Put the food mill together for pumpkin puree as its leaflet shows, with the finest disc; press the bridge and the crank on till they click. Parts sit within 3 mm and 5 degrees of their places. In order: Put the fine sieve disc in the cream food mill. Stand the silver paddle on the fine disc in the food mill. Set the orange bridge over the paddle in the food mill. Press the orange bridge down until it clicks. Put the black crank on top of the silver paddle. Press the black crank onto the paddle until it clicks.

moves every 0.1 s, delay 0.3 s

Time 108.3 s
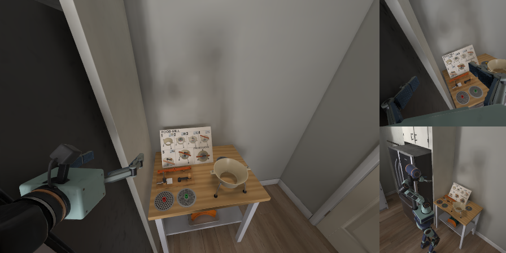C530 R451567324502532595600503497138e516530202

hold
R500497500
R499488501502501500500
R499471502506502501500
R501452503509503502500
R504431501513504503500
R509413496516506503500
R516396487520508504500e495511490
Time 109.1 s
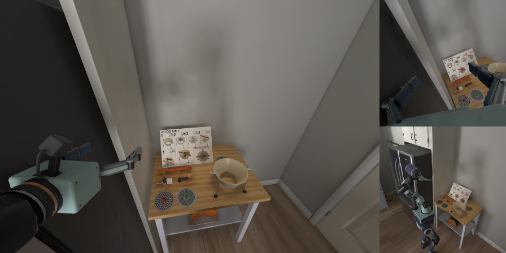C530 R451558324503527596600504495138e516531201

R527383476523510506500e494514487
R539374459526513507500
R551371440528516508500
R562376420529517509500
R571389401529519511500
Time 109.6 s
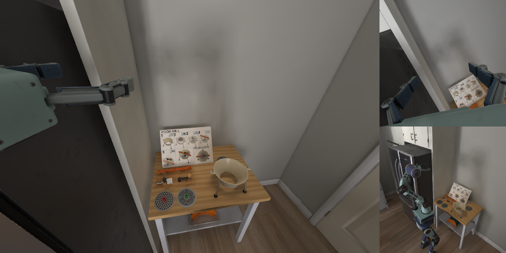C530 R461504317517495598597516484138e516534198

R573415390524521509500
R566447391514522502500e495517487
R552479419504514502500e504514487
R532505464498499508500e519504490
R518518498496490511500e529496494
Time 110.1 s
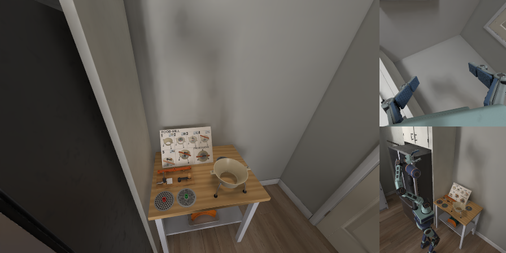C530 R496447268550460577584542466138e515540192

R511520509495489511500e530495498
R506518506496490509500e526495500
R504514503496492507500e521496501
R503510503497494505500e514496501
R501506503498496503500e508497501
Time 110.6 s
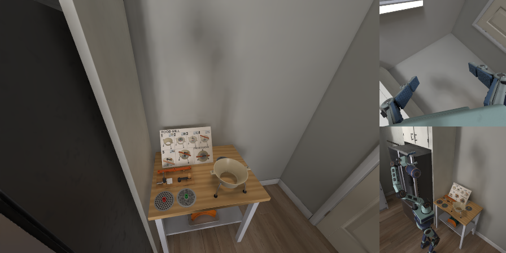C530 R510451255549472582580552470138e526542188

hold
hold
R500500500
hold
hold
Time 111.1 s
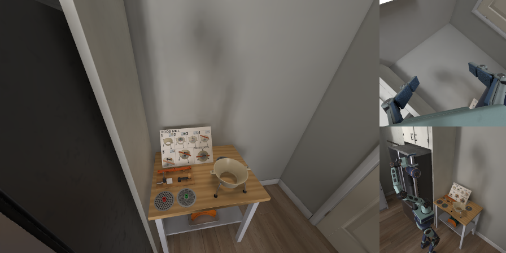C530 R511455256544477587579556475138e533540188

R501499500
R503495500501500499500
R506488501503501496500
R510482501505501494500
R514477500507501492500e509504496
R517472500509502489500e511506494
R518467500509503486500e514506495
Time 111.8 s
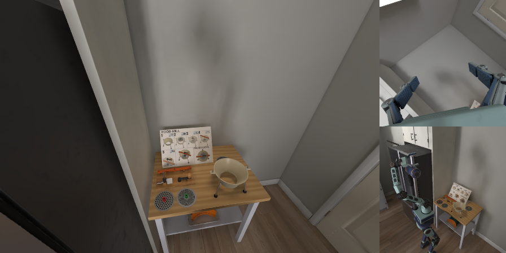C530 R512452257544475586580554475138e534540188

R520465500510503484500e516506495
R522465499510504482500e519508495
R521467500510505479500e522509495
R519469503510505477500e525509496
R517474506509506475500e525510496
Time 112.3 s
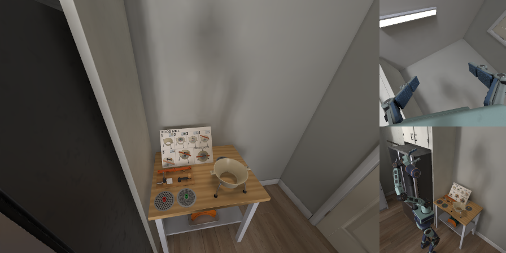C530 R521436257539453579590538479138e541542186

R513482510508506473500e525511497
R508490515506505471500e526512498
R504500521504505471500e526511499
R500512529503506469500e525510500
R493528542500510466500e520510500
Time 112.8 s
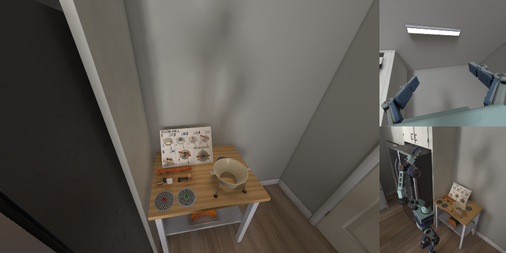C530 R531421260519427566596500473138e554547184

R487547555497513462500
R482563561494513460500
R483574558493509462500
R481579548493504465500
R481576536492498471500
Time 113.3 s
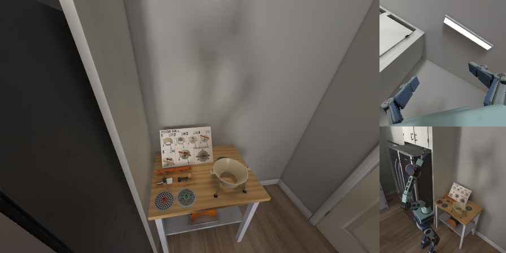C530 R528436283477429567566438457138e568553184

R480568523492494476500
R480560512493492481500
R484551506494492485500
R487541503495492488500
R490530501496494491500
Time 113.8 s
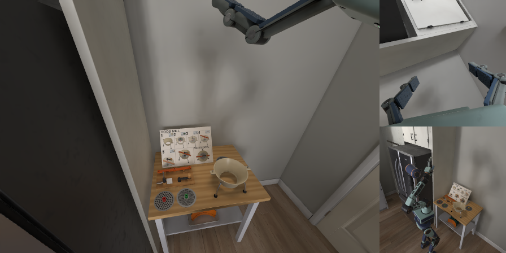C530 R519473302446457573524410464138e574557185

R494519500497496494500
R497508500
R499502500
R500500500
hold
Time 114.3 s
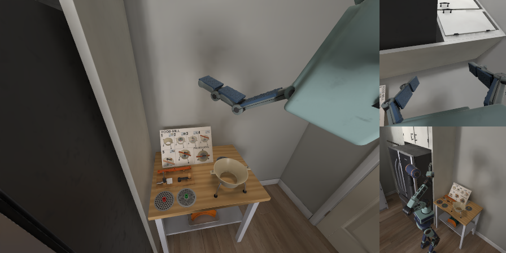C530 R512493304431475567509404473138e578560186

hold
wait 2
R499500501
R498502504499500500500e497495501
R496504508497499500500e496492502
R494506511496499500500e497489505
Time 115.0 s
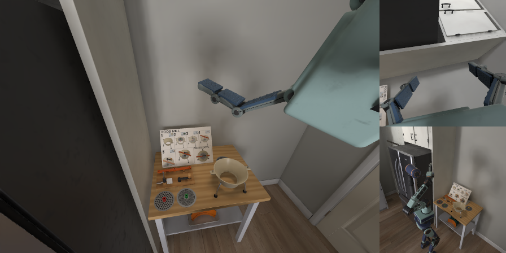C530 R512494304430476567508404474138e578560185

R492508516495499500500e497486507
R490511520493499500500
R488514523492499500500
R487517525491499500500
R486520528489499500500e491475514
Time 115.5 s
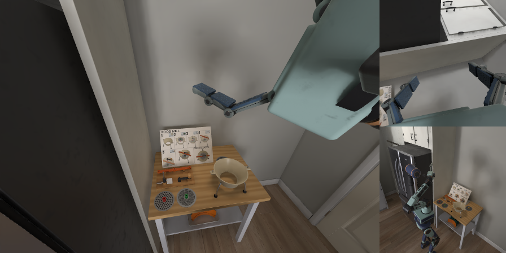C530 R509496309429479568508403479138e577555187

R485523531488499501500e488472516
R483528533487499501500e488471519
R483532534486500500500e488471522
R483536536485500500500e487470526
R482540536484500501500e485470529
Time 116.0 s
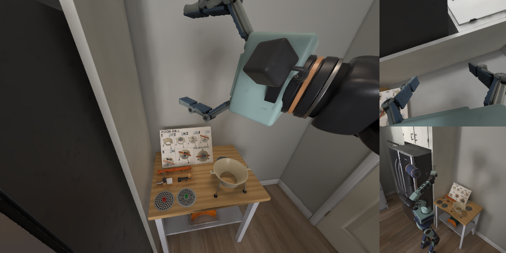C530 R502507324428492569509400499138e573542195

R483545536483501501500e483470532
R484549535483502500500e482471534
R485553534482502500500e481473538
R486558533481503500500e479475541
R487561531481504500500e477477542
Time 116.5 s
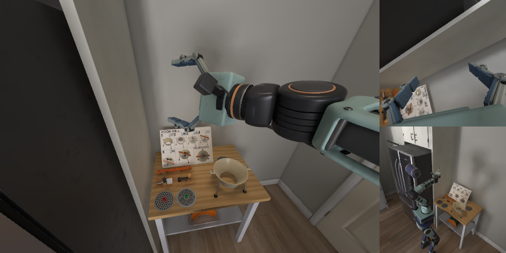C530 R492528343428512568511405528138e566525211

R489564527481504500500
R492566524481505499500
R495569521481506499500
R498570518481506499500
R501570515482507500500
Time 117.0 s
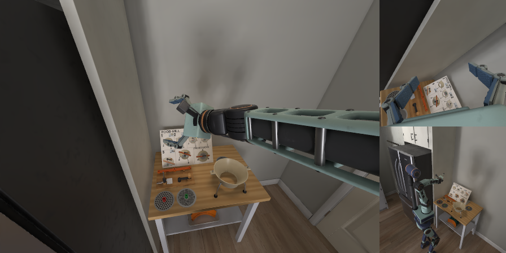C530 R485560360431535563513420559138e554512234

R504569512482508500500
R507567508483508499500
R509566506483509499500
R511563504484509500500
R513560502485510500500
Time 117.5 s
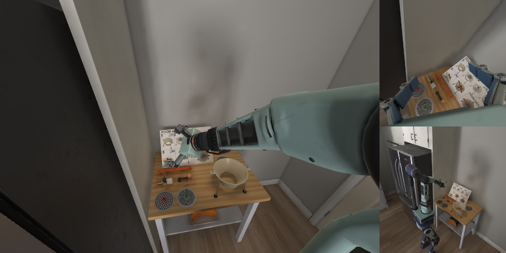C530 R484599370438557554522446581138e540507261

R515558500486510500500
R514554497487510501500
R515551496489510501500
R516547496490509501500
R516542495490509500500e488519531
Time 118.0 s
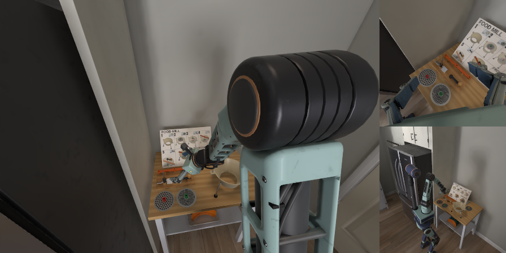C530 R490633371447572545537472589138e528513287

R516539495491509500500e488519527
R514536494493509500500
R515532495494508500500
R513527494495507500500
R511523495496506500500
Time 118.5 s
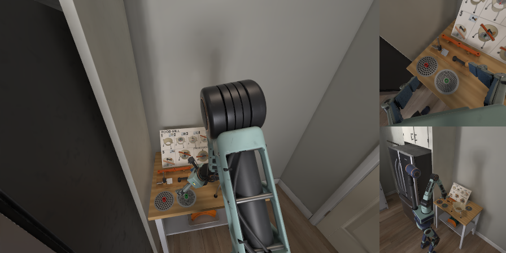C530 R499659369453579539553490584138e521523306

R510520495496505500500
R509517496497504500500
R507512497498503499500
R504508497498502499500e495505504
R502504498
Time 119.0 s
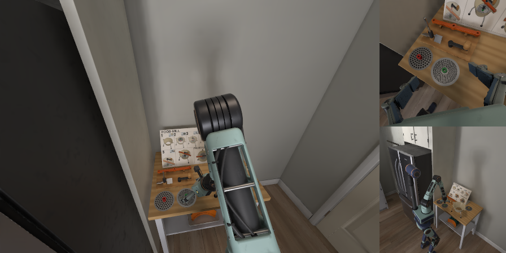C530 R506674366457583537564499577138e520533318

hold
hold
hold
R494511504500500500460
R489523507500500500460
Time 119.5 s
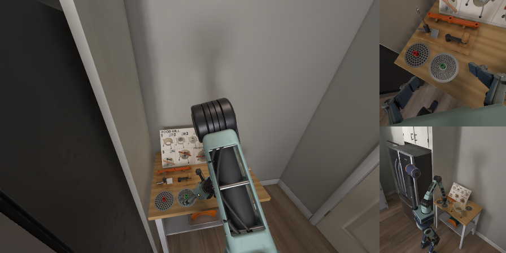C530 R508677365459584536566500575138e518535319

R486528510500500500460
R487525511500500500460
R490519508500500500460
R494513505500500500460
R497506502501500500460
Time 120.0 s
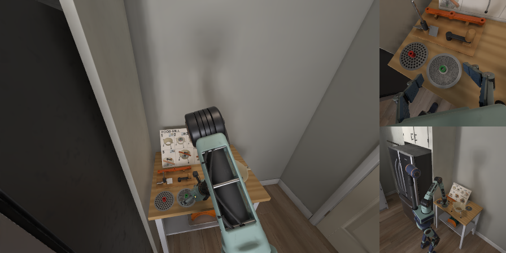C530 R503687368459584536566500575109e515542325

R499502501501500500473
hold
hold
hold
R500500500500500500460
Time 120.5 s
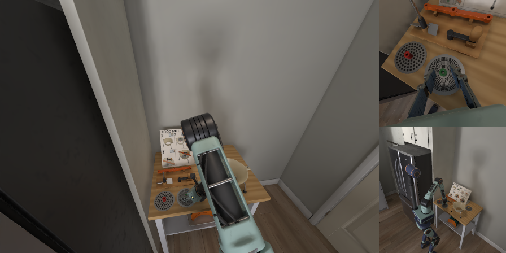C530 R501692370459584536566500575046e512549328

R500500500500500500460
R500500500500500500460
hold
hold
hold
R500493500
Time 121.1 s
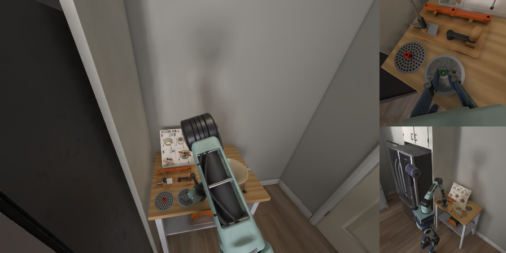C530 R501692370459584536566500575021e512549328

R501482500
R502469500
R504456500
R507448501
R511447503
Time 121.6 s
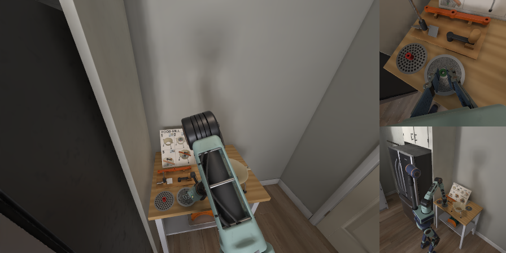C530 R501688370459584536566500575021e513545326

R516449505
R520451506e519472465
R526454507e515478469
R530457508
R536462511
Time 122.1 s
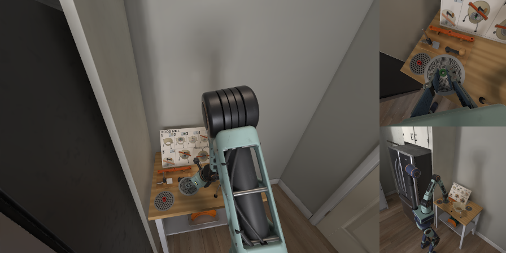C530 R506662371459584536566499575021e525524308

R541467512
R544474513
R548480514
R550488514
R551494515
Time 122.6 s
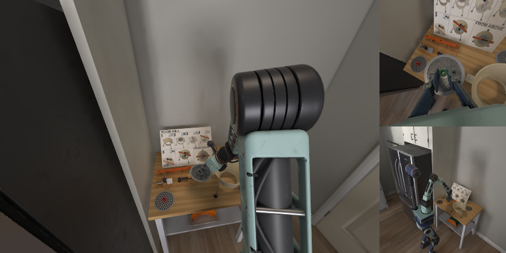C530 R524639377459584536566500575021e532516295

R551502515
R550509515
R544515513
R537518511
R526518508
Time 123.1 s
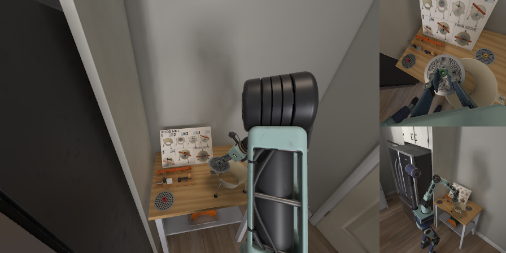C530 R551634384459584536566500575021e540520304

R517515505e506513514
R509509502
R503503501
hold
hold
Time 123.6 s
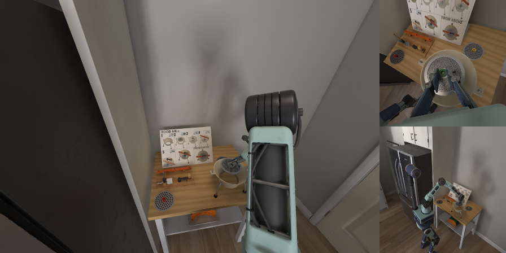C530 R569643390458583536566500575021e548530316

hold
hold
R500512500
R499526501
R499540502
R500548501
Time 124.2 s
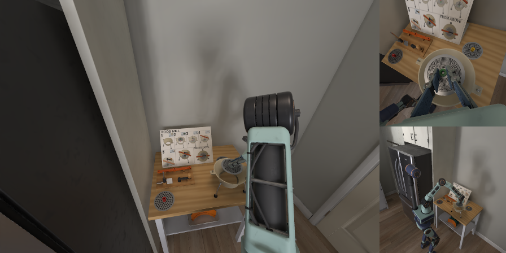C530 R570643390459584536566500575021e549530317

R500546500
R501536499
R500524499
R500515500
R500506500
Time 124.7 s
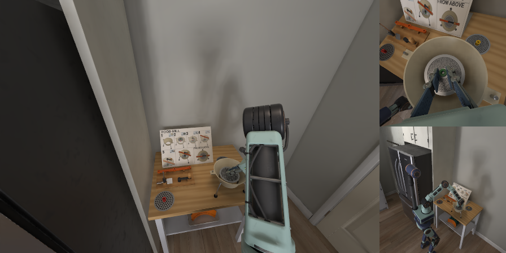C530 R570665390458583536566500575021e554541326

hold
hold
R500500500
hold
hold
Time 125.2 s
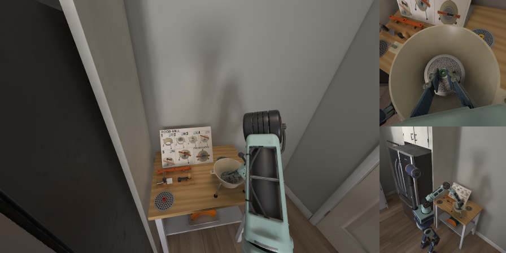C530 R570672390459583536566500575021e556546329

R500500500500500500525
hold
hold
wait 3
R500494500
R500482500
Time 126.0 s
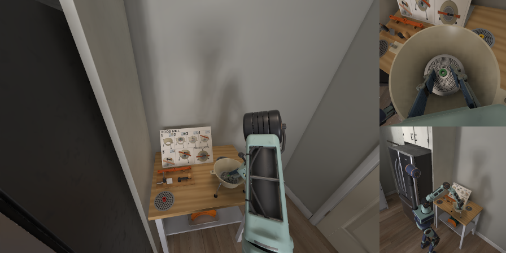C530 R570672390459583536566500575046e556546329

R496469499e488481488
R490457499e483474482
R480455498500499500500e481471477
R470459496e479472475
R460468496500498501500e478475475
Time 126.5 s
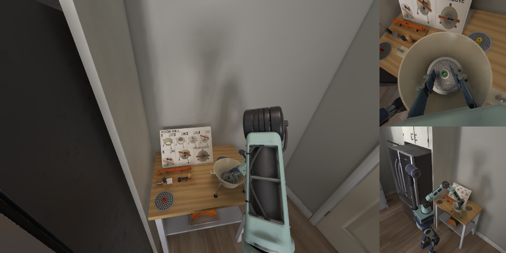C530 R569665390459583537566500575046e553541326

R454477496e478480477
R450486496500498501500
R448493496
R447499496500498501500
R447503496
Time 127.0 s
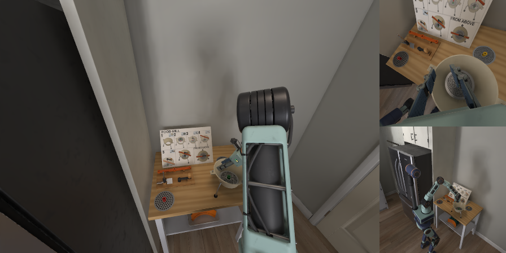C530 R551645388458583536565500576046e541526313

R447507496500498501500
R447510497
R448513498500498500500
R449515498500498500500
R449517498501498501500e480507507
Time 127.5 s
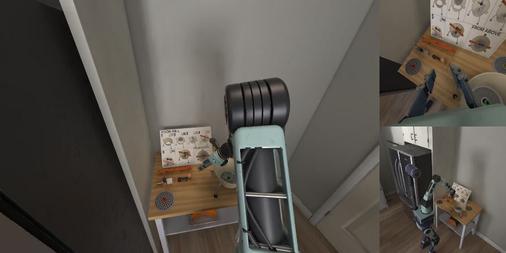C530 R522644386456583535562500578046e532522306

R450519499
R453522500500499501500
R454524502
R458524504501499500500
R466524504501499500500
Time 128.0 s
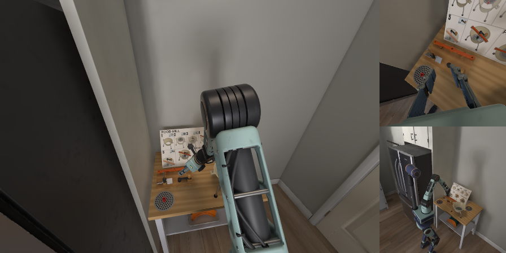C530 R494654385454582534560500580046e521525309

R476520505
R486515506
R492509504
R497504502
hold
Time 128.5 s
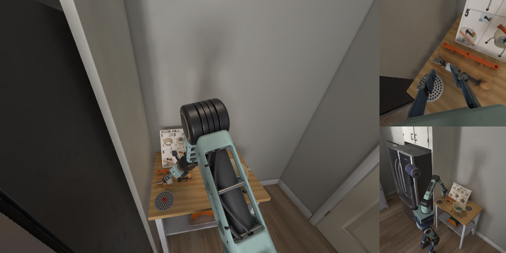C530 R473667387454582533558500581046e512535316

hold
hold
hold
R496506504
R492514508
R488522511
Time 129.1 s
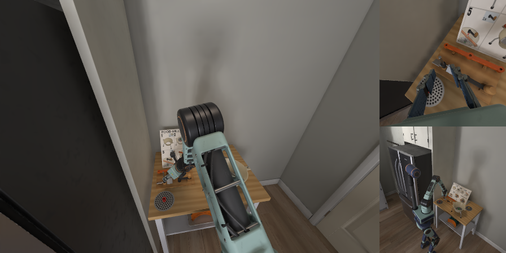C530 R471669388454582534558500581046e511537318

R486525511
R487522509
R490516507e490517507
R493511505e492512504
R494508503e495509504
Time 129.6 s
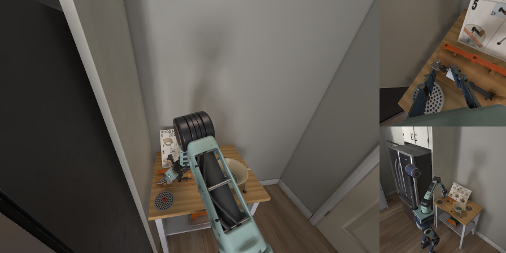C530 R466679392454582533558500581046e507545324

R497504502e498504502
Re499502501
hold
hold
hold
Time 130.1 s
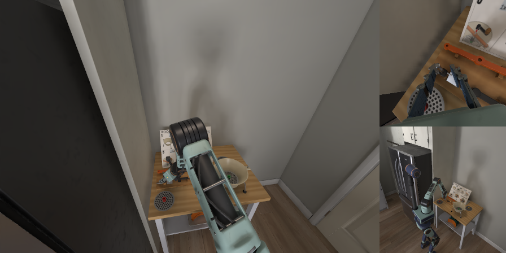C530 R463684394454582534558500581046e504551326

R500500500500500500460
R500500500500500500460
R500500500500500500460
R500500500500500500460
hold
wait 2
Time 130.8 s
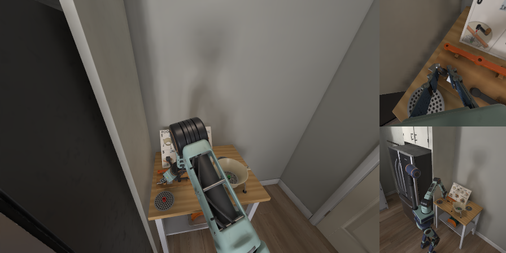C530 R463684394454582534558500581022e504551326

hold
R500496500
R500488500
R505477500
R513468499
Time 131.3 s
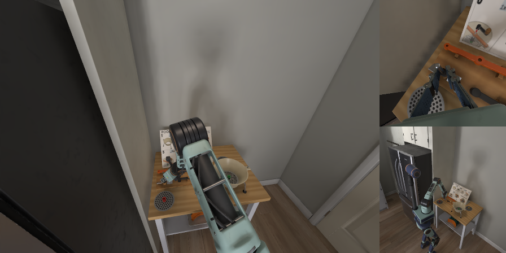C530 R463684394454582534558500581021e504551326

R523464499
R532464499
R539467498
R542469498e518479485
R543471498e516481485
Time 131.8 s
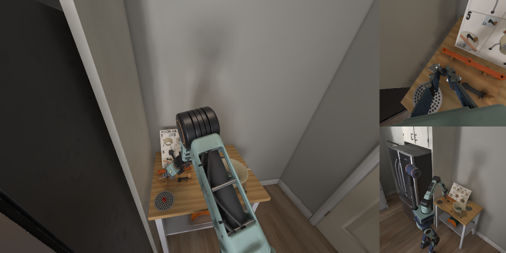C530 R470669394454582534559499581020e509541321

R544473498
R546474499500501500500
R546476498
R547477498
R548479498
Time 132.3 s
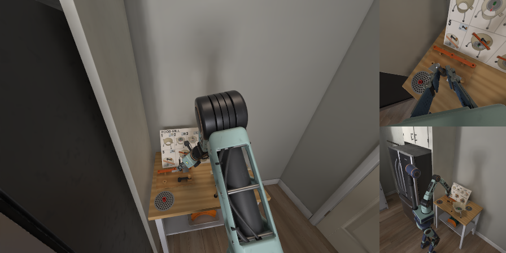C530 R493652393453582534559500581020e520529313

R548481498
R548482498
R549484498
R549486499500501499500
R550489499
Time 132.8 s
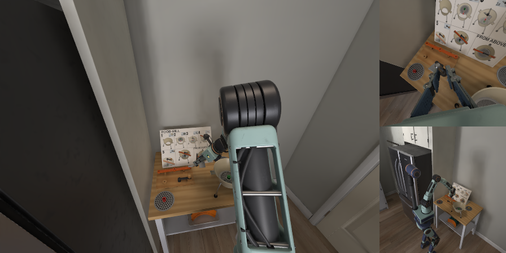C530 R520640392454582534559500581020e531523308

R551492498e514505507
R551497498
R550502498
R546507498
R538511499
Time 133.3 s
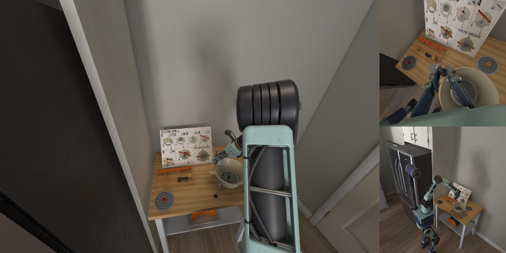C530 R547634391454582534560500580020e539523308

R528512499
R519510499
R511506500
hold
R500501500
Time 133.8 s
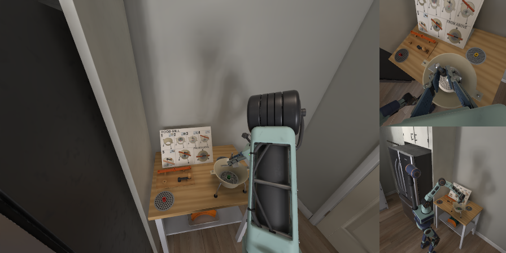C530 R568639390454582534560500580020e550529315

hold
hold
R500499500
hold
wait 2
R500509500
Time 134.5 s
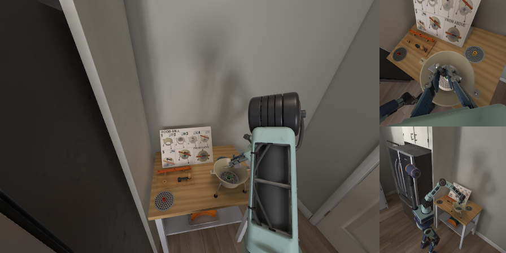C530 R570640390454582534560500580020e551530316

R500520500
R500532501
R501538500
R500535500
R501526500
R500518499e501511510
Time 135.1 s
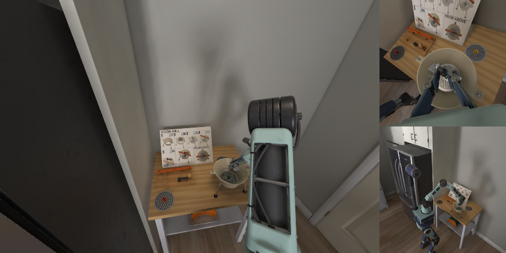C530 R570648390454582534560500580020e553534320

R500513500
R500511500
R500509500
R500505500
hold
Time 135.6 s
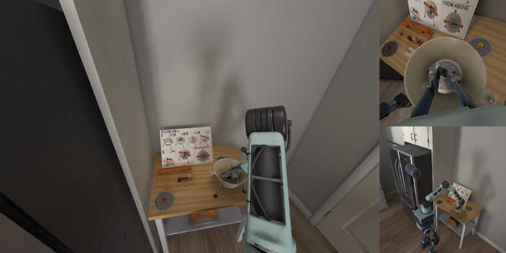C530 R570662390454582534560500580020e555542326

hold
hold
hold
R500500500500500500525
hold
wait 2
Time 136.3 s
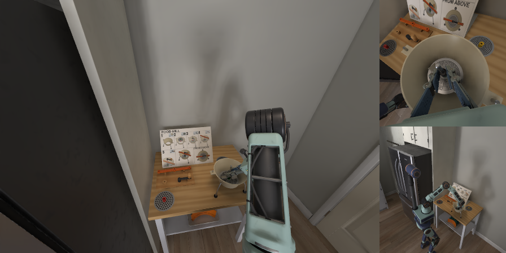C530 R570665390454582534560500580020e556543327

hold
hold
R500494500
R500482500
R497469501500499500500
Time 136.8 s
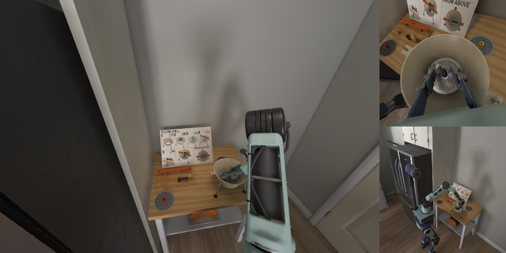C530 R570665390454582534560500580046e556543327

R490459504500497500500
R478463510500494500500
R464478516499492500500
R453493522499489500500
R450502523500488500500
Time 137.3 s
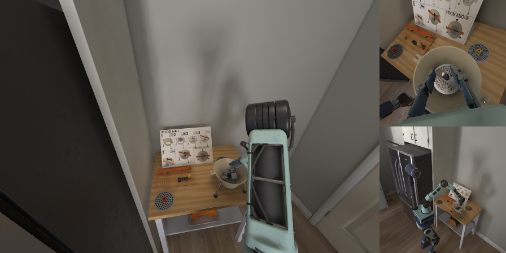C530 R565649393453582533556499583046e551535322

R450507522500487500500
R452510521500486500500e483519517
R452513521501485500500e483523519
R452515520501485500500e484525519
R452516519500485500500
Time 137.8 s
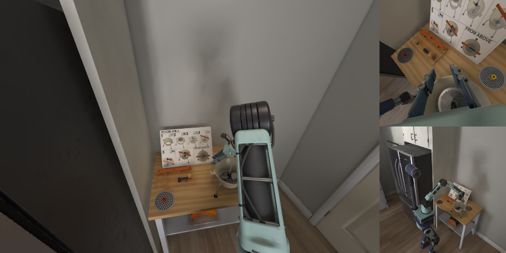C530 R541649403448583521538500593046e543538325

R453518519500486500500
R454520518501486500500
R454522517501486501500
R455524516500487501500
R456526515500489500500
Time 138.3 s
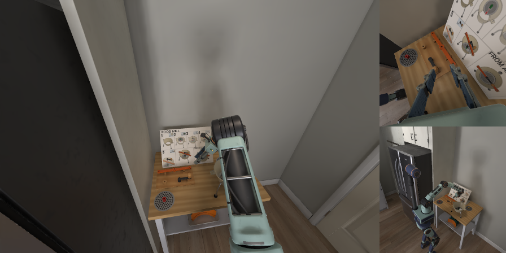C530 R515658414444583505510501600046e534553336

R460526512501490500500
R466524508501492500500
R476521505501495500500
R484516502501498501500
R491510501501499501500
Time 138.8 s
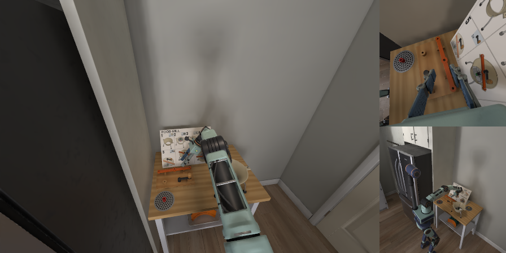C530 R491672421445583491486501599046e528579345

hold
hold
hold
hold
hold
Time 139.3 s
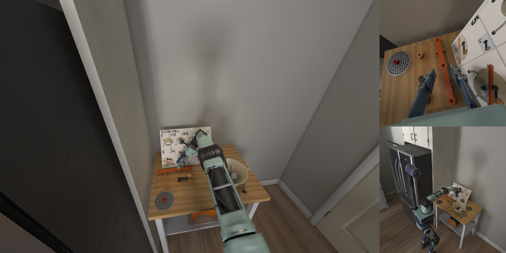C530 R485678422445583490482500598046e526590347

R494509500
R487518499
R484523498
R486521499
R490516499
R492511498
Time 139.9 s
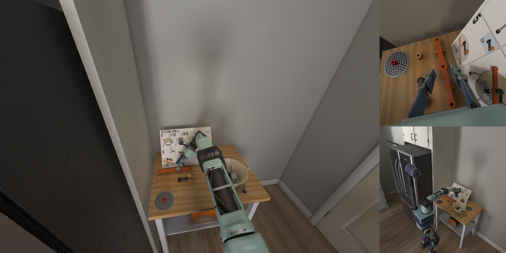C530 R482682422445583490482500598046e525593347

R496505499
R499502500
hold
hold
hold
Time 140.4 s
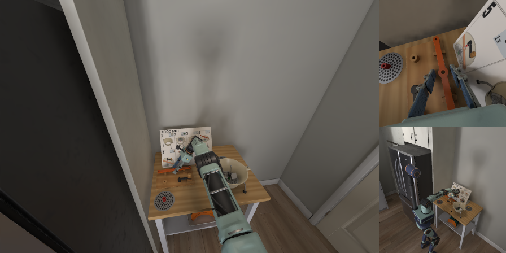C530 R477689421445583490482500598046e523599346

R500500500500501500460
R500500500500501500460
R500500500500500500460
R500500500500499500467
hold
hold
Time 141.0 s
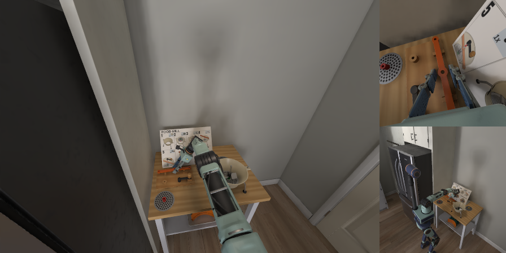C530 R477689421445583491483500599033e523599346

R500496500
R500488500
R503476499
R508465498
R515458496e499459495
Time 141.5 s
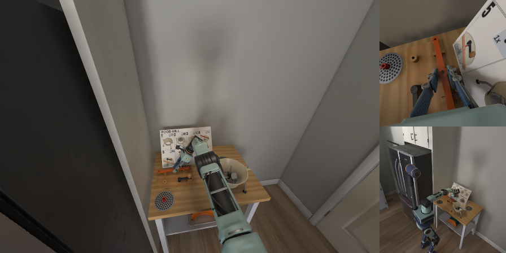C530 R477689421445583490483500598027e523599346

R525458494
R533461491
R538466490499500500500
R540470490
R542474489
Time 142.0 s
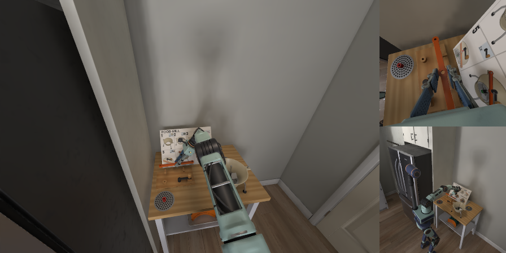C530 R484670420445583491483499599027e523579345

R544476489
R546478489500500500500
R547480489
R546482488
R546483489e517490494
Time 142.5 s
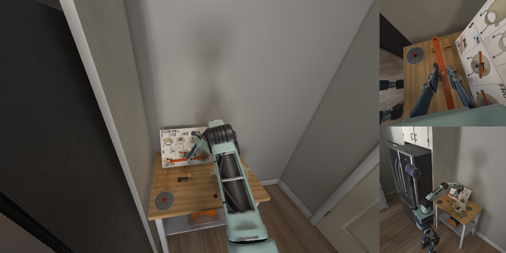C530 R506654414444583491483500599027e532562340

R547485488
R548486488
R549488488
R549490488
R548493488
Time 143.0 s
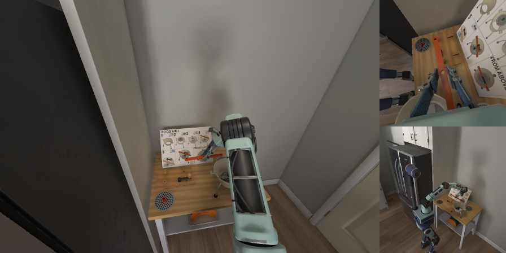C530 R533644408444583491483499599027e543555337

R544495489
R538498491
R529500493
R521501495
R512501497
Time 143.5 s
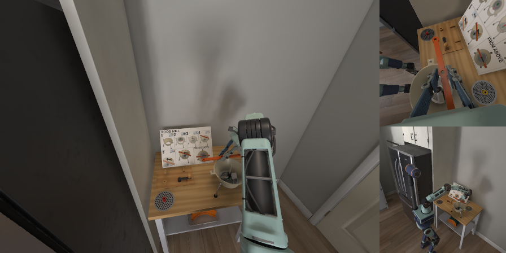C530 R559639401444583491483500599027e556554335

hold
R500500500
hold
R500499500500501500500
hold
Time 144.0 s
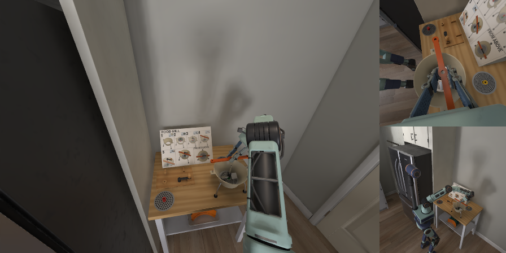C530 R569640399444583491483500599027e562557335

hold
hold
R501502491
R502506482500501500500e493487495
R503510482
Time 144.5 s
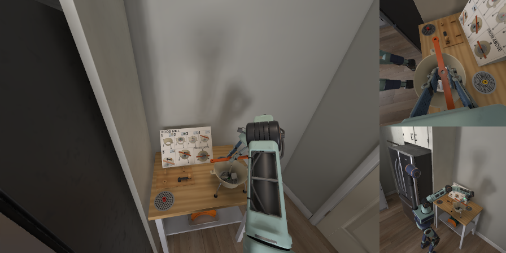C530 R569639399444583491484500599027e562556334

R502514487
R502516493
R501516497
R500516500
R500516500500501500500
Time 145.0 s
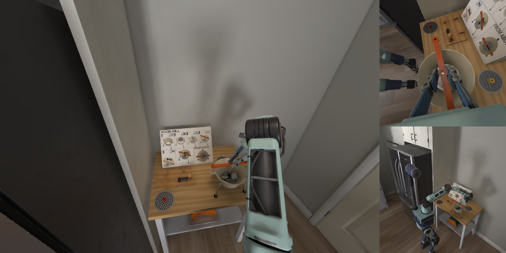C530 R570645392444583492485500599027e560552333

R500514500
R500511500
R500506500
R500502500
hold
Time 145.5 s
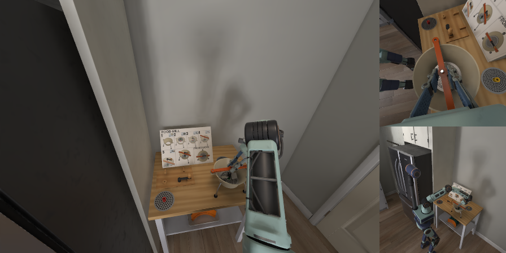C530 R570653391444583492486500599027e561556334

hold
hold
R500500500500500499511
hold
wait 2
R499497500501500497500
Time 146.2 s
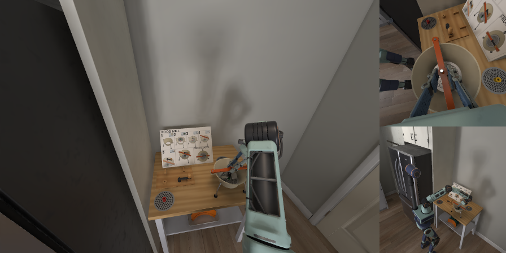C530 R570654391444583492486500599028e561557335

R498492500501500491500
R498488499502500486500
R498488499502500484500
R499491500502500484500
R499497500502499484500
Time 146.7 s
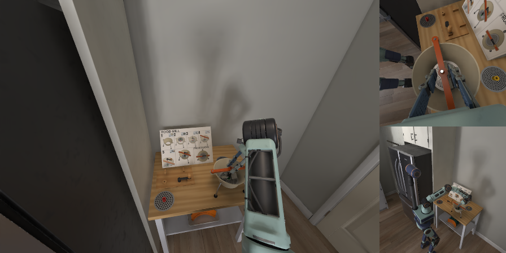C530 R570653391450586493486500599038e557553334

R499500500502499484484
R499500500502500484500
R499500500502500485500
R499500500502500485500
R499500500502500488500
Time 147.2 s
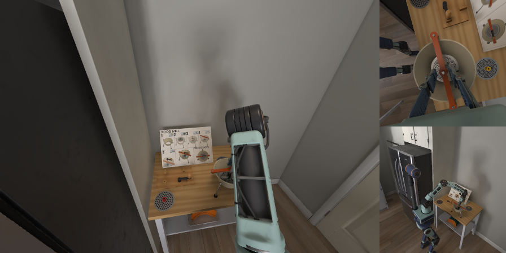C530 R569649391478597497485500599037e541541328

hold
R501500500
R501500501499500500500
hold
R499500500
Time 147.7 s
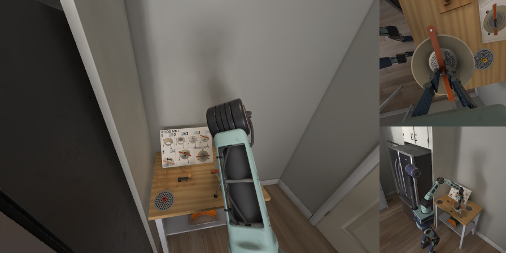C530 R569649391500600501485499599022e530537324

hold
R500501500500500500492
R500503500
R500505501
R500504500
R500504500
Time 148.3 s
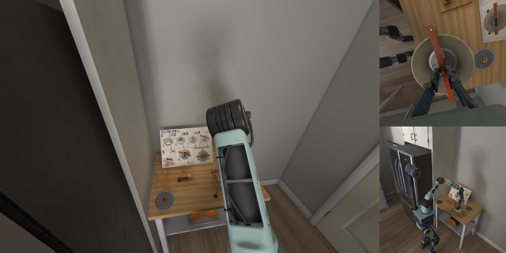C530 R569649391500600500485500599022e529538325

R500504500
R500505500
hold
hold
hold
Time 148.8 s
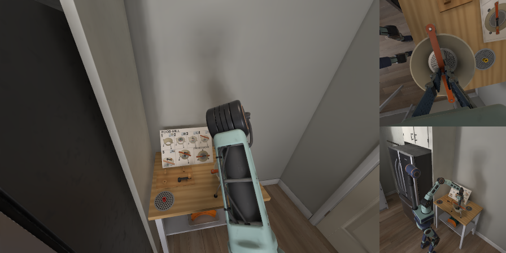C530 R569651392500600500485500599014e529539326

R500509500
R500513500e497506504
R500516500
R500518500
hold
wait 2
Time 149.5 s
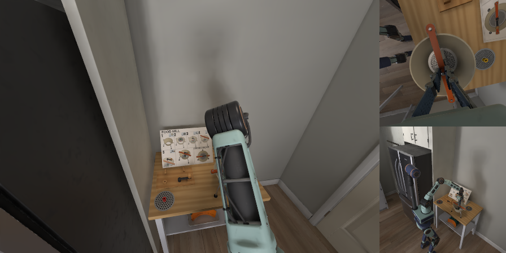C530 R569651392500600500485500599014e529539327

R499509500
R500500500
R500489500
R498477499501501500532
R488469495502505502500
R476469491502510505500
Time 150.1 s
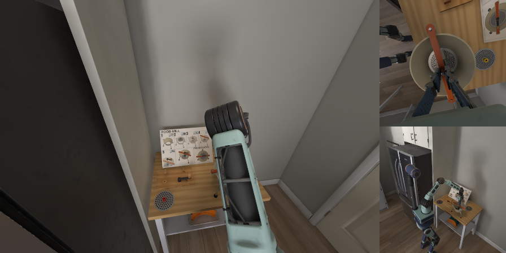C530 R569651391500600499485501599014e529539325

R468478490503514507500
R464490489504515508500
R464500490504515508500
R466504492503516508500
R468507494503516509500
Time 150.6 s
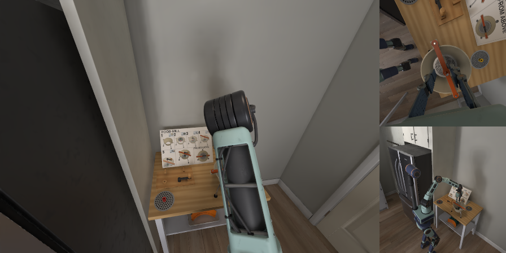C530 R558637388493600505502495600046e525528313

R469508495503515509500
R471510496504515508500e494495491
R472512498504516508500
R473514500504516508500
R474515502504515508500
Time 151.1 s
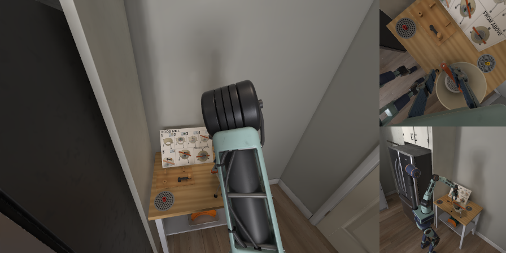C530 R541639384481597515529491595046e523523307

R474517503504515508500
R476519504504515508500
R477521506504516508500
R478523509504516508500
R479526511504515508500
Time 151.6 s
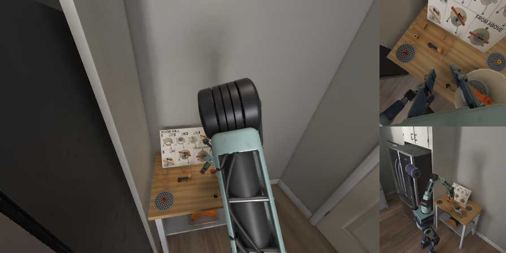C530 R526647384474592529558491581046e521522304

R480528513504514508500
R484528514503513507500e487521521
R487525515503511505500
R490519513503507503500
R494513509502504502500
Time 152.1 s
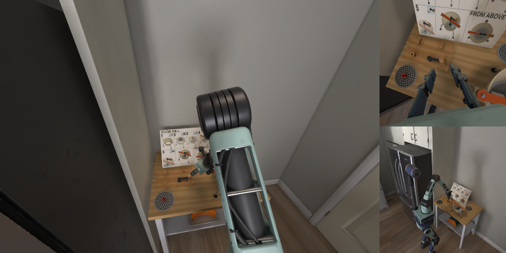C530 R514661389471585543580497560046e520528312

R498506504
hold
R500500500
hold
hold
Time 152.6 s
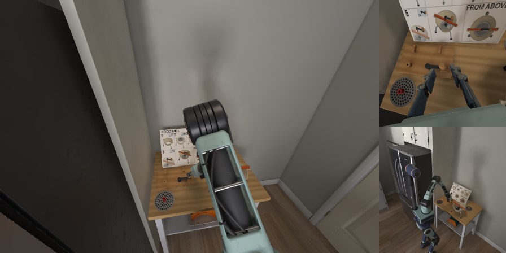C530 R510670394472582550587499550046e514536319

hold
R497510505
R494521511
R491526514
R492523514
R494517510
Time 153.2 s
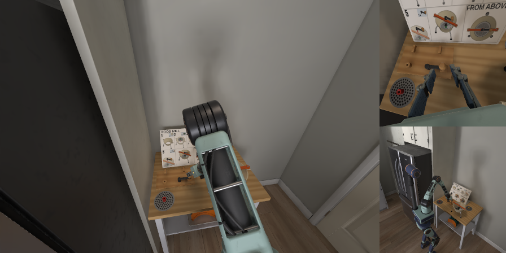C530 R509672395472582550587499550046e513538320

R496512507
R498506504
hold
hold
hold
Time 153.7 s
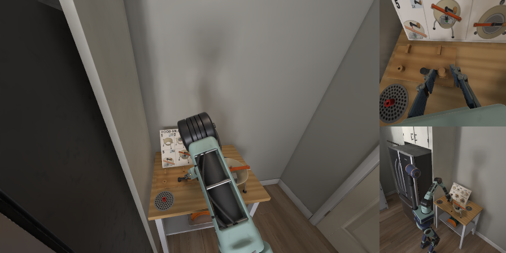C530 R505683401472582550587500550046e510548327

hold
R500500500500500501460
R500500500500500501460
R500500500500500500460
R500500500500500500461
hold
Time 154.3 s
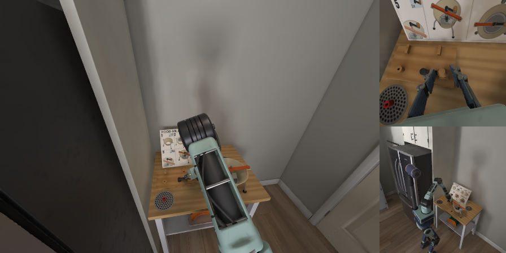C530 R505684402471582550587500550044e510549328

R500500500
hold
hold
R500495500
R500487500
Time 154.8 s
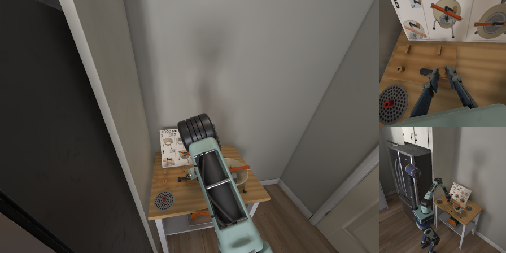C530 R505684402471582550587500550025e510549328

R504476499
R510466498
R518460498
R527459497
R534461496e523473480
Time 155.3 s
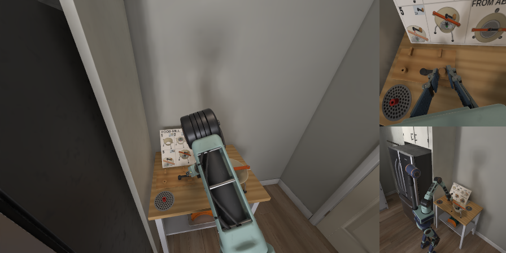C530 R507676401471582550587500550025e512544325

R538464495499500500500
R539467496
R541469496500501499500
R543471495
R544473495
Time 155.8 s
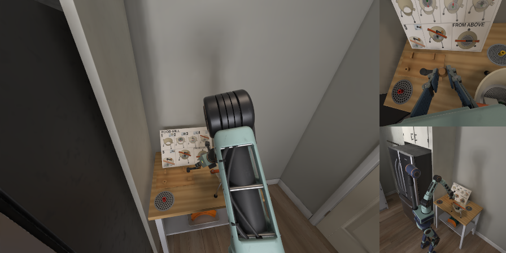C530 R523654400472582550587500550025e525529314

R546475496
R546477495
R547478495
R548481495
R549485495e513502503
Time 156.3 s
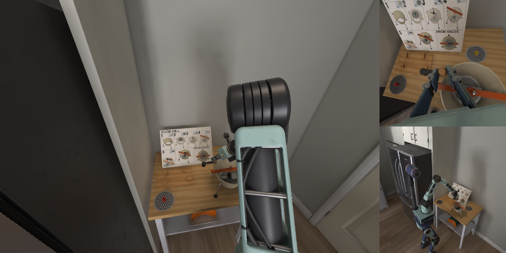C530 R548639397472582550587499549025e534522307

R550489495e514505507
R546494495
R540499496
R530502497500501499500
R520504498
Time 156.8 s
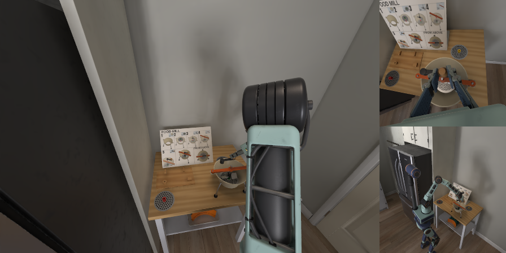C530 R575631394472582550587500549025e543522307

R512504499
R505502500
hold
hold
R500500500
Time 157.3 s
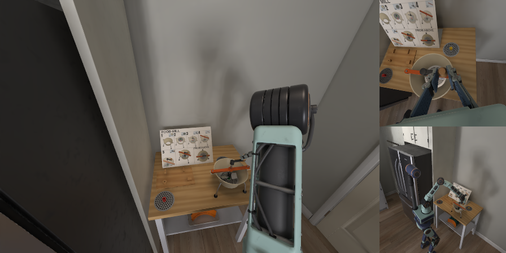C530 R587632393473582550587499548025e549526311

hold
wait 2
R501506501
R501513501500501501500
R501515501
R501513500
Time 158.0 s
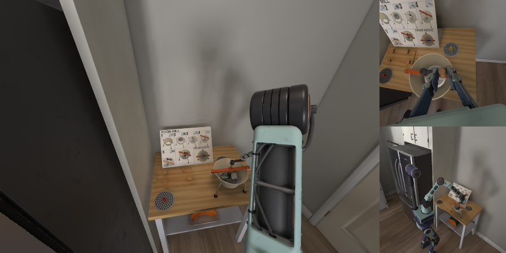C530 R587632393473582550587499548025e549526311

R500510499
R500510499
R500506500
hold
hold
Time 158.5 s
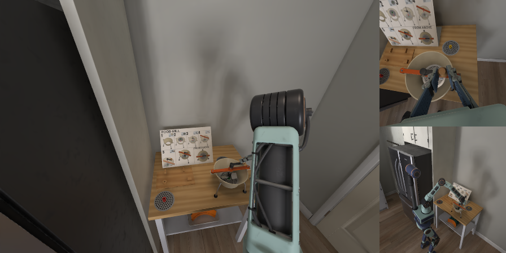C530 R588639393473582550588500548025e551528314

hold
hold
R500500500500500500512
hold
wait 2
R501495498
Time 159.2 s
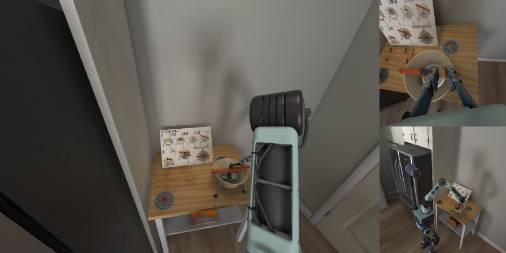C530 R587640393473582550588500548029e551529315

R502486496
R497481495497500498500
R486484496491500495500
R478491498487500493500
R478498500485500492500
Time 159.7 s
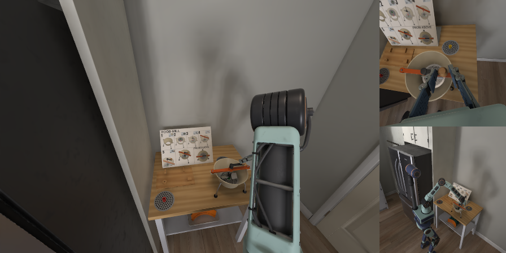C530 R588637392473582550588500548037e551528313

R477504500484499493462
R474508501483499493500
R471514500482499494500e470519520
R468520499482498495500e471523523
R469525500484498496500
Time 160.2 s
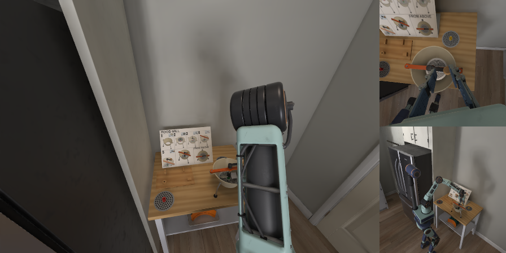C530 R581632391486594532588497547039e537525312

R471535500485499499500
R499502504500500500500
R500502504503499502500
hold
hold
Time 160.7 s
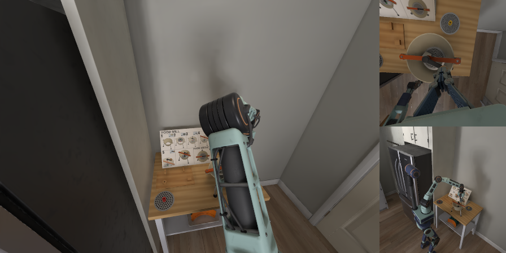C530 R575631393503600507588494547000e524534322

hold
R500500500
R501500499501501501540
R505498496503502502540
R510496492506503503540
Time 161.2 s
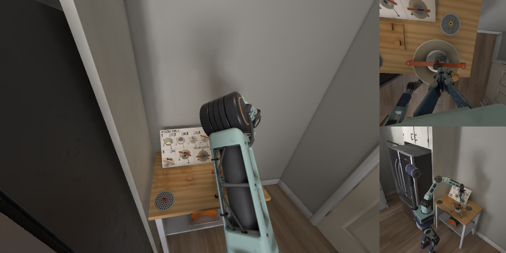C530 R576631392502600510588494547000e525532318

R514495489509504505536
R515495488512506507500
R515496488514507508500
R515498488514506508500
R516499488513506508500
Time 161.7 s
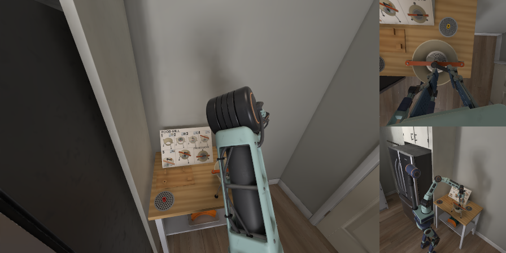C530 R579630389498598518590494543037e529527313

R515502490513506507500
R511510497511506506500
R506519504508505505500
R501522509504502502500
R499519510
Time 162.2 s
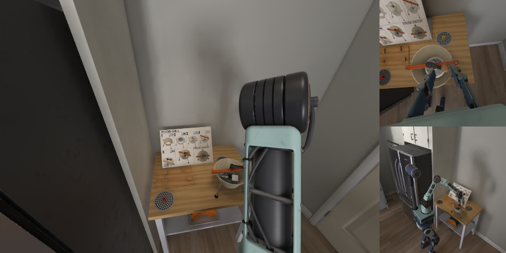C530 R588629382487589544595499530046e541519302

R498513508500500500500
R498509506
R499505503
hold
hold
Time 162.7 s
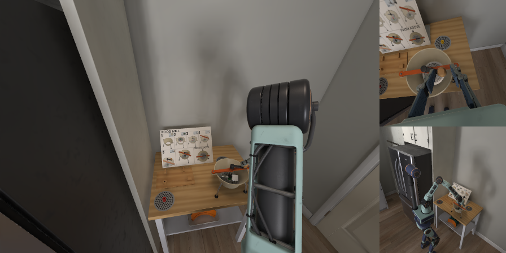C530 R589638386485585551596501526046e546523308

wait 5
R501500500
hold
hold
hold
R498500500
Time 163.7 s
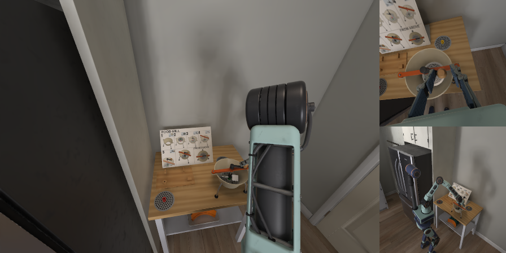C530 R589640387485585551597501526046e546524309

R497500500500500500476
hold
hold
hold
hold
hold
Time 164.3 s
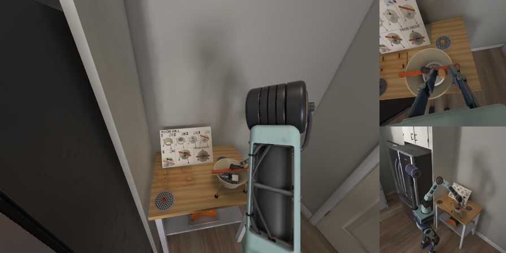C530 R588640387485585551597501526037e546524309

R500500500500500500495
R500500501500497500500
R501500503500494500500
R501501506500490500500
R501501508500487500500
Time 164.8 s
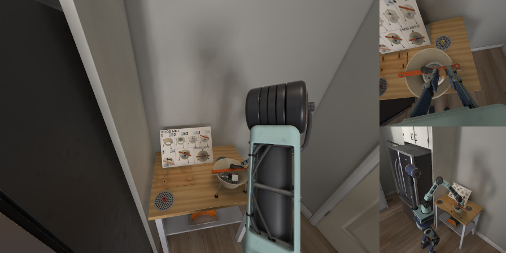C530 R588640387485585551596501527026e546524309

R501500509500486500500
R501500509500486500500
R500500507501488500500
R500500505501491500500
hold
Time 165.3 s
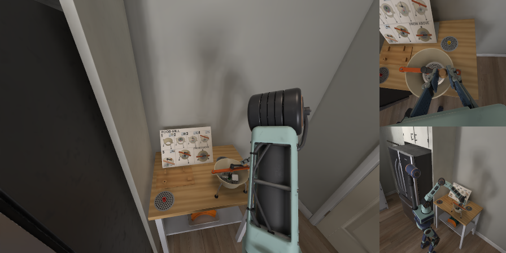C530 R588640391474585546588501547026e550528314

hold
hold
R500500500
hold
hold
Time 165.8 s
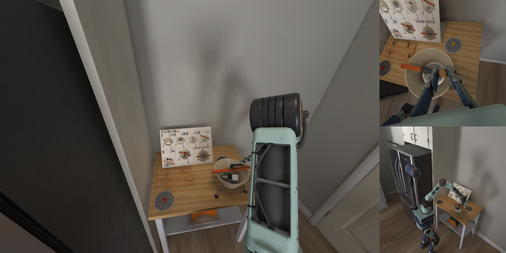C530 R588640393469584544583501556026e553531317

R500500498500503500500
R500500495500507500500
R500500493500511500500
R500500492499513500500
R500500492499512500500
R500500494500509500500e491494495
R501501497500505502500
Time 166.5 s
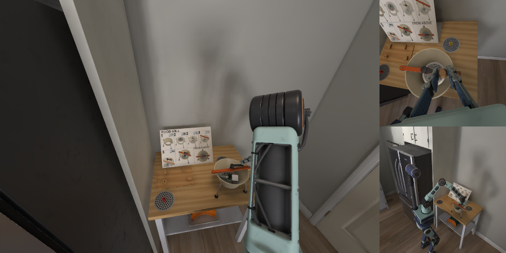C530 R588640391474584547588501547026e551528314

R501502499500501503500
hold
R500501500500500501500
hold
hold
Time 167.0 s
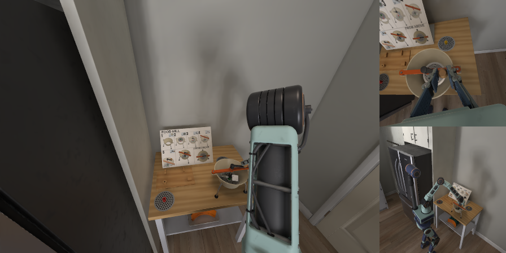C530 R589640388479584550594503535026e549526312

R500501502500497500500
R500501503500495500500
R501501505500492500500
R500501507500489500500
R500501508500487500500
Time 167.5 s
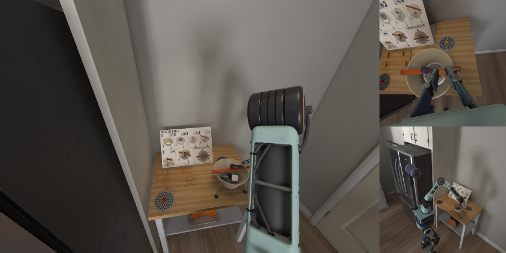C530 R589640389477584550593504536026e549527313

R500500508500487500500
R500500507500489500500
R500501505500492499500
R500500502
R500500500500499500500
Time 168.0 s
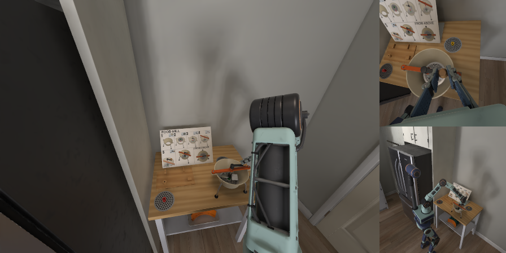C530 R589640392467584544584504554026e554532318

hold
hold
hold
R499500502500496500500
R499500505500492500500
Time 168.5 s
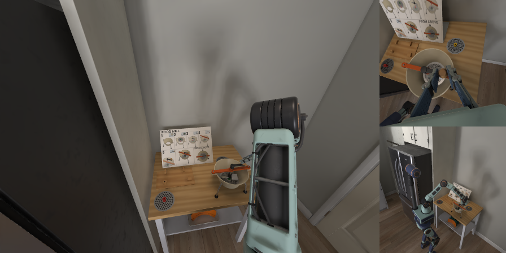C530 R589640394465584542580504560026e555534319

R499500507500489500500
R498500507500488499500
R497499504501492497500
R498498500502498495500
R498498499
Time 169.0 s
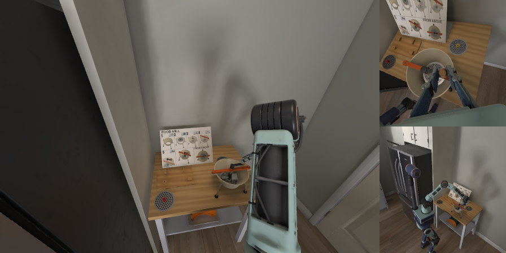C530 R588640396460584538574504568026e557537322

R500499499500501498500
R501500498500504499500
R502500495500508500500
R502500493500511500500
R502500493500512499500
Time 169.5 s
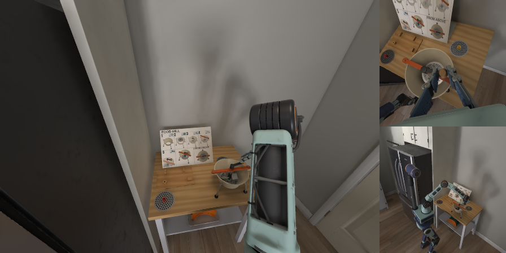C530 R587640396462585537569499572026e556536321

R501500495500508499500
hold
R501500500499500500500
hold
R500500500
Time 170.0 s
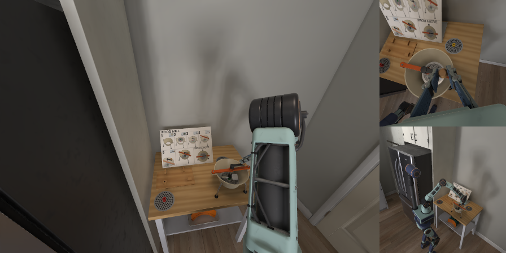C530 R588640393470585544581499559026e553531317

hold
hold
R500499500500500501500
R501499500
R501499498500503501500
R501499496500506501500
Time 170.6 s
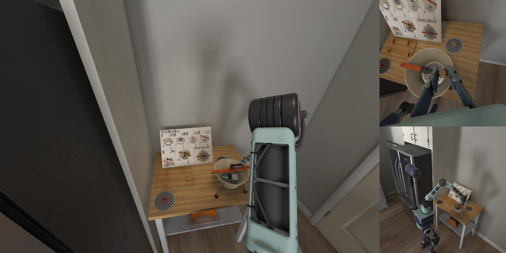C530 R588640393469585543581500559026e553531317

R500499494500509500500
R500500493500511500500
R500500494499509500500
R500500496499506500500
R500500498500503500500
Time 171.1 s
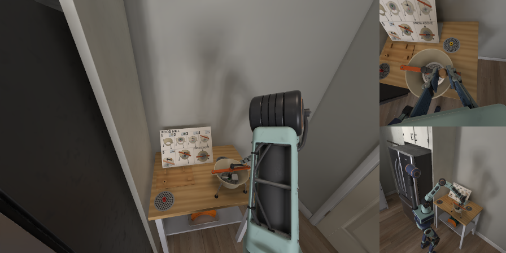C530 R588639391474584547588500548026e551528314

R500500499500501500500
hold
R500500500
hold
hold
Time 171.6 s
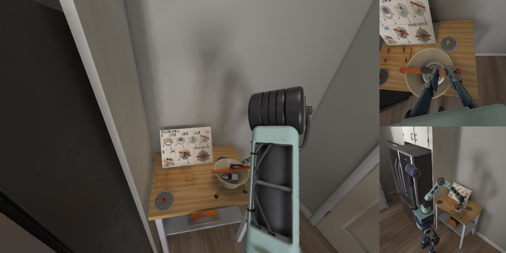C530 R588639390477585548591501542026e549527313

R501502500500500502500
R502504500500500504500
R502503502500497503500
R500501504500494501500
R500501505500492500500
R500501506501490500500
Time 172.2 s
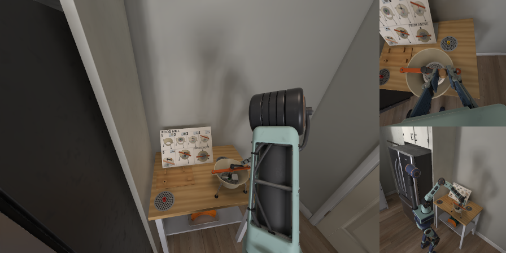C530 R589640390475584548591503542026e551528314

R500501506501490500500
R499501505500493499500
R499500502500497499500e498504505
R500500500500499500500
R500500500
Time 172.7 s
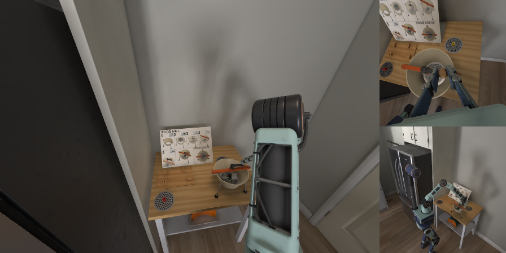C530 R589640393466583544583504556026e555532318

hold
hold
R499499500500500498500
R499499500500500496520
R499499500
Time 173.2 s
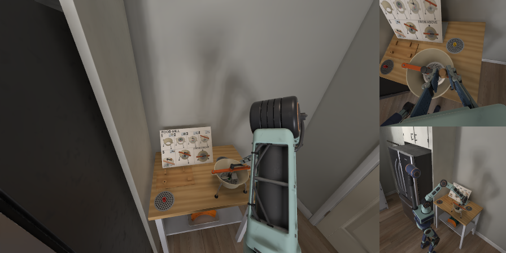C530 R589641393465584542581504558026e554533319

R499499500
hold
R500498500
R501491498
R503483496
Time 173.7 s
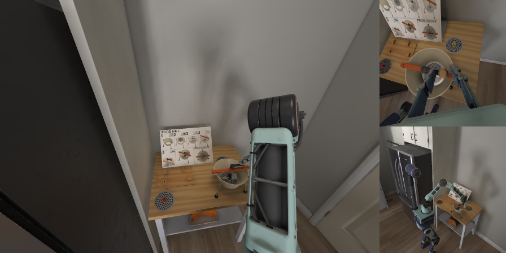C530 R588640393468585543581501558046e553532318

R502475494497500497500
R498472494494500495500
R486481496490500493500
R477494498487500491500
R472503501485500489500
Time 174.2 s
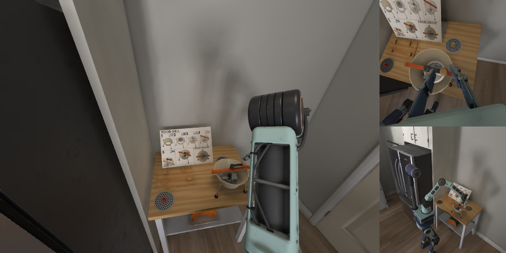C530 R589631391471587540581500558046e551529315

R474508501485500489460
R477513501486500490460
R479517501487500491460
R484519501489500492500
R489520500491500493500
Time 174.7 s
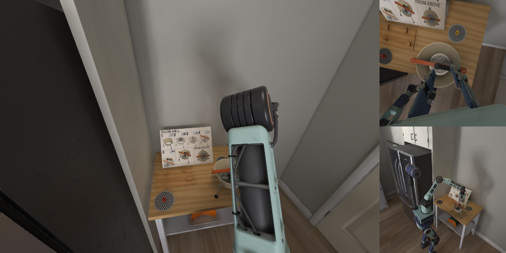C530 R577630391488598517581500558046e536528315

R494518500494500496460
R497514500498500499468
R500507500
R500502500500500500500
hold
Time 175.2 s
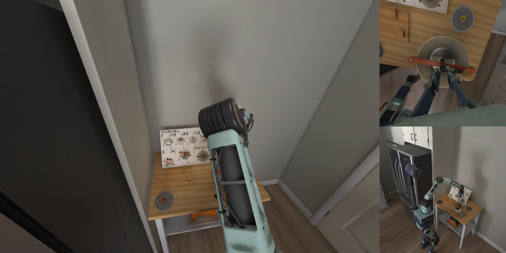C530 R570640391500600500581500558012e525537323

hold
hold
R500502500
R500505500
R500506500
R500505500
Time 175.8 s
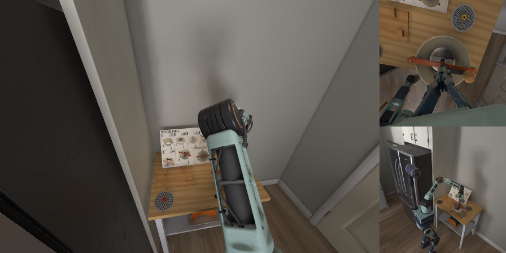C530 R570641391500600500581500558000e525538323

R500504500
R500504500
R500505500
hold
hold
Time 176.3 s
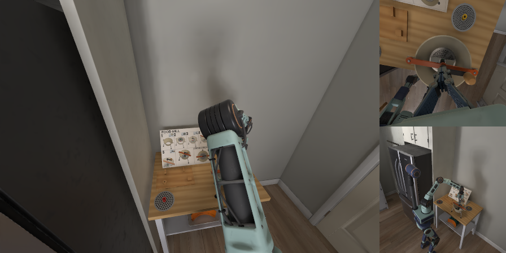C530 R570643391500600500582500558000e525538324

R500509500
R500513500
R501515500
R501517500
R501517500
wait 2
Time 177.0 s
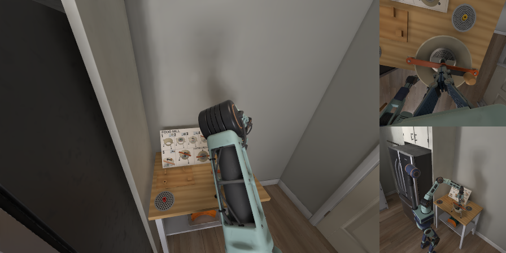C530 R570644392499600501582500558000e525539326

R501508500
R501499500e495500499
R500490500
R501481499501500500540
R504475494506502502540
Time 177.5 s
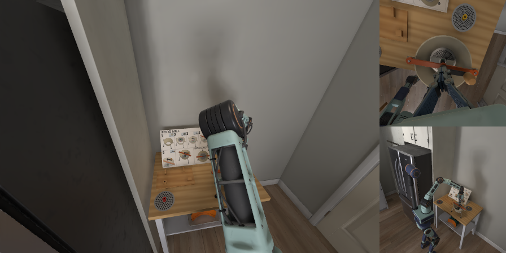C530 R570644391499600500582500558000e525539325

R508474490510505505540
R510477487513506507540
R511482487514507508540
R511485487513507508540
R511486487513506507540
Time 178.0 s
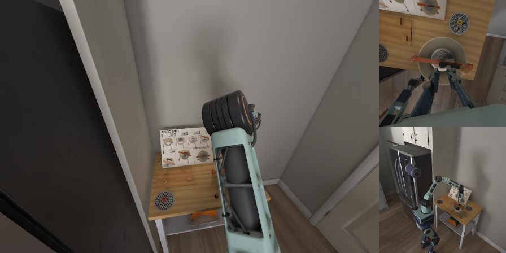C530 R572633388495599511584498554030e526531317

R511487487513506507534
R510487488512506507500
R509487489510505506500
R509488489508504505500
R507490491506503503500
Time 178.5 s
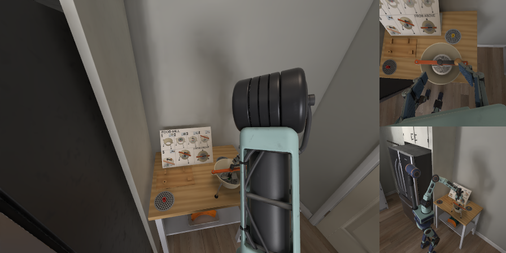C530 R578625381484591537591498542100e536518301

R505493494504502502500
R503497497
R501499499
hold
hold
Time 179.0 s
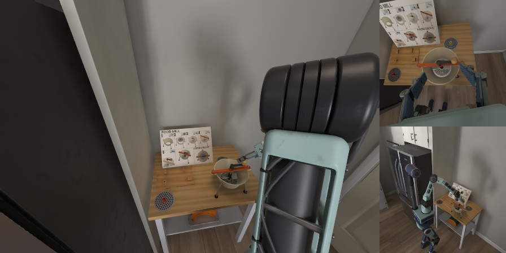C530 R582619376481585550593500537100e541514290

hold
hold
hold
hold
hold
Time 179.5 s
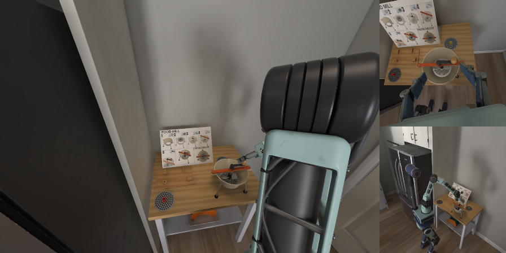C530 R582619376481585549593500537100e541513290

hold
hold
hold
hold
hold
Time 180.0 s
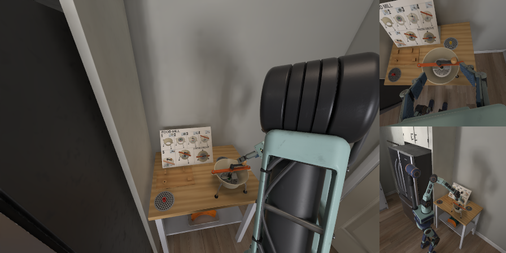C530 R582619376481585549593500537100e541513290

done
